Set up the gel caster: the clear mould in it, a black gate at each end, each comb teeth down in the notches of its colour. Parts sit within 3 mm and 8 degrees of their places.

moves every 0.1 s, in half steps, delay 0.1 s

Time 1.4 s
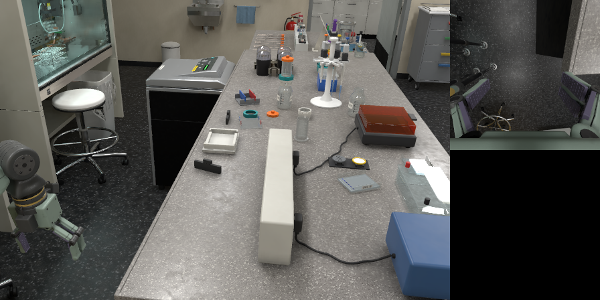C527 R401657437509599507598492483120e335624371

hold
R500494500
R500480500e500482500
R500464500e500464500
R500456500e500456500
R500458500e500458500
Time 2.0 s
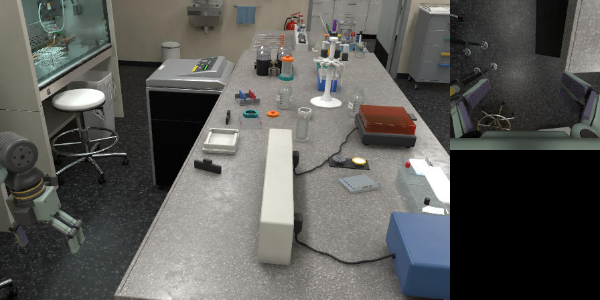C527 R401650437509599507598492483120e335618371

R500466500e499462498
R500482500e499476498
hold
R500500500
hold
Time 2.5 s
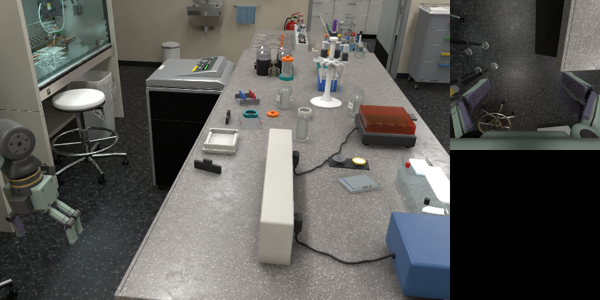C527 R401645437509599507598492483120e335613371

hold
R504498507501498502500
R509498518503494501500
R521494541508488503500
R533490564512482505500
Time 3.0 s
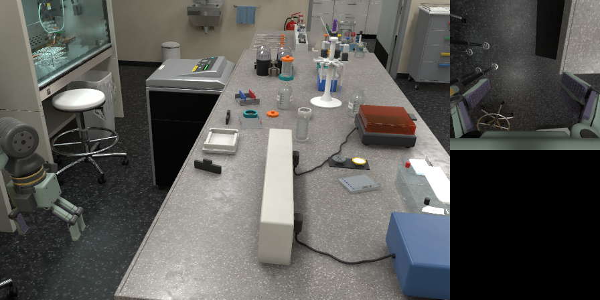C527 R402645441508599510599494487120e340612372

R543488586515476508500
R549486596518472509500
R550484598519472506500
R552484602521470505500
R552486602522470507500
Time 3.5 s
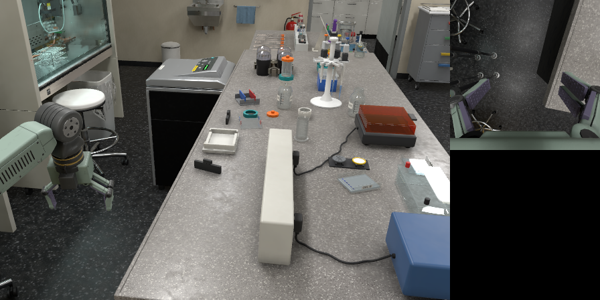C527 R415641466495597526599501512120e367612382

R551486600520472508500e595510559
R551484600520472508500e590510567
R548484599519472506500
R551484600521472505500
R551484600522470507500
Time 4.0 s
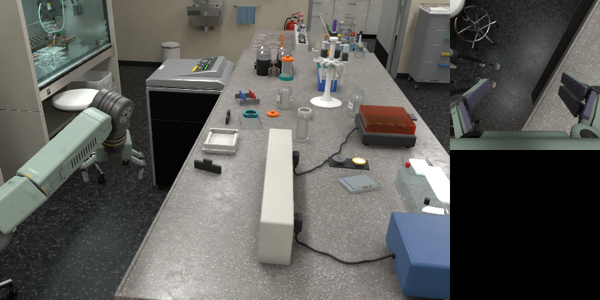C527 R428636493479590538592505539120e392615401

R551484600520470508500
R551486600519472506500
R550486598519472506500
R551484595519472506500
R545486589519476506500
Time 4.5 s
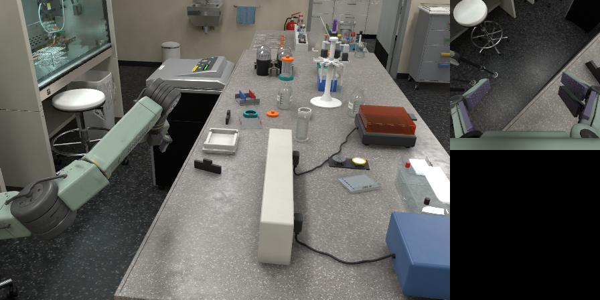C527 R441632520460580545577503564120e409621432

R536490571516480505500
R523494542508488503500
R512496519504496500500
R505498506
hold
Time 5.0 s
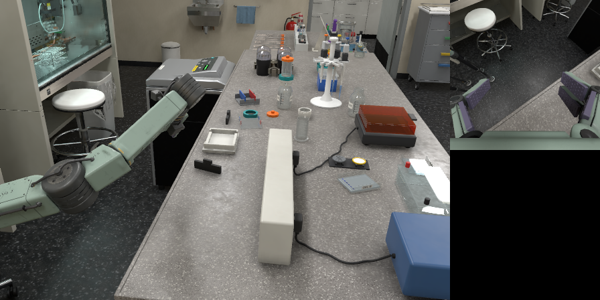C527 R446630531453575546570500571120e412622449

R502500499500500500500
hold
hold
hold
B505503499
B513508498
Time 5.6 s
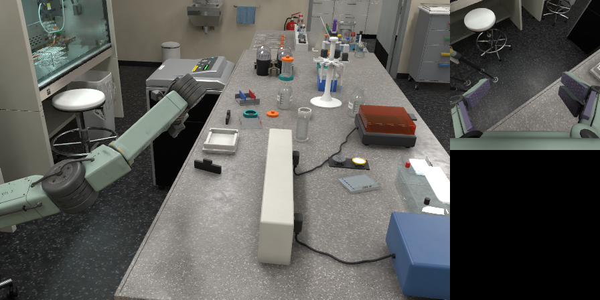C527 R446630531453575546570500571120e413622450

B523513497
B531518496
B538523495
B546527494
B551530493
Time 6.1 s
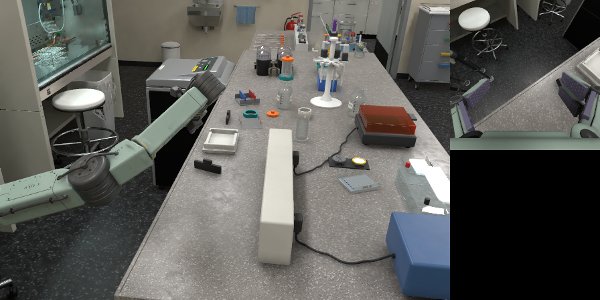C527 R464630541454575547571500570120e429622460

B556532492
B558533492
B558534492
B557534492
B557533492
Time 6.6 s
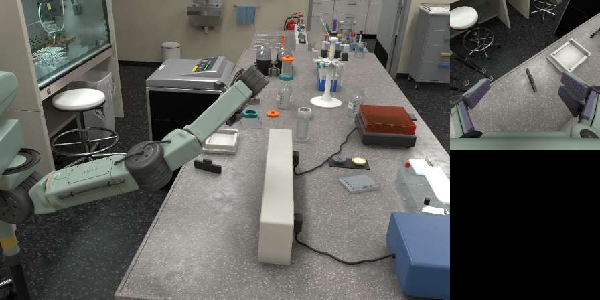C527 R495630557455575549573500568120e458622477

B553530493
R499500498 B547527494
B541524495
B534521495
B525515496
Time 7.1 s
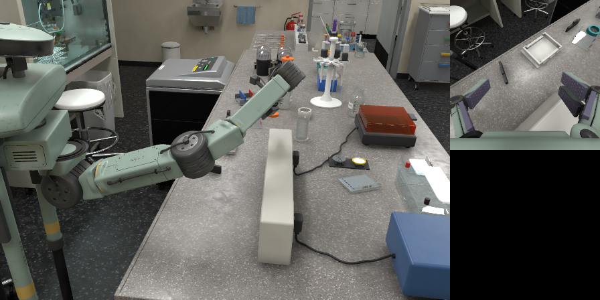C527 R521631569456575549575500566120e481622490

B517510498
hold
B502503498
B500506496
B501511492
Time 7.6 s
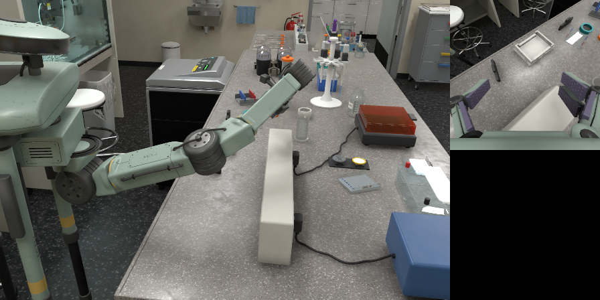C527 R525630571457575550575500566120e485622492

B503516489
B504521486
B504525483
B504529480
B505532477
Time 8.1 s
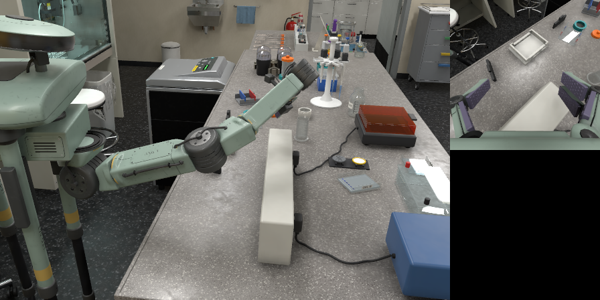C527 R530630572459575552579500561120e486622496

B506536475
B507539473
B507541471
B507541470
B507543469
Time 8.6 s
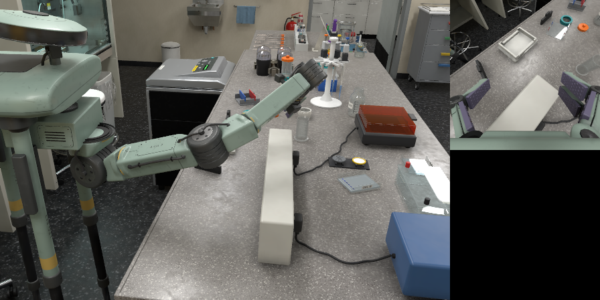C527 R540630574465575556585500553120e488622502

B506543470
B506542471
B507542471
B507541471
B506539473
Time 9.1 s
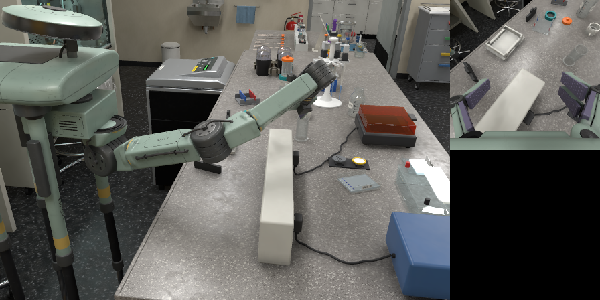C527 R550631574472575560590500543120e490622509

B506536474
B505534476
B505531478
B504527481
B504522484
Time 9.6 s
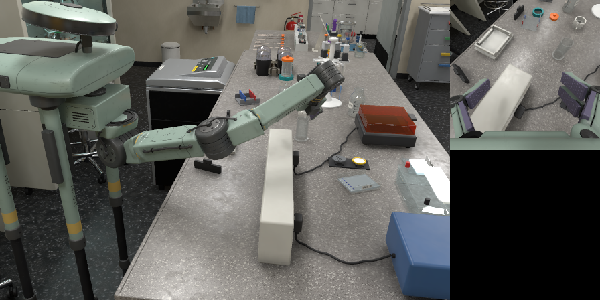C527 R558631574477575562594500535120e493622514

B503517488
B502513491
B501508494
hold
B498502499
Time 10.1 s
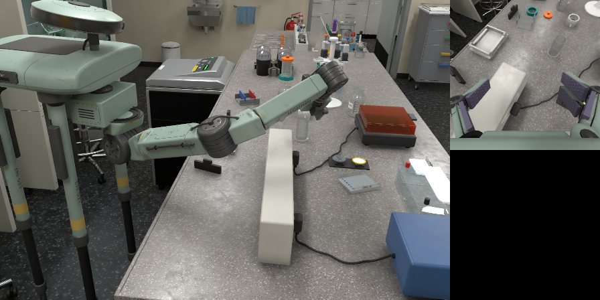C527 R561631573479575563595500532120e494622515

B495505499
B492510497
B490514496
B487518495
B484521494
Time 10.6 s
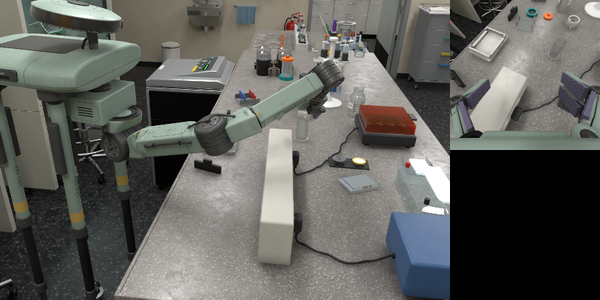C527 R558631578479575563595500531120e491622521

B481524492
B478527491
B476531490
B474533490
B472536489
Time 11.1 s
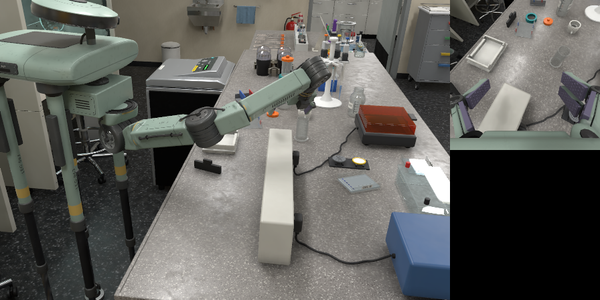C527 R552631590482575564596500528120e482622535

B471538488
B469540488
B467542487
B467543487
B467544486
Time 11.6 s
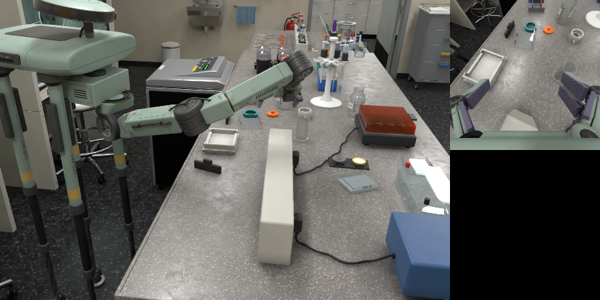C527 R544630607485575564597500523120e472622556

B466545486
B465545486
B464545486
B465544486
B465545486
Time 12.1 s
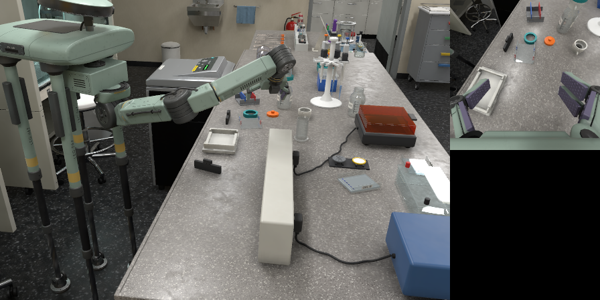C527 R536631627488575565598500518120e461622579

B467543487
B469541488
B470539488
B471538488
B473535489
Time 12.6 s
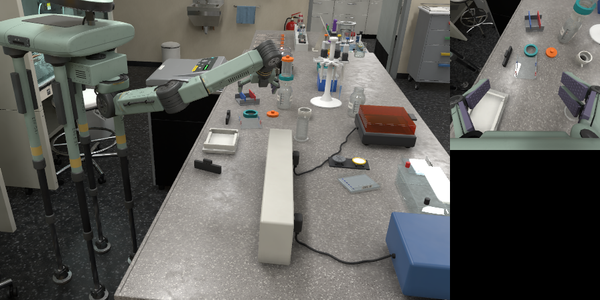C527 R530630646491575565599500513120e453622601

B474533490
B476530491
B479526492
B482524492
B485520493
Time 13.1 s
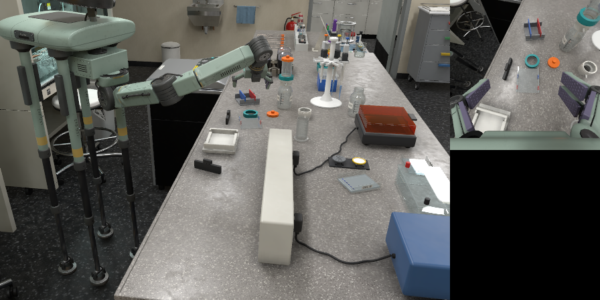C527 R526630659493575566599500510120e448622617

B487517495
B490512497
B493509497
B496505498
hold
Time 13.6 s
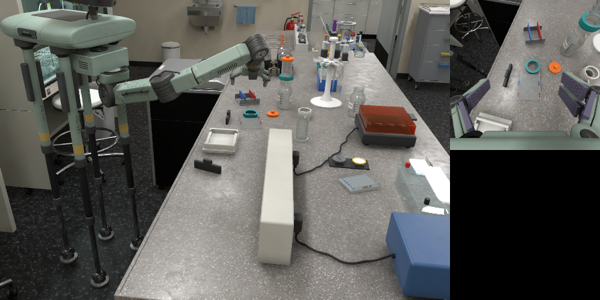C527 R525631664494575566600500509120e446622624

hold
hold
R501506502
R502514504
R504534504
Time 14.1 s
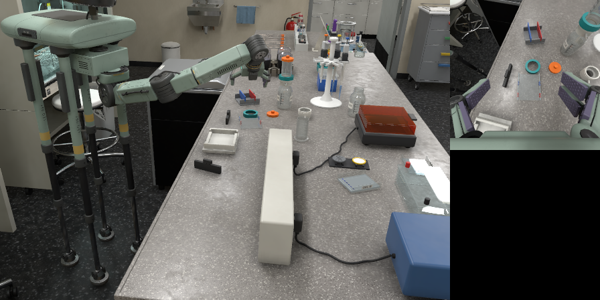C527 R525632664494575566600500509120e446622623

R506554508
R511576512500502500500
R513586516
R510586515502502499500
R508578512
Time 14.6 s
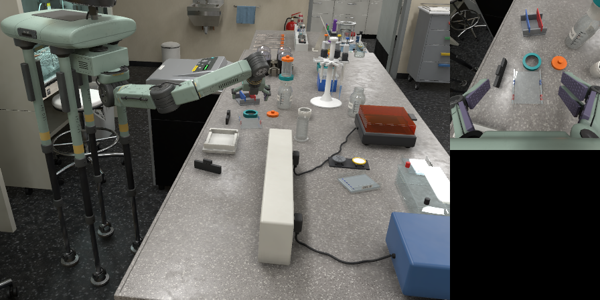C527 R527651668495575566600500508120e445634619

R507560510
R506542508500502500500
R503524505
R502512499
hold
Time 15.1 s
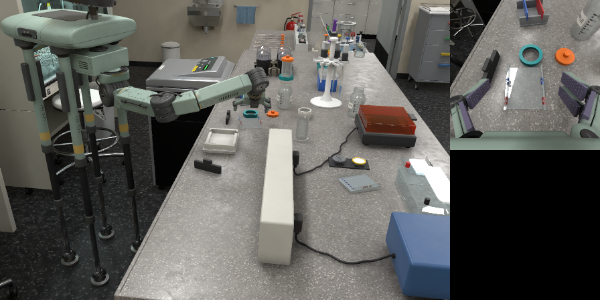C527 R528662670496574567600500507120e444639617

R500500500
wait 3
R500506504500500500492
R497514508
R497524508
R499528507
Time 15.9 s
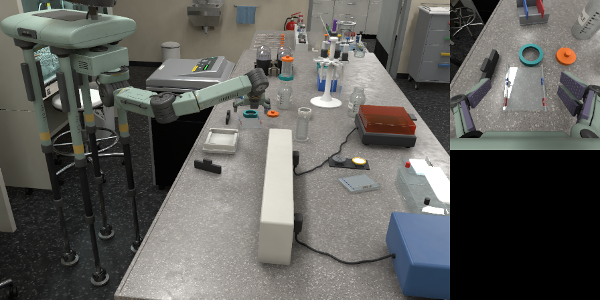C527 R528664671496575566600500507112e444641617

R500530504
R501526502
R500518500
R500510500
R500504500500498500500
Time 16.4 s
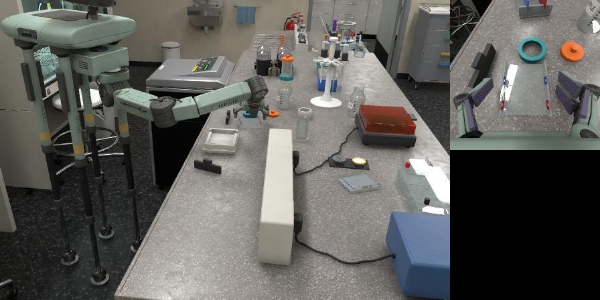C527 R528670671496574567600500507112e444644616

hold
hold
R500498500500500500469
hold
hold
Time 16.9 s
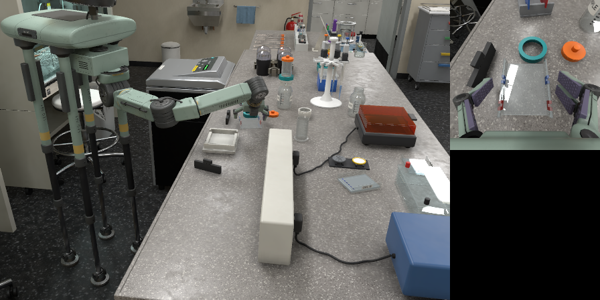C527 R528670672495574567600500508110e444644617

hold
hold
hold
hold
hold
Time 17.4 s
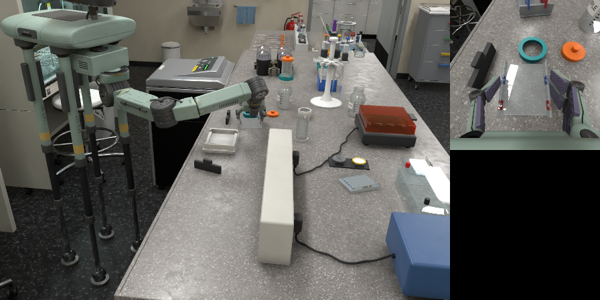C527 R528670672495574567600500508089e444644617

hold
hold
R500492500
R499478498
R499452498500502500500
R499434498500504500500
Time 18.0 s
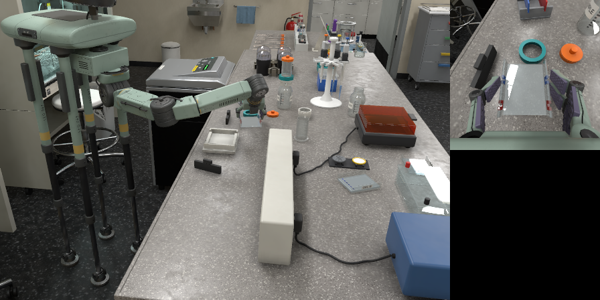C527 R528665671495574567600500507089e444642617

R496434496500512500500e490460494
R493446490500520500500e472468480
R491468482500528500500e455482469
R489490479502534499500
R488498477503538501500
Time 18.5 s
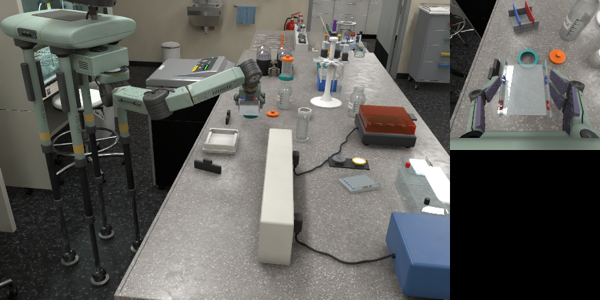C527 R526654668510575566599500486089e436635611

R486498478501538502500
R486500478500538500500
R486500476500540500500
R486500476500538500500
R487500475500538500500
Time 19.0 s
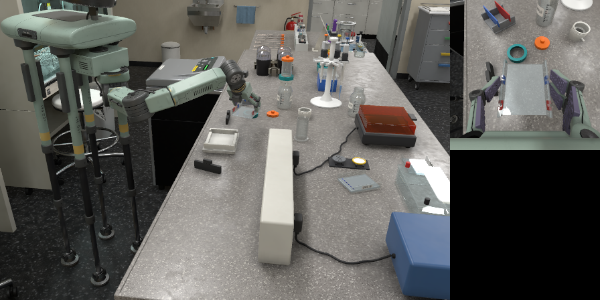C527 R523654662533575558587500451089e419632602

R488498477500538500500
R486498476500538500500
R486498478500538500500
R486500478500538500500
R486500476500538500500
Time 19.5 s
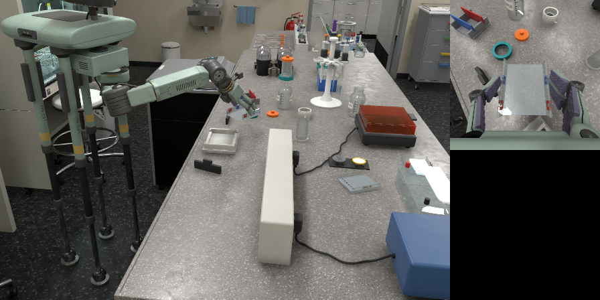C527 R519654655551575543564500423089e404624599

R486500476500538500500
R486500476500538500500
R486500476500540500500e467470506
R486498476500540500500e479496497
R486498476500538500500e486510494
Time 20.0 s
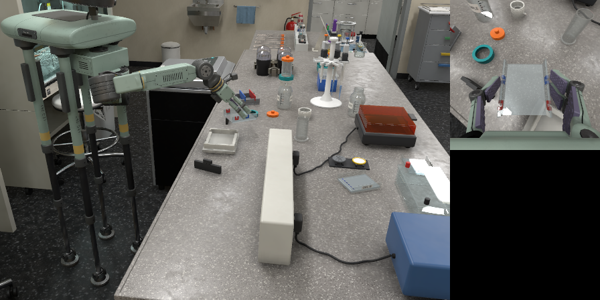C527 R516654649563574522533500405089e394616599

R486500476501538502500e489504496
R486500476501540502500e493500499
R487500475500540500500e498496501
R486500476500538500500e502502499
R486498476500540500500e506504499
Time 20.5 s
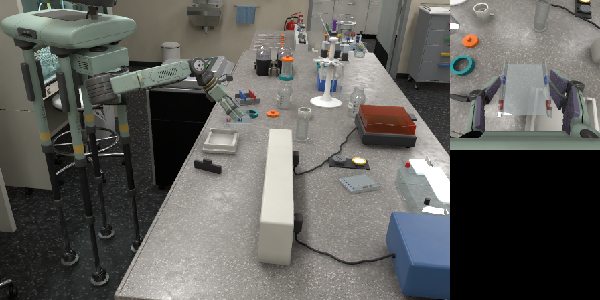C527 R512654642567575498497500400089e393617599

R486500476500540500500e509494504
R486500476498540501500e516500501
R483498475498540501500e519500502
R484500477500540500500e520498503
R484500477500538500500e526506503
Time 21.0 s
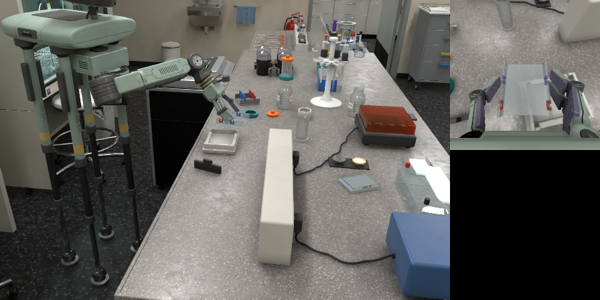C527 R508654635561574474461500408089e397617599

R484500477500538500500e527500504
R484500477500540500500e527488509
R486500476500540500500e532502506
R484500477501538502500e534510505
R484502477501538502500e530496510
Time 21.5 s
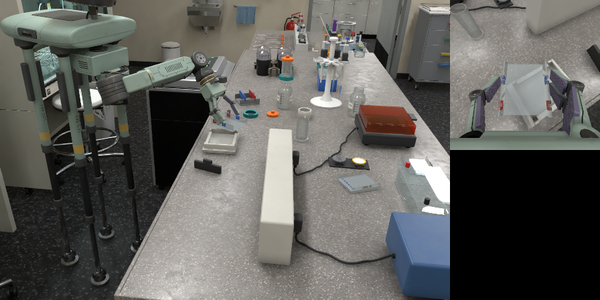C527 R503654629548575454431501428089e404618601

R484500477498538501500e527482513
R486498480498534501500
R489500483500528500500
R493500490500518500500
R496500496
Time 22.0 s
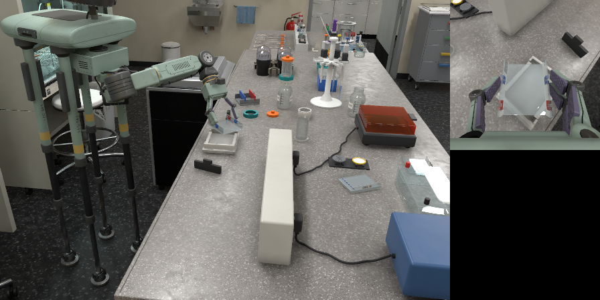C527 R500654624533575442413500450089e409614603

R497500499500504500500
hold
hold
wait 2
R500500500500502500500
R499500498500506500500
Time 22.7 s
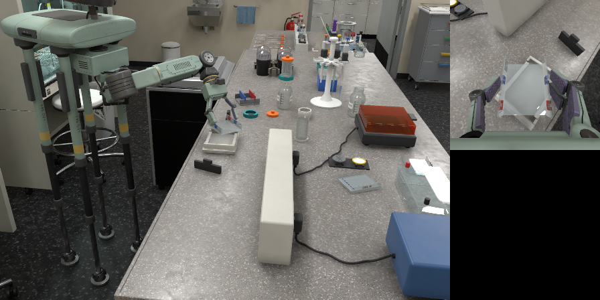C527 R500654624532575442412500452089e410614604

R498502496499514503500
R497506495499524503500
R497508495499532503500
R496508493497536504500
R495508494498538505500
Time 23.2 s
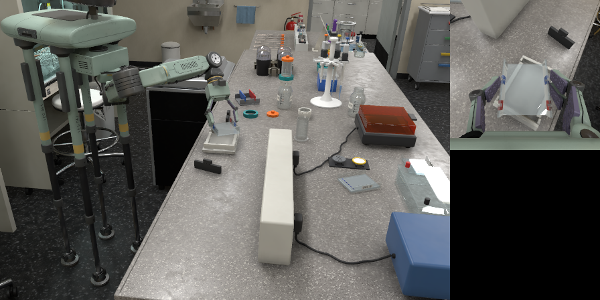C527 R499655622516575435404497474089e417612607

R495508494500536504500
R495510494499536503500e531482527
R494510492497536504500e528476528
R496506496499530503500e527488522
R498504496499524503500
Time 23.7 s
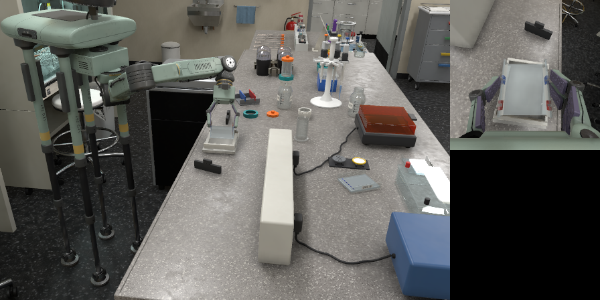C527 R498658621491574434400494506089e426609614

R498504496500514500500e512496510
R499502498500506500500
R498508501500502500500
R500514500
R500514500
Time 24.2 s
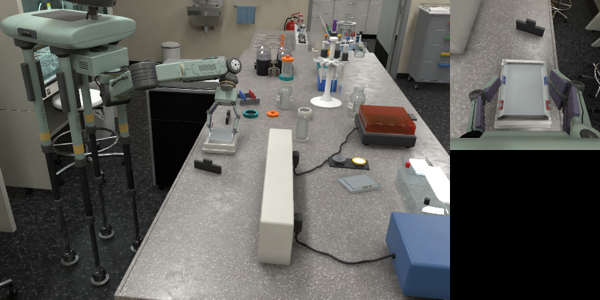C527 R498660620486574434401494514080e428610615

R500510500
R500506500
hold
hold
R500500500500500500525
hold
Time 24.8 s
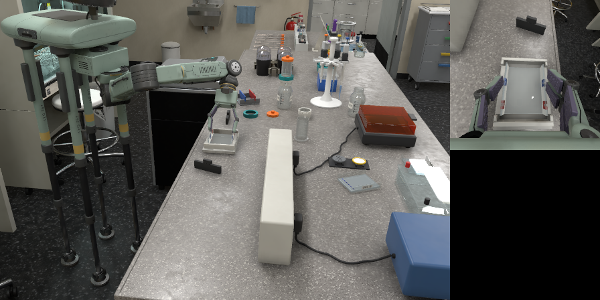C527 R498661620486574434401494514081e428610615

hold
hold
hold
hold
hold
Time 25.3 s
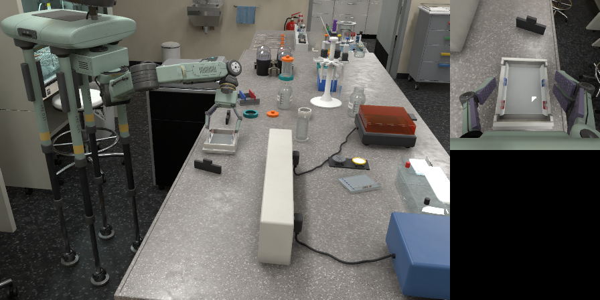C527 R498661620486574434401494514106e428610615

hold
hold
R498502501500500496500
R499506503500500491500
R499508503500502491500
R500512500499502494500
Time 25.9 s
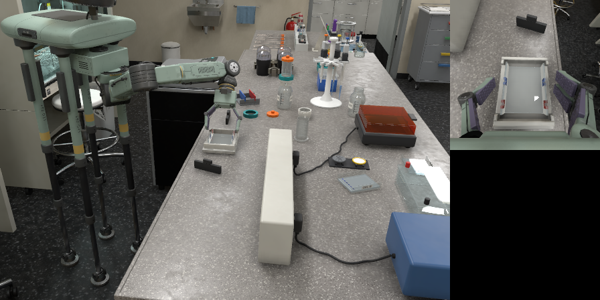C527 R497662620489575434401498514106e427611614

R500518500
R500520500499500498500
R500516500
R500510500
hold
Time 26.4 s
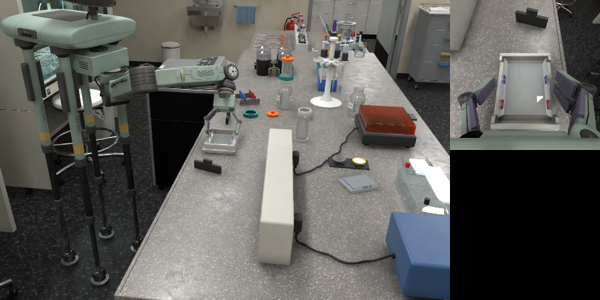C527 R497666620490574434401500515106e427612613

hold
R500500500500500500475
hold
hold
hold
hold
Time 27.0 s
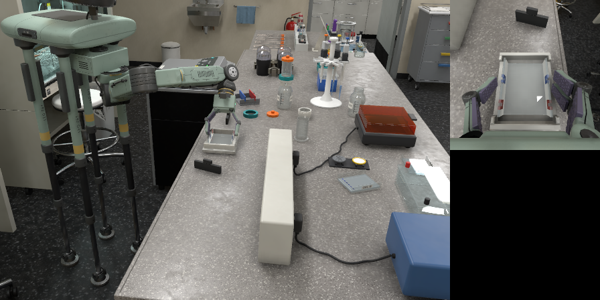C527 R497666620490574434401500515092e427612613

hold
R500500500
hold
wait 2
R500498500
R500496500
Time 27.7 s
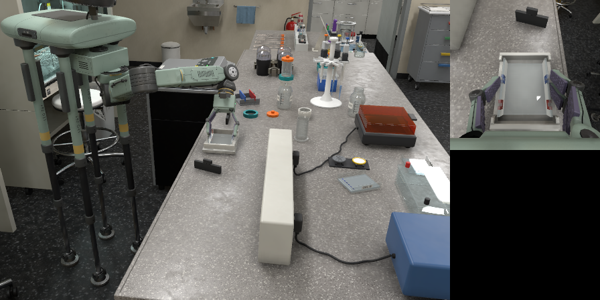C527 R497666620490574434401500514089e427612613

R500494500
hold
hold
R500502500
R500504500
R500504500
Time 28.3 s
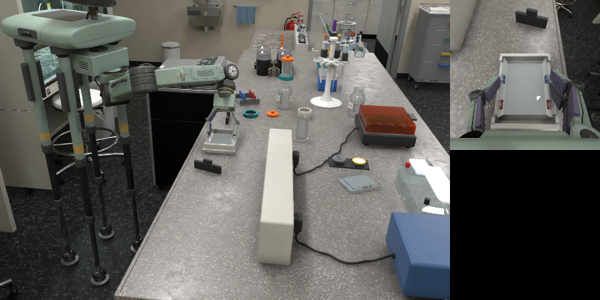C527 R497666620490574434401500515089e427612613

hold
hold
hold
R500500500500500500515
hold
hold
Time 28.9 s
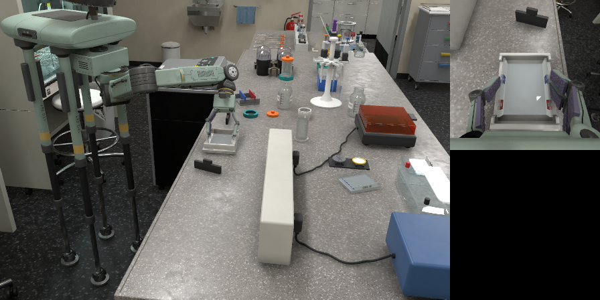C527 R497666620490574434401500514094e427612613

hold
hold
hold
R500496500
R500488500
R500472500
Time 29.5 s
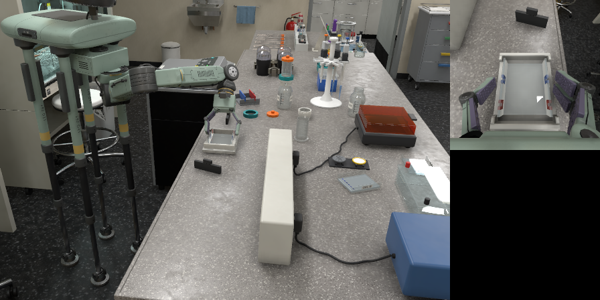C527 R497666620490574434401500514104e427612613

R499454498500498500500
R496452488500492500500
R493468477500484500500
R488484463500476500460
R484494454499470498460
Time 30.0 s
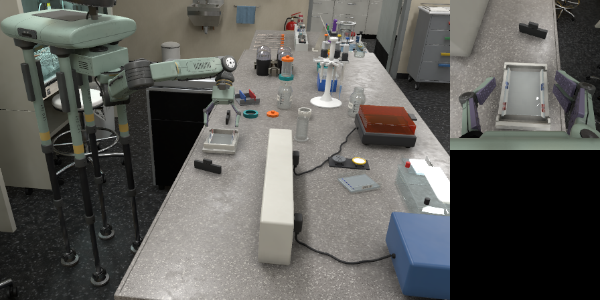C527 R496656617496574433400500506104e419607611

R484500450497466499460
R482502446497464499460
R483502448500464500460e415522465
R480502447500464500460e417544461
R482502446497462499465e414552463
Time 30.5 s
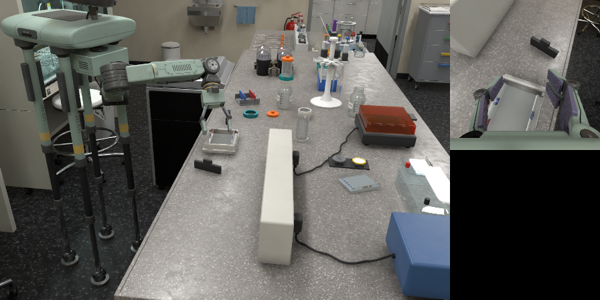C527 R492656603518574435404501473072e397612602

R483500448497464499500
R482500446499464498500
R480500447499462498500
R481502449497464499500
R483502448497464499500
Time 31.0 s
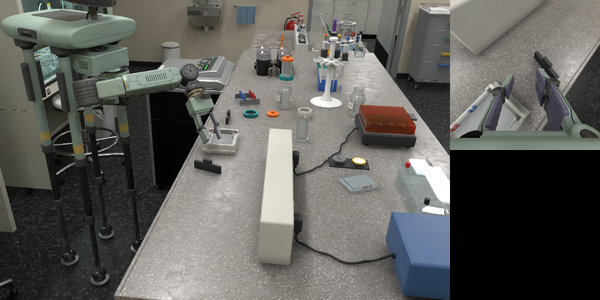C527 R487656589540572444418501442041e375622597

R483502448499462498500
R480500447499462498500
R481500449497464499500
R484500454498466501500
R485500461498472501500
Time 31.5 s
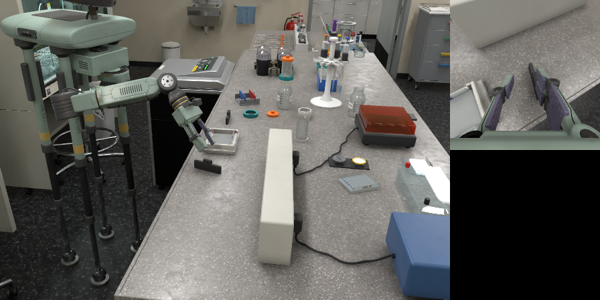C527 R483656575557571460442500418041e358633597

R489500470499480498500
R493502481499486498500
R497502490500492500500
hold
hold
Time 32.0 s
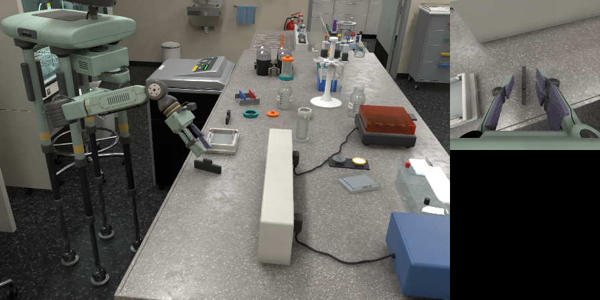C527 R481657569563571468455500411041e355637597

R500500500
hold
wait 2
R506508499
R514516497
R517526498
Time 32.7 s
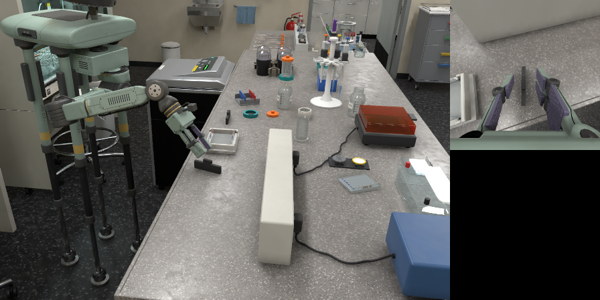C527 R482658569563571468455500411041e357638597

R513532498
R506534499
R502532499
R500522500
R500514500
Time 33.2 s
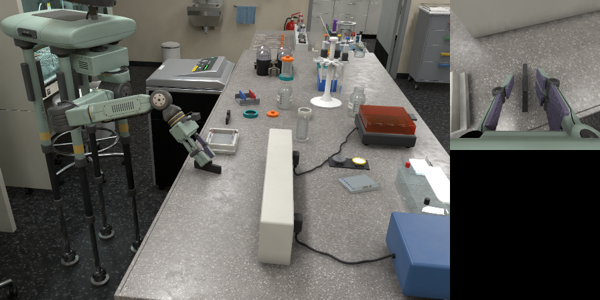C527 R484666569563571468455500411041e357642596

hold
hold
R500498500500500500460
R500498500500500500460
R500500500500500500460
R500500500500500500463
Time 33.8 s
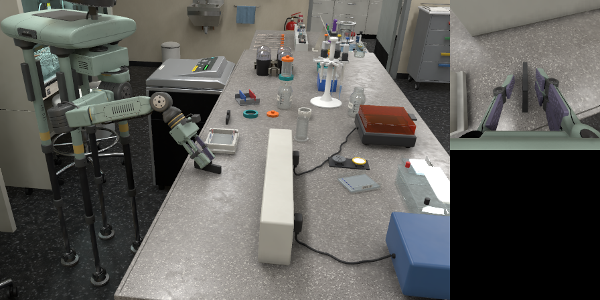C527 R484667569563571468455500411033e357642596

hold
hold
hold
hold
hold
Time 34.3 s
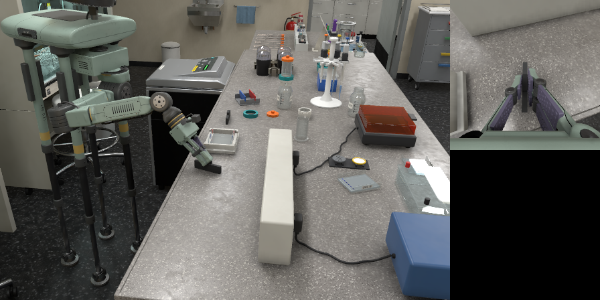C527 R484667569563571468455500411009e357642596

hold
R500492500
R500480500
R501458502
R502442508500498500500
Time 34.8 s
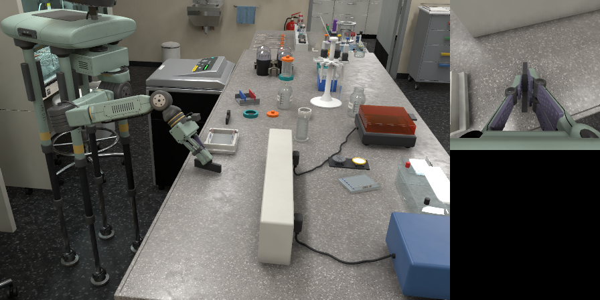C527 R484664569563571468455500411009e358640596

R505440527500496500500
R511448548500494500500
R518468571501490502500
R524484591501486502500
R525494602499484503500
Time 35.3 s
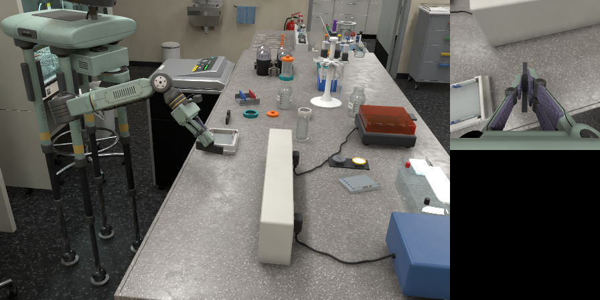C527 R487651581564571472460500408009e361632597

R525496602499484503500
R526494604502484504500
R527494605504484503500
R526496604501484502500
R525496602501484502500
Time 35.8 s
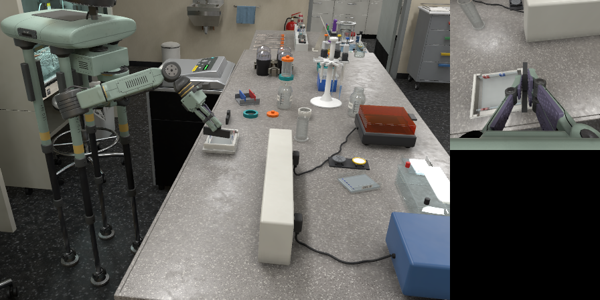C527 R493650609566573482474499404009e370627596

R525496597501484502500
R522496592501486502500
R517498572501488502500
R513502552501492502500
R507516528503496501500
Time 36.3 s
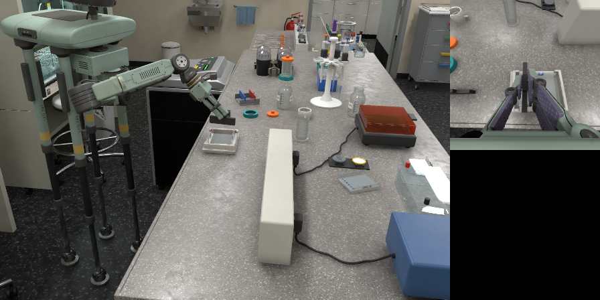C527 R498649633566574490486499401009e381622596

R503528510
R501526502
R500516500
hold
R500502500
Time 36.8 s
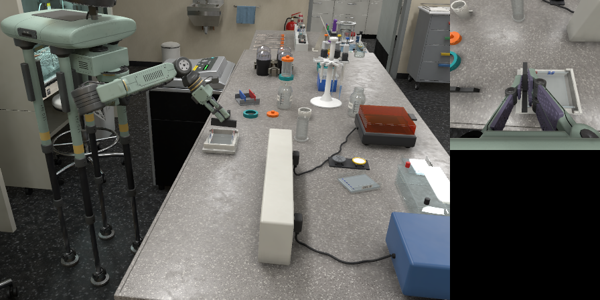C527 R499654635566575491487500401009e381624596

hold
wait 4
R500504500
R500506500499500498500
R500510500
R500512500
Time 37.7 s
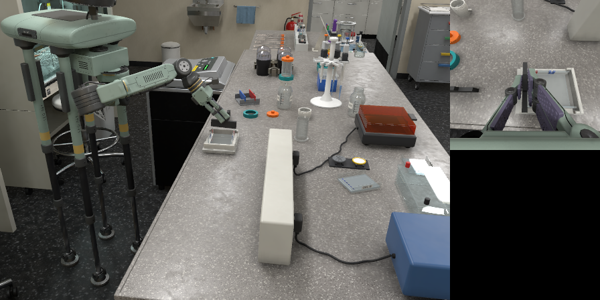C527 R499655635567574491487500401009e381625596

R499510498
R500508496501500502500
R500508496
R500506500
R500506500
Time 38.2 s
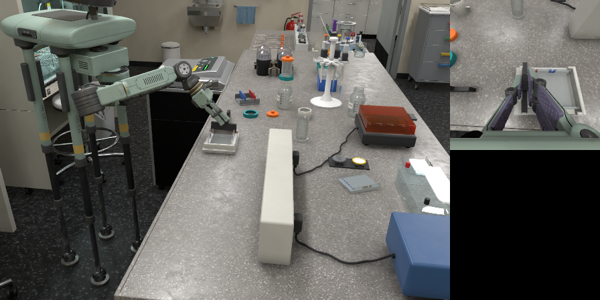C527 R499658635566575491487500401009e381626595

R502504499502500499500
R502506499499500498500
R500506500
R498506501497500495500
R496506502500500491500
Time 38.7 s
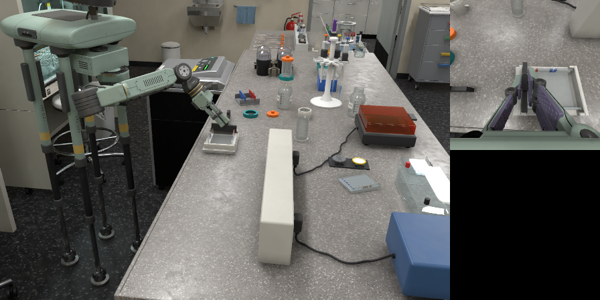C527 R499659635567574491487499401009e380627595

R496506502
R498508501
R500510500
R500510500499500498500
R500510500
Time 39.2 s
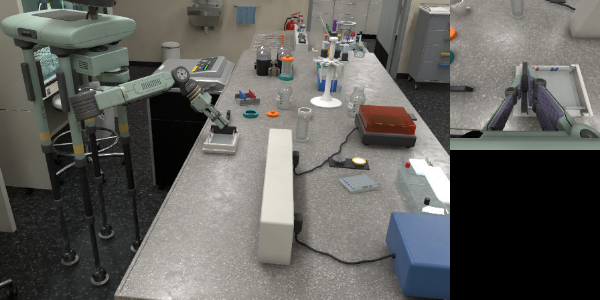C527 R498662635570571491487500401009e379630595

R500506500
R500504500
hold
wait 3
R500500500498500501515
hold
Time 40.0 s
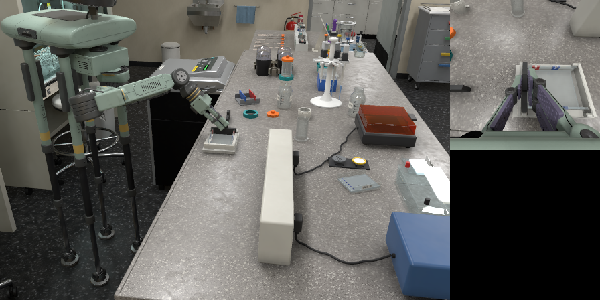C527 R498663635570571490487500401009e379630594

hold
hold
hold
hold
R500496500
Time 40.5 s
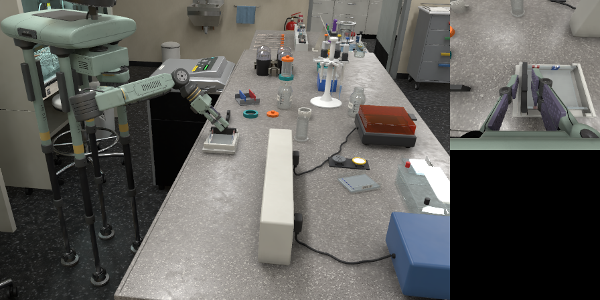C527 R498663635570571490487499401024e379630595

R500486500
R500468500
R501450502500498500500
R501448506500494500500
R502462513500486500500
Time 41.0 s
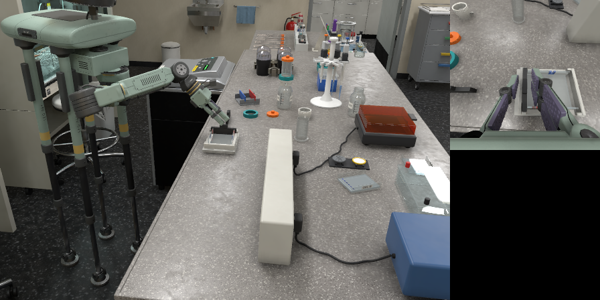C527 R498654635570571491489499401024e379626595

R504482521500476500518
R506496529500468500500
R506502535500464500500
R507506537501464502500
R506506535501462502500
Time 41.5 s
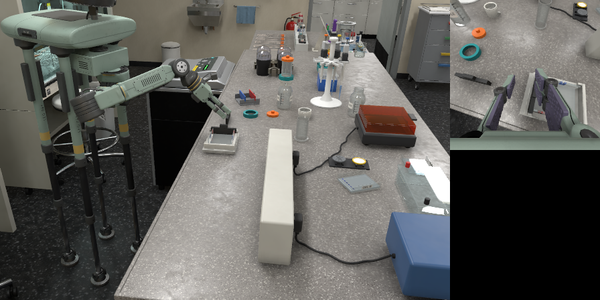C527 R500652643569571511517499401042e381632594

R507506537500460500500
R505504536500462500500
R505504536498462501500
R506506538498462501500
R506506538501462502500
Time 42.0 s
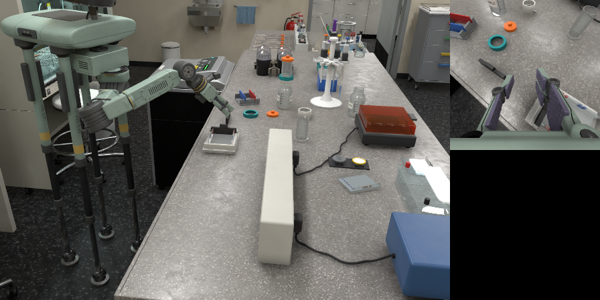C527 R501653653560572534551498414042e389640593

R506506535501462502500
R505504536498462501500
R505504536498462501500
R505506536500462500500
R505506536501462502500
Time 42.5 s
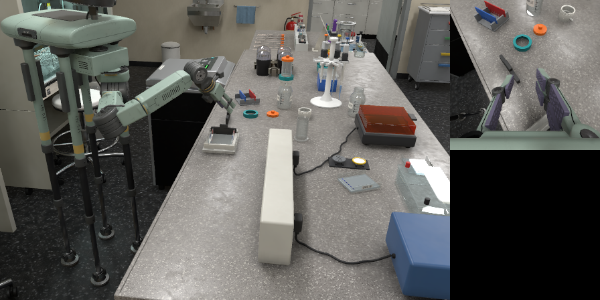C527 R502654663544573553578499437042e401647594

R505506536499462503500
R505504536498462501500
R505506536500464500500
R504506534500464500500
R505504531498466501500
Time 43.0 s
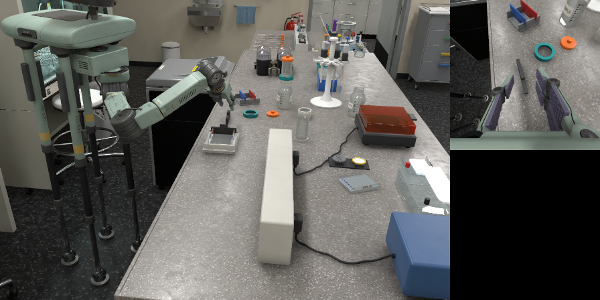C527 R503656672522573564595499468042e415649599

R505504527499470503500
R502502521501476502500
R502502513500486500500
R502500508500492500500
hold
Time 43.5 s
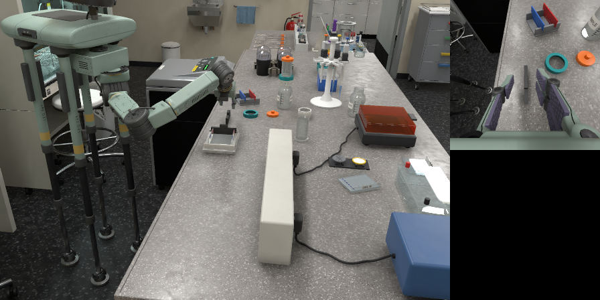C527 R504656677509574567599500487042e424650602

hold
hold
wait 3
R501510506
R504518512
R505526513
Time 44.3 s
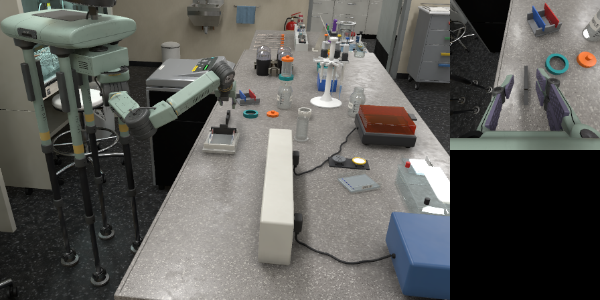C527 R504658678508574567599500487042e424651603

R503532510
R503534505
R501532502
R500522500
R500512500
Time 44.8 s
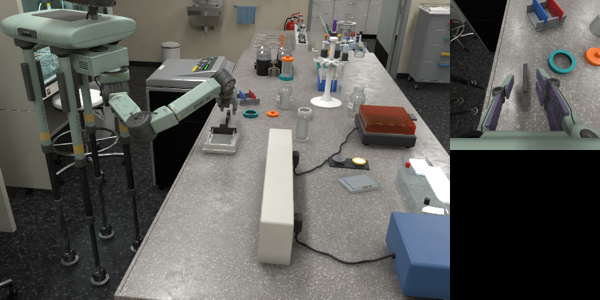C527 R504666680508573567599500487042e424655603

hold
hold
R499500498500500500460
R499500498500500500460
R500500500500500500460
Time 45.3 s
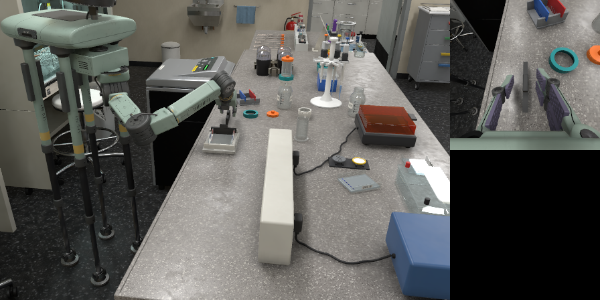C527 R504667680508573567599500487038e423656603

hold
hold
hold
hold
hold
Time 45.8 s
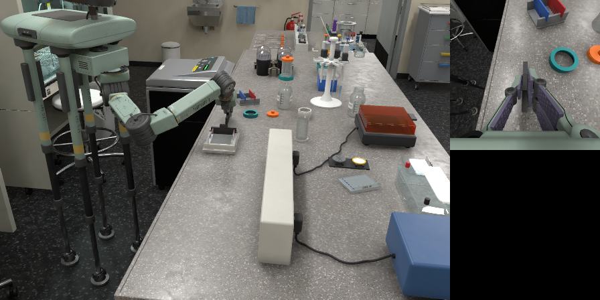C527 R504667680508573567599500487009e424655603

hold
hold
R500492500
R500478500
R500452500
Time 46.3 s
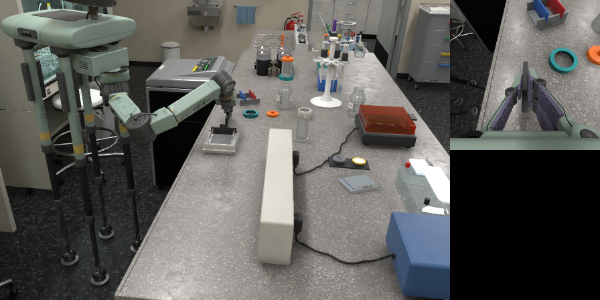C527 R505665680508573567599500487009e424654603

R499428498500502500500
R499414494500504500500
R499412485500510500500
R495432469500520500500
R492458453500528500500
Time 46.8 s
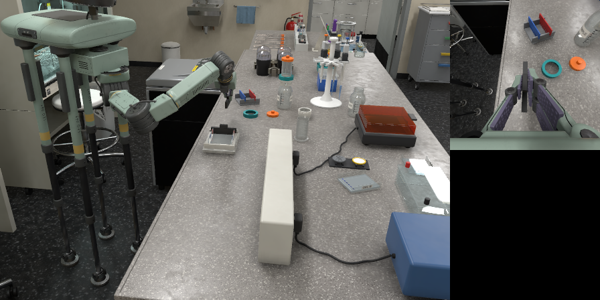C527 R504645676514574566598500479009e423642602

R491482442500534500500
R492494437498538501500
R491500437499538503500
R491500433499540503500
R492500435500538500500
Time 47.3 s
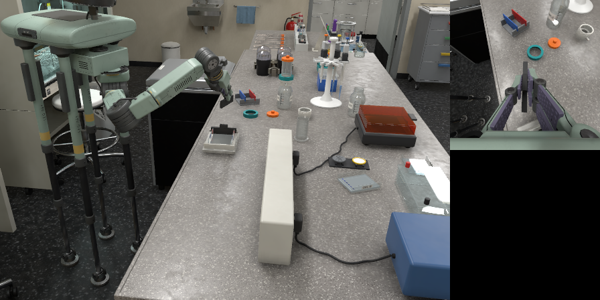C527 R502642660534575557585501447009e407640596

R491500433498540501500
R490500436498540501500
R490500436498540501500
R491500433498538501500
R492500435498538501500
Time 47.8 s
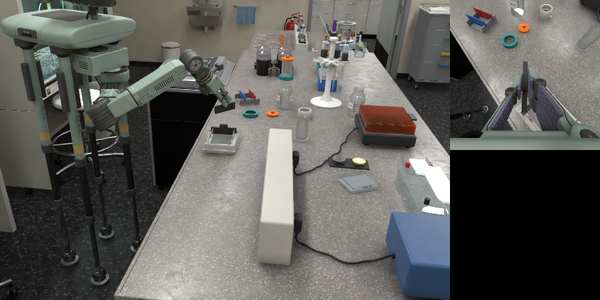C527 R500642642552575540560501420009e391636594

R489500434498540501500
R490500436500538500500
R490500436501538502500
R490500436499538503500
R489500434498540501500
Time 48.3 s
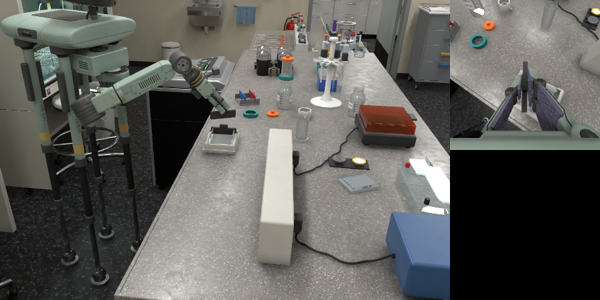C527 R497642624562576519528501404009e378631594

R489500434498540501500
R489500434498538501500
R489502438498536501500
R490516449498532501500
R494534462498524501500
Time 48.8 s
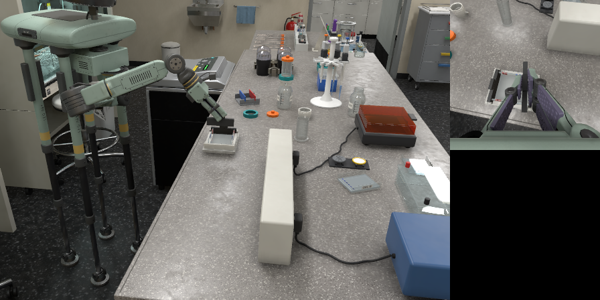C527 R495644608564577496494500400009e371625596

R496548479500514500500
R498552492
R499538498
R500518500
R500508500
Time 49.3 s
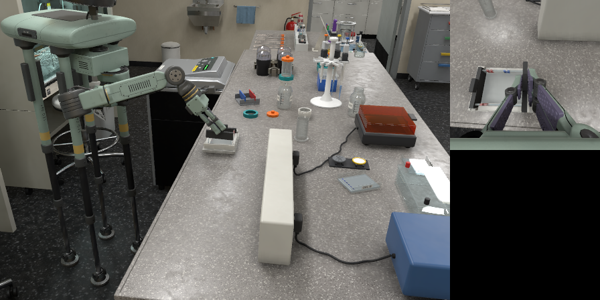C527 R495654605564577492488500401009e369629596

R500502500
hold
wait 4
R500504500
R499508498499500503500
R499512498
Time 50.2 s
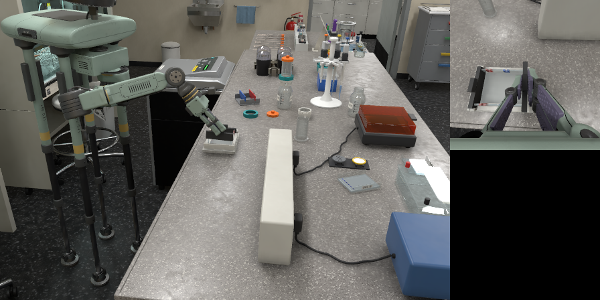C527 R495655605563577492488500401009e369629596

R500512500
R501510502501500497500
R499508503
R499508503
R501506502
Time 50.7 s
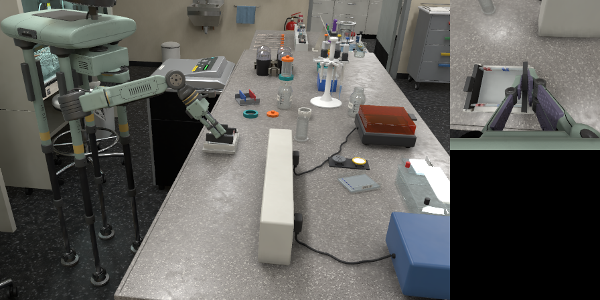C527 R495658605564577492488500401009e368630595

R502506499
R504504498502500499500
R502504499501500497500
R499504503498500496500
R496506502496500493500
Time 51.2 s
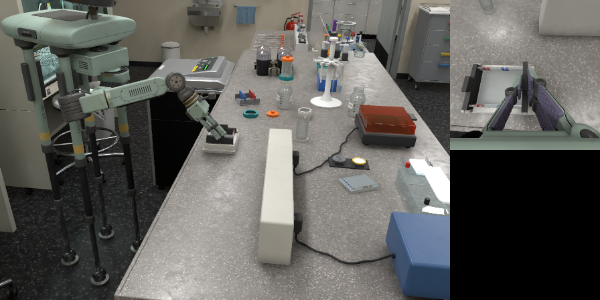C527 R495659605564576493488500401009e368632595

R496506500498500492500
R497508499
R497510499
R500510500
R500510500
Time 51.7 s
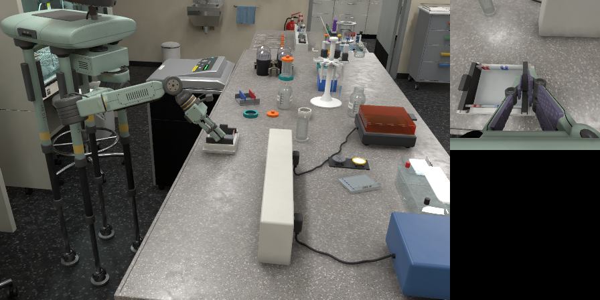C527 R494661605567573492488500401009e365634595

R500508500
R500508500
hold
hold
hold
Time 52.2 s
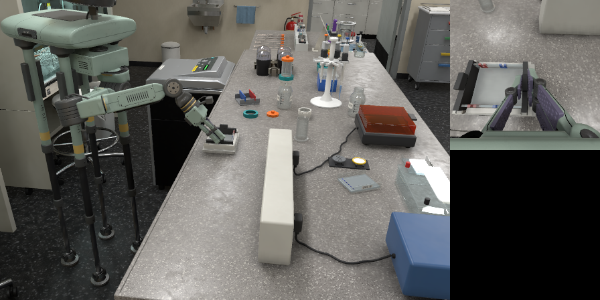C527 R494663605567573492488500401009e365635595

hold
hold
R500500500502500499515
hold
hold
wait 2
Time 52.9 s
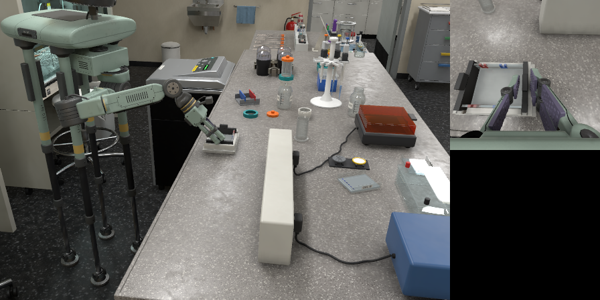C527 R494663605568573492488501401024e365635595

hold
R500494500
R500484500
R501468502
R502450504500498500500
R504448516500492500500
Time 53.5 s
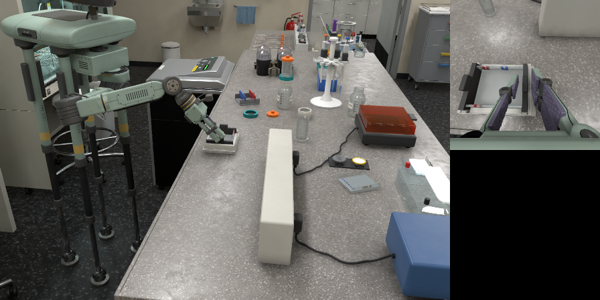C527 R494658605568573492488501401024e366632596

R511462535500486500500
R520482557500478500506
R530496577500468500500
R532504589500464500500
R532506594502462499500
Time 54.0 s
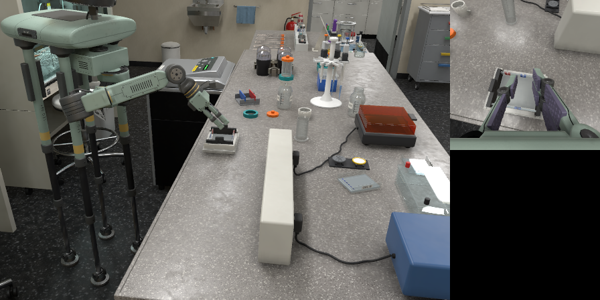C527 R499651620568573506508501400030e375632594

R533504596502460499500
R535504595502460499500
R533504596502462499500
R533504596501462497500
R533504596501460497500
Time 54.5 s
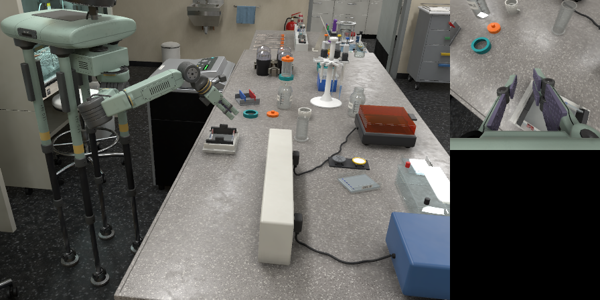C527 R507652645562573530543501410030e392636594

R532504594502460499500
R533504596502462499500
R532504594502462499500
R532504594502462499500
R532504594502462499500
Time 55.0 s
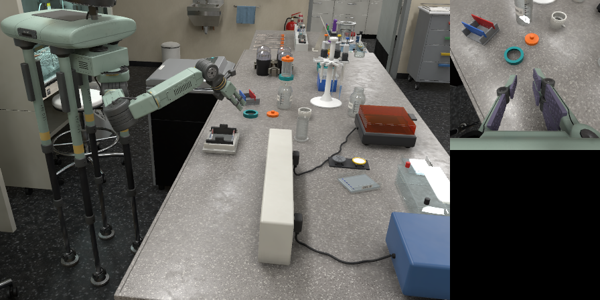C527 R516654671547572551573502431030e415640599

R532504594501460497500
R530502595501460497500
R532502594502462499500
R532504594500464500500
R533504596499462498500
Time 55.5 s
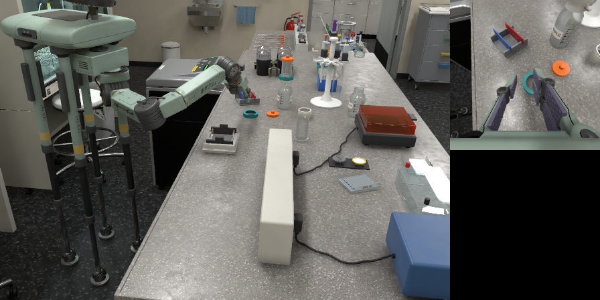C527 R524654697526571566592502462030e439642612

R532504594501462497500
R530504590502462499500
R531504592502462499500
R530502590501464497500
R529502588501466497500
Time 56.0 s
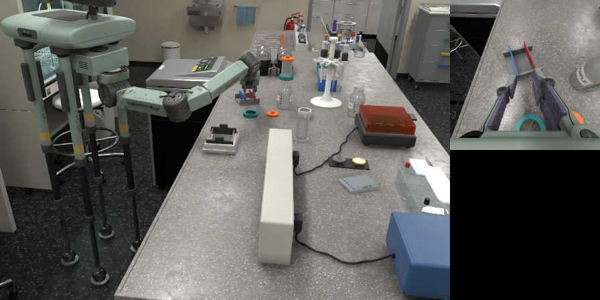C527 R532656722501570571600501498030e460643637

R524502573502470499500
R518504558500476500500
R515502537499486498500
R508500521499492498500
R504500507
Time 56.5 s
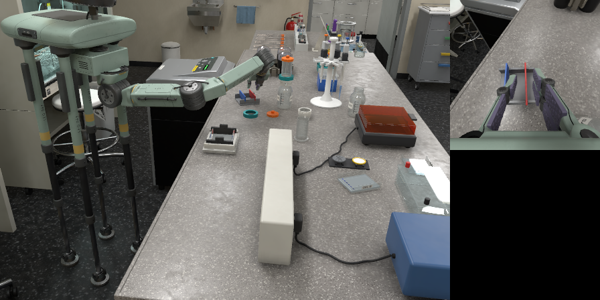C527 R537656738485570570598500520030e469640657

hold
hold
hold
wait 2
R498506505
R496514509
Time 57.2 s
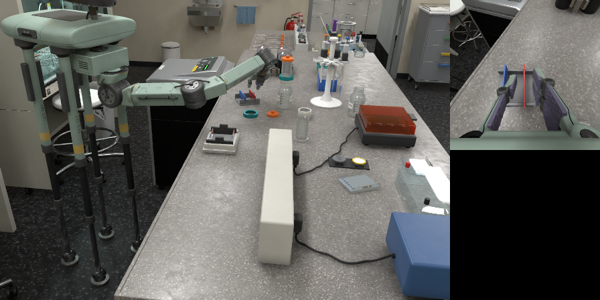C527 R537656739485570570598500521030e469640657

R495524512
R496530509
R496534506500498500500
R499536503
R500532500
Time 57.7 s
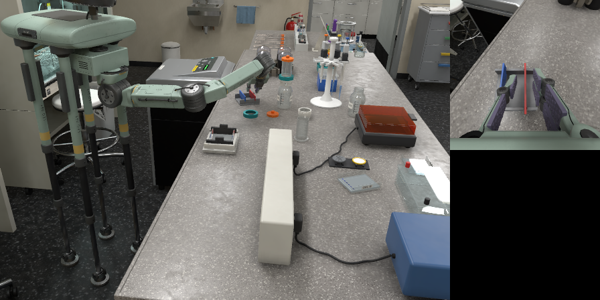C527 R536664741485570569598500522030e469645656

R499526498
R500514500
R500506500
R500502500
R500500500500500500470
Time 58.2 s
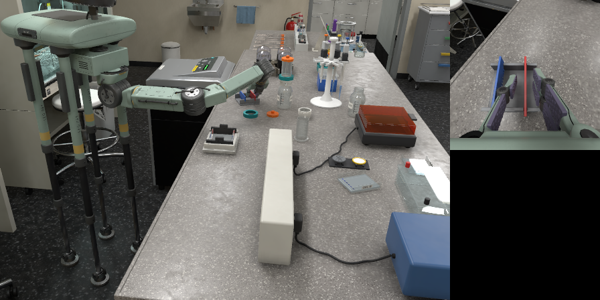C527 R536668741484570569598500522030e469647655

hold
R500500500
hold
hold
hold
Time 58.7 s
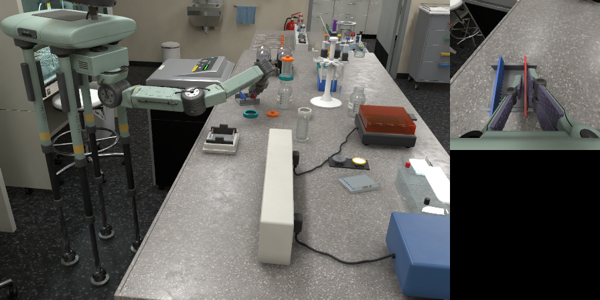C527 R536668741484570569598500522003e469647655

hold
hold
hold
hold
R500490500
R500478500
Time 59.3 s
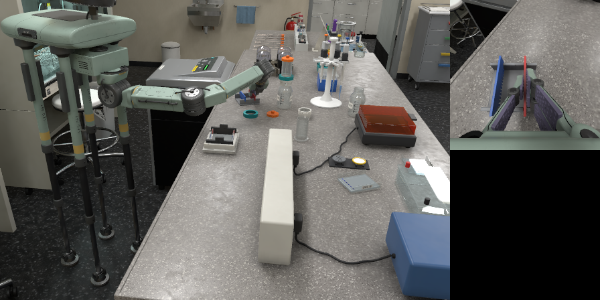C527 R536668741484570570598500522003e469647655

R499456498500502500500
R495442491500506500500
R491448473500512500500
R485464458500520500500
R481482440502530499500
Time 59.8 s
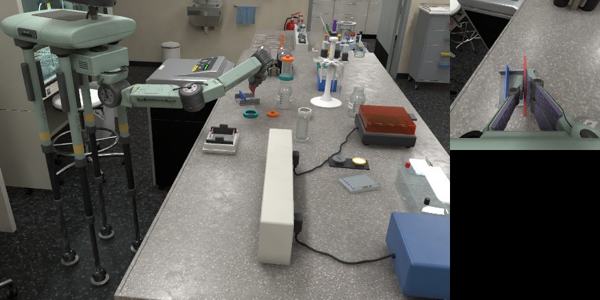C527 R534656736491571570599500513003e466642648

R476492427502536499500
R473496424501536502500
R471498425501536502500
R473498424501538502500
R474498421501540502500
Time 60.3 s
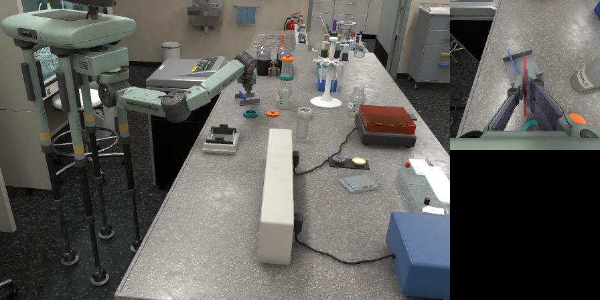C527 R527655716516570570597500478003e449643622

R474498421500538500500
R472498422498538501500
R472498422499538503500
R474498421500538500500
R474498421500538500500
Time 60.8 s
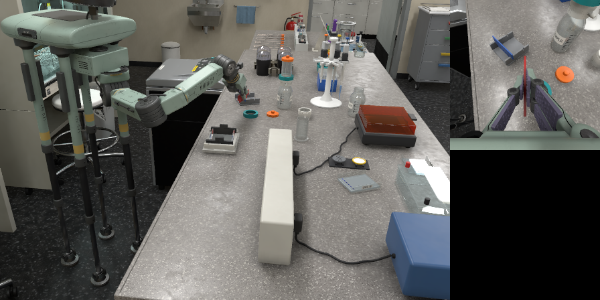C527 R520654695540570559583500444003e428639605

R472496422500538500500
R472496422499536503500
R474498421499538503500
R475498423500538500500
R472498422500538500500
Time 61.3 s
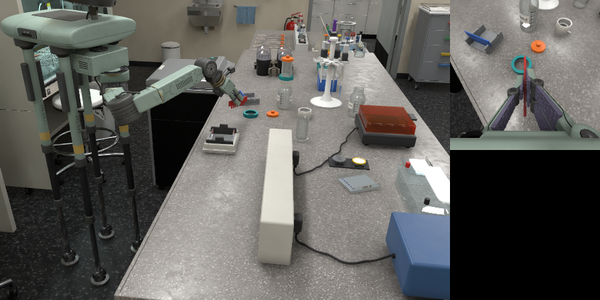C527 R513653673558570542558500419003e407633597

R472498422500538500500
R472498422498538501500
R472498422498538501500
R471496421500540500500
R472496422500538500500
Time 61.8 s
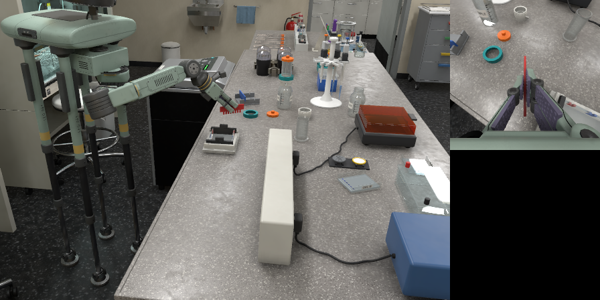C527 R506653652569570519526500403003e387627595

R471498421501538502500
R472498422501538502500
R473498424498538501500
R478500439498530501500
R483506453498524501500
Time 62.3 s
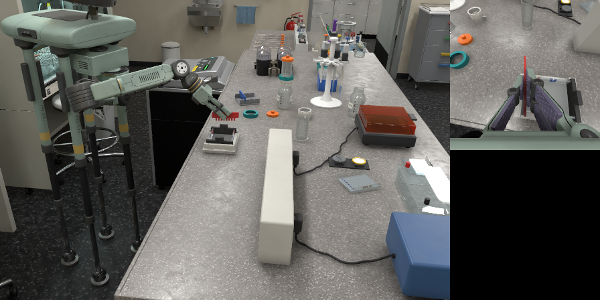C527 R499652632571570495493500400003e375621597

R488522472500514500500
R495534489500506500500
R499530498
R500520500
hold
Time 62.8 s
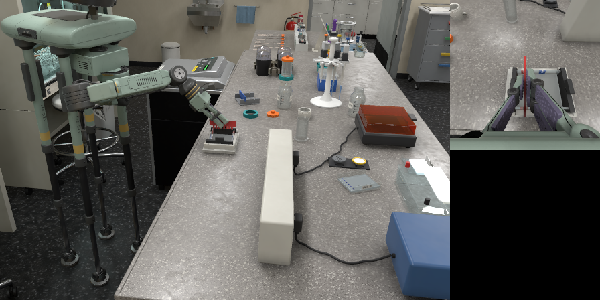C527 R498658628570570490486500401003e373623597

R501502502
hold
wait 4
R498502501
R498506501499500498500
R498512501
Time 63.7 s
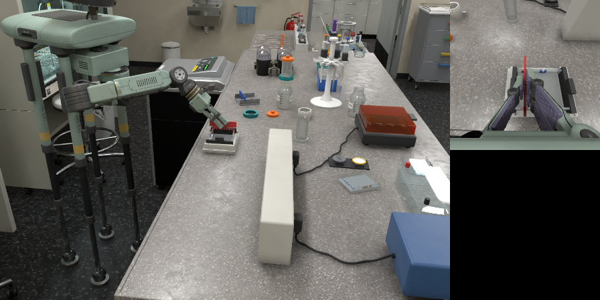C527 R498659629570570490486500401003e373623597

R500516500
R499518498
R499514498
R500508500501500502500
R502504504
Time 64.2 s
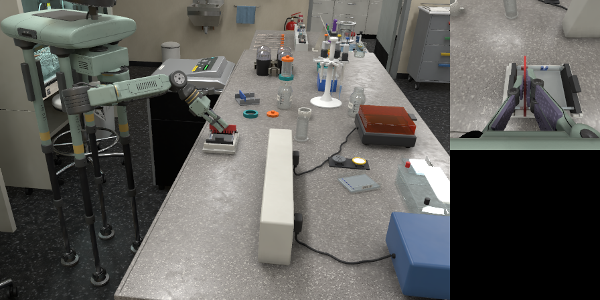C527 R498663629571570490486500401003e373625596

R501504502
R499504498
R499504498
R500506500
R500508500499500498500
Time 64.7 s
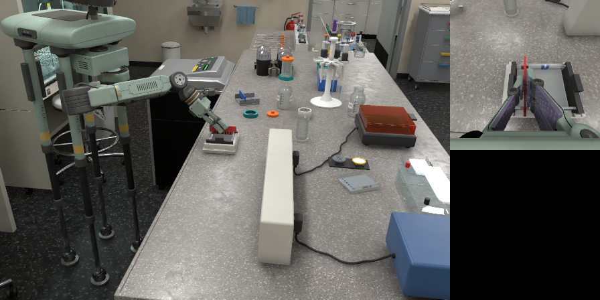C527 R498664629570570490486500401003e373626596

R500510500
hold
hold
hold
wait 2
R500500500500500500510
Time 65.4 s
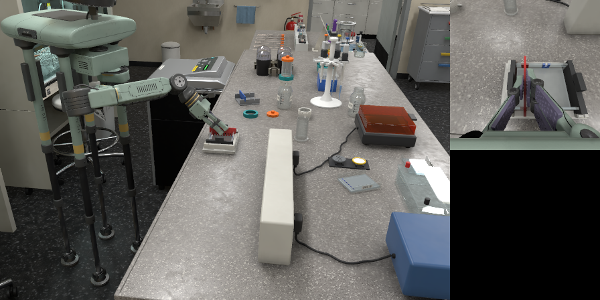C527 R498665629571570490486500401003e373627596

R500500500500500500504
R500496500
R500486500
R500468500
R500446500
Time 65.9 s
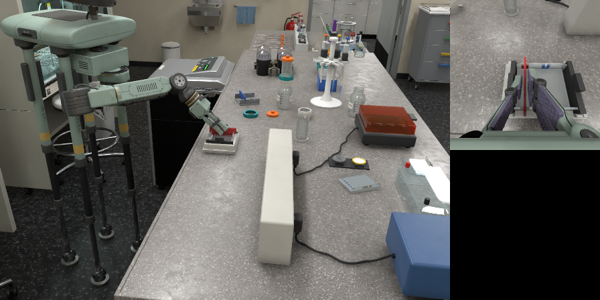C527 R498663629571570490486500401010e373625596

R500442504500498500500
R504454512500494500500
R509472527500486500500
R515490546500478500500
R518500563500470500520
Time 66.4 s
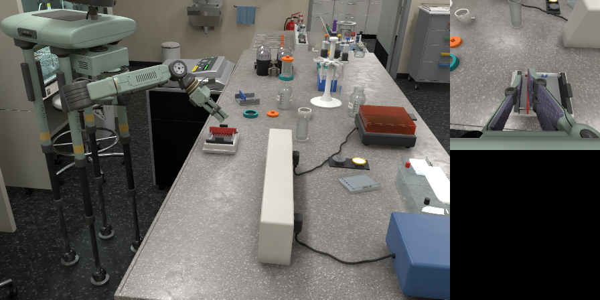C527 R499652633571570495494500400010e375622597

R520502571500464500500
R520502575500462500500
R521504577500460500500
R521504577500462500500
R521504577500462500500
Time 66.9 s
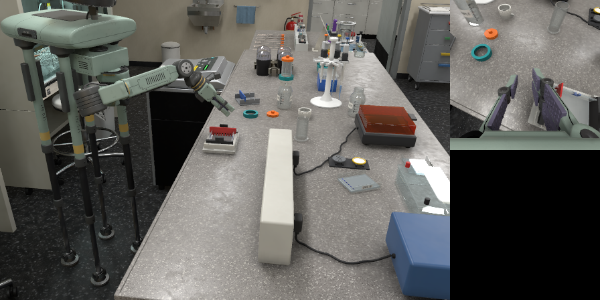C527 R504653653569570519527500404030e387627595

R520502575500462500500
R520502575502462499500
R520504575502462499500
R520504575500462500500
R519504573500462500500
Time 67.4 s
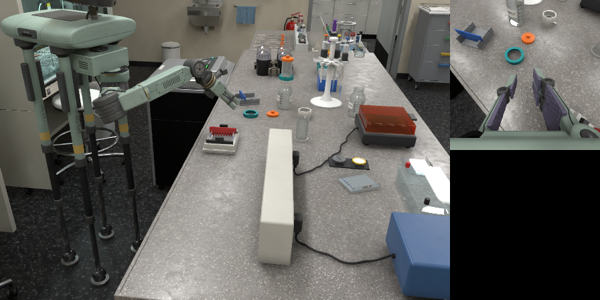C527 R509654673558570542559500419030e404633596

R519502578500462500500
R520504575500464500500
R519504573500462500500
R520502575500462500500
R521502577500462500500
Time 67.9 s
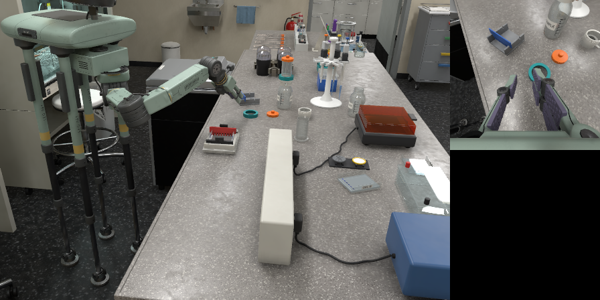C527 R514654694539570559584500445030e425639604

R518504576500462500500
R519504573500462500500
R519502573500462500500
R518502576499462498500
R518504576499464498500
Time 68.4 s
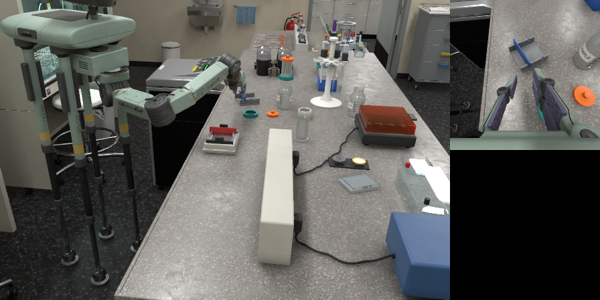C527 R519655714515571569598500479030e446642619

R519504573500464500500
R520502571500464500500
R518502567500466500500
R514502558500472500500
R510502546500478500500
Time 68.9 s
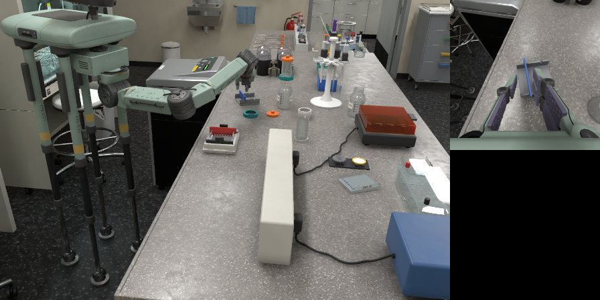C527 R523656733491571570599500512030e462642640

R508502529499486498500
R505500515499492498500
R503500505
R501500502
hold
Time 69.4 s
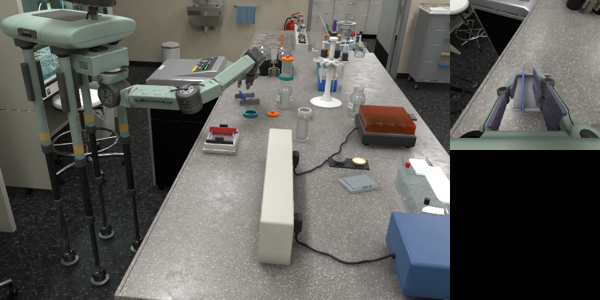C527 R525656739485571569598500522030e465642646

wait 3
R501500493
R501500484
R499500471
R499500467
R501500475
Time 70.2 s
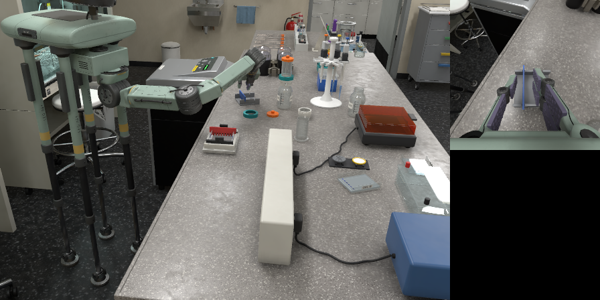C527 R525656735485571569598500522030e464642643

R502500486
hold
R499500498
hold
hold
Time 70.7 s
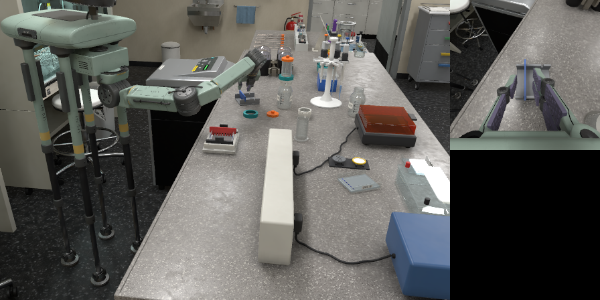C527 R525656732485571569598500522030e463642642

hold
R498500505
R496500511
R497500515
R497500513
R499500507
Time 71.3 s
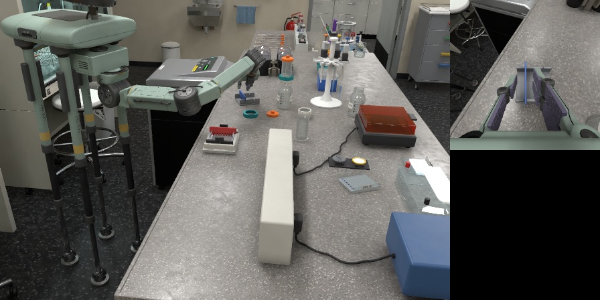C527 R524656735485571569598500522030e464642643

hold
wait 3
R499506507
R497514513
R497522517
R499528516
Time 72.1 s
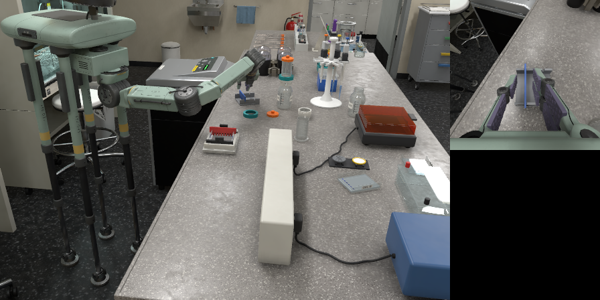C527 R524658737485571569598500522030e464644644

R498534510
R499536503
R500532500
R500528500
R500516500
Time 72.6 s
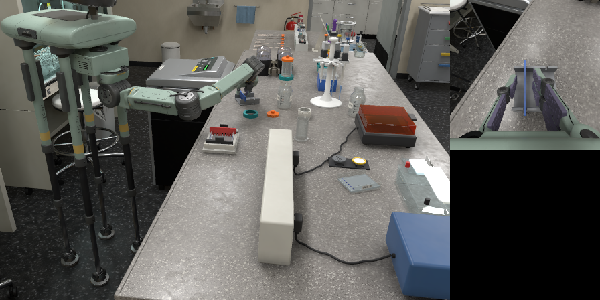C527 R523667739485571569598500522030e464648643

R500508500
hold
R500502500500500500470
hold
hold
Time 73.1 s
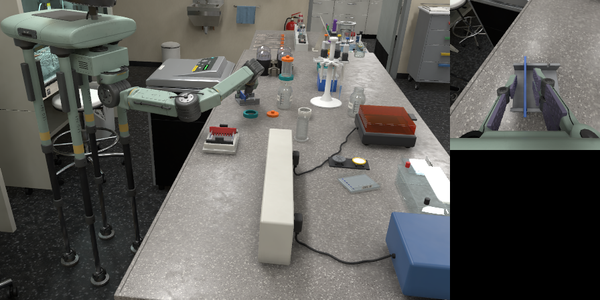C527 R523669739485571569598500522026e464649643

hold
hold
hold
hold
hold
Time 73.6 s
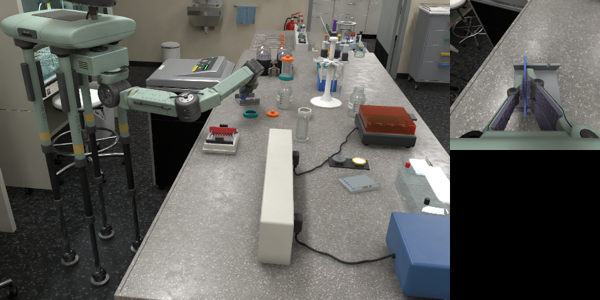C527 R523669738485571569598500522003e464649643

hold
hold
R500492500
R500480500
R500456500
R499432498
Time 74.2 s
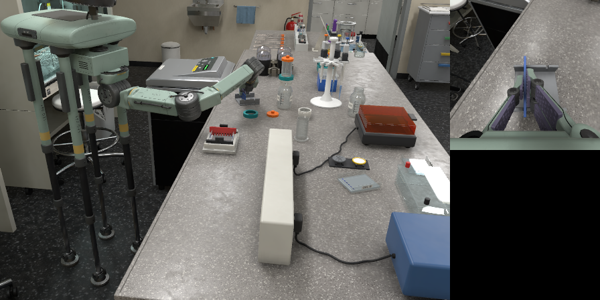C527 R524664738485571569598500522003e464646644

R497416490500504500500
R496416479500510500500
R491438460501518502500
R484462443501526502500
R483482426500534500500
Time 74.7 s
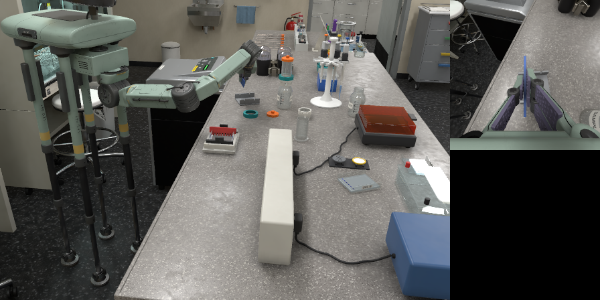C527 R522646730494571570600500509003e459637636

R482492420500536500500
R482498420500536500500
R481502418501538502500
R479502419501538502500
R482500420500536500500
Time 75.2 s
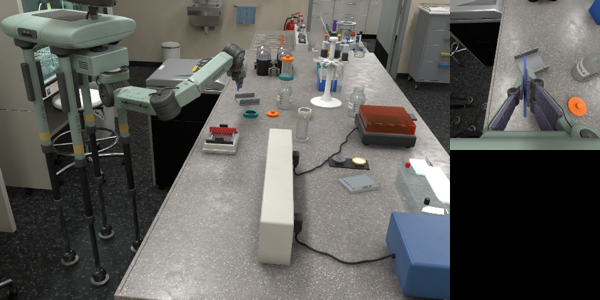C527 R517645709519571568596500474003e441637614

R481500418500536500500
R481500418500536500500
R480500416498538501500
R481500418499538503500
R482500420500536500500
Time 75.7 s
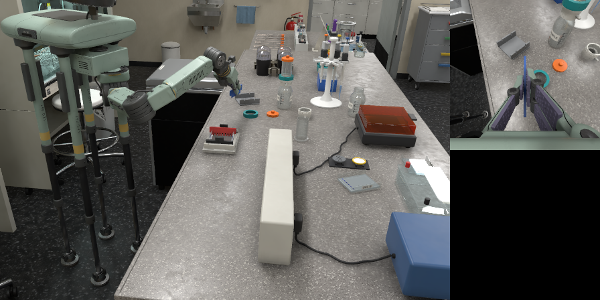C527 R512645686541571557581500442003e419634601

R482500420500536500500
R479500419500538500500
R479500419498538501500
R480500416498538501500
R480500416500538500500
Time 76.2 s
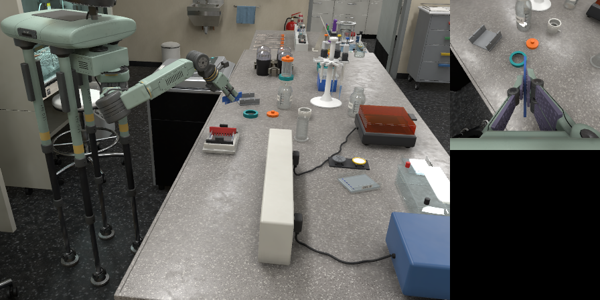C527 R507645664558571539556500417003e398630596

R481500418500538500500
R480500416500538500500
R478500417500538500500
R479500419500538500500
R480500416499538503500
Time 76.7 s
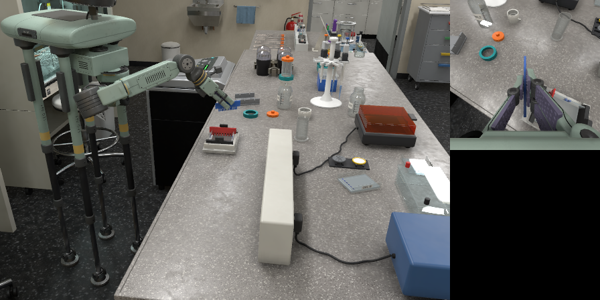C527 R502645641569571517524500403003e380625595

R480500416499538503500
R479502419498538501500
R480506425500534500500
R484522438500528500500
R488540454500520500500
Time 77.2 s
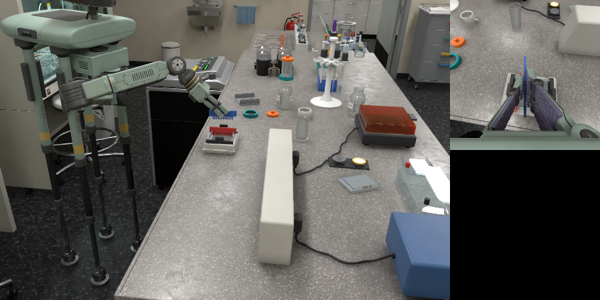C527 R497647621570571495492501400003e370621598

R493552477498512501500
R497552490
R500536500
R500520500500500500500
hold
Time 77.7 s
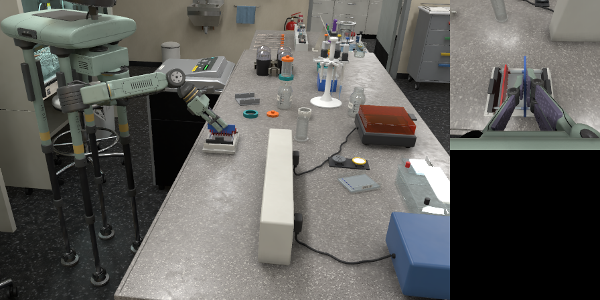C527 R496658617569571490487500401003e368624597

R500502500
hold
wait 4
R500502500501502497500
R498508501
R498514501501500497500
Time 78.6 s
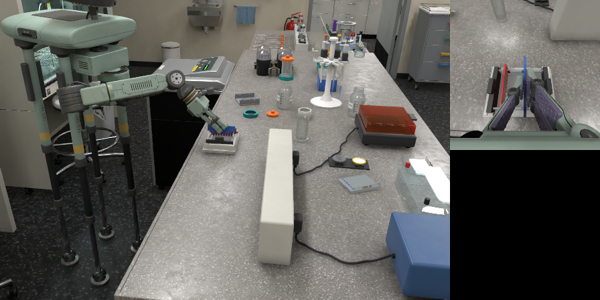C527 R496659618570571490486500401003e367625597

R500516500
R499518498498500501500
R498516501
R501510502
R501504502503500501500
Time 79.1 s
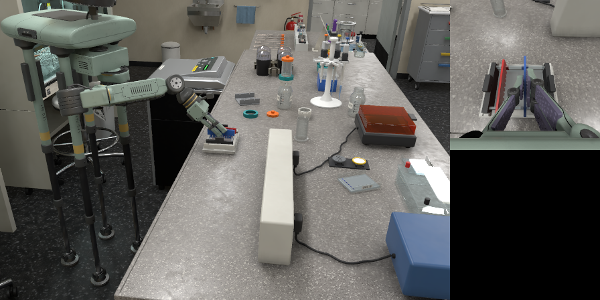C527 R496663618570571490486500401003e367627597

hold
R499500498498500501500
R499504498499500498500
R500506500
R500510500
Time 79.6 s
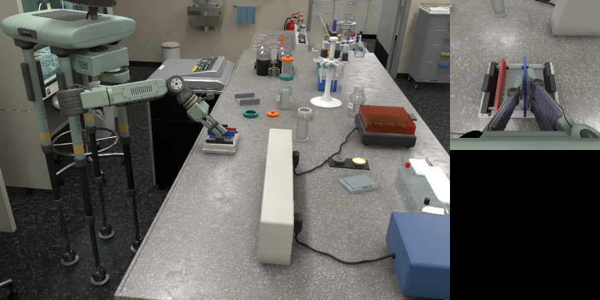C527 R496664617570570490486501401003e367628596

R500510500
hold
hold
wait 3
R500500500502500499510
hold
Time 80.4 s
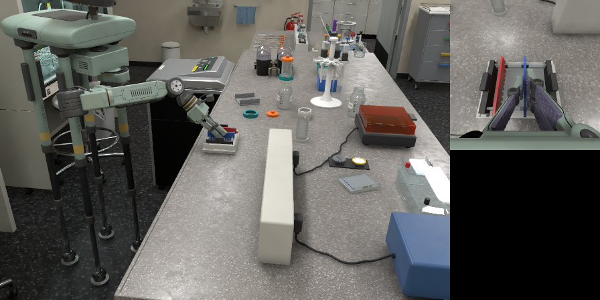C527 R496665618571570491486501401003e367628596

hold
hold
hold
hold
R500498500
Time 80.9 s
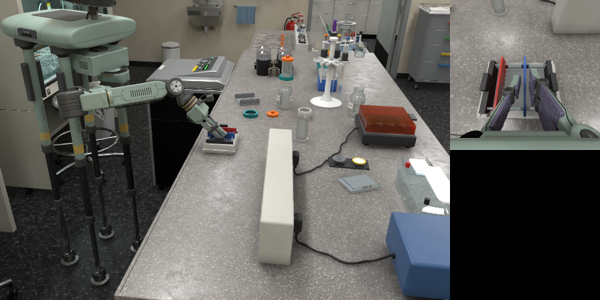C527 R496665618571570491486501401016e367629596

R500490500
R500472500
R500450500
R496436504
R486430512
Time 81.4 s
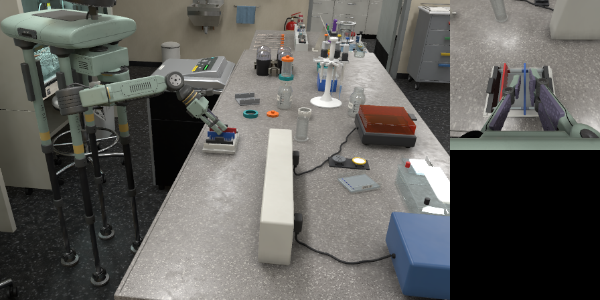C527 R496656618571570491486501401016e367624597

R473432523
R460442536
R453454544500500500540
R455464543500500500540
R467474532500500500540
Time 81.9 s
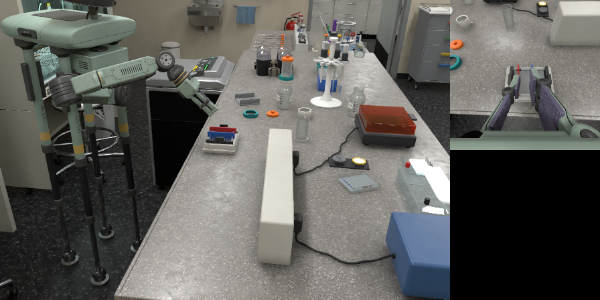C527 R485641627571570491486501401023e359618601

R480486519501500502540
R491494509501500502540
R497498504500500500540
R500500500500500500537
hold
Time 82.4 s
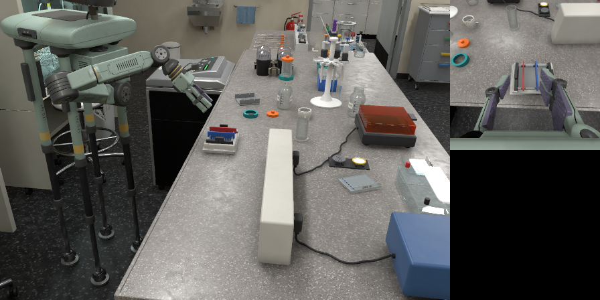C527 R482639629570570490485501401066e358616602

hold
hold
hold
hold
hold
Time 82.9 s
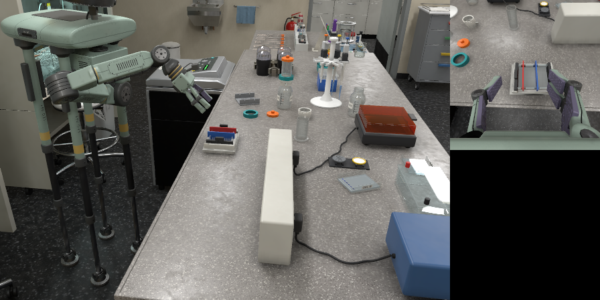C527 R483639629570570491486501401085e358616602

hold
hold
hold
hold
hold
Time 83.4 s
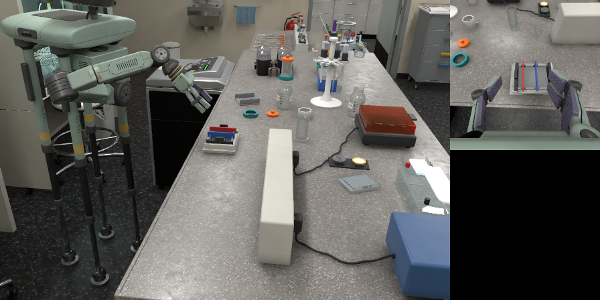C527 R483639629570570491486501401085e358616602

done
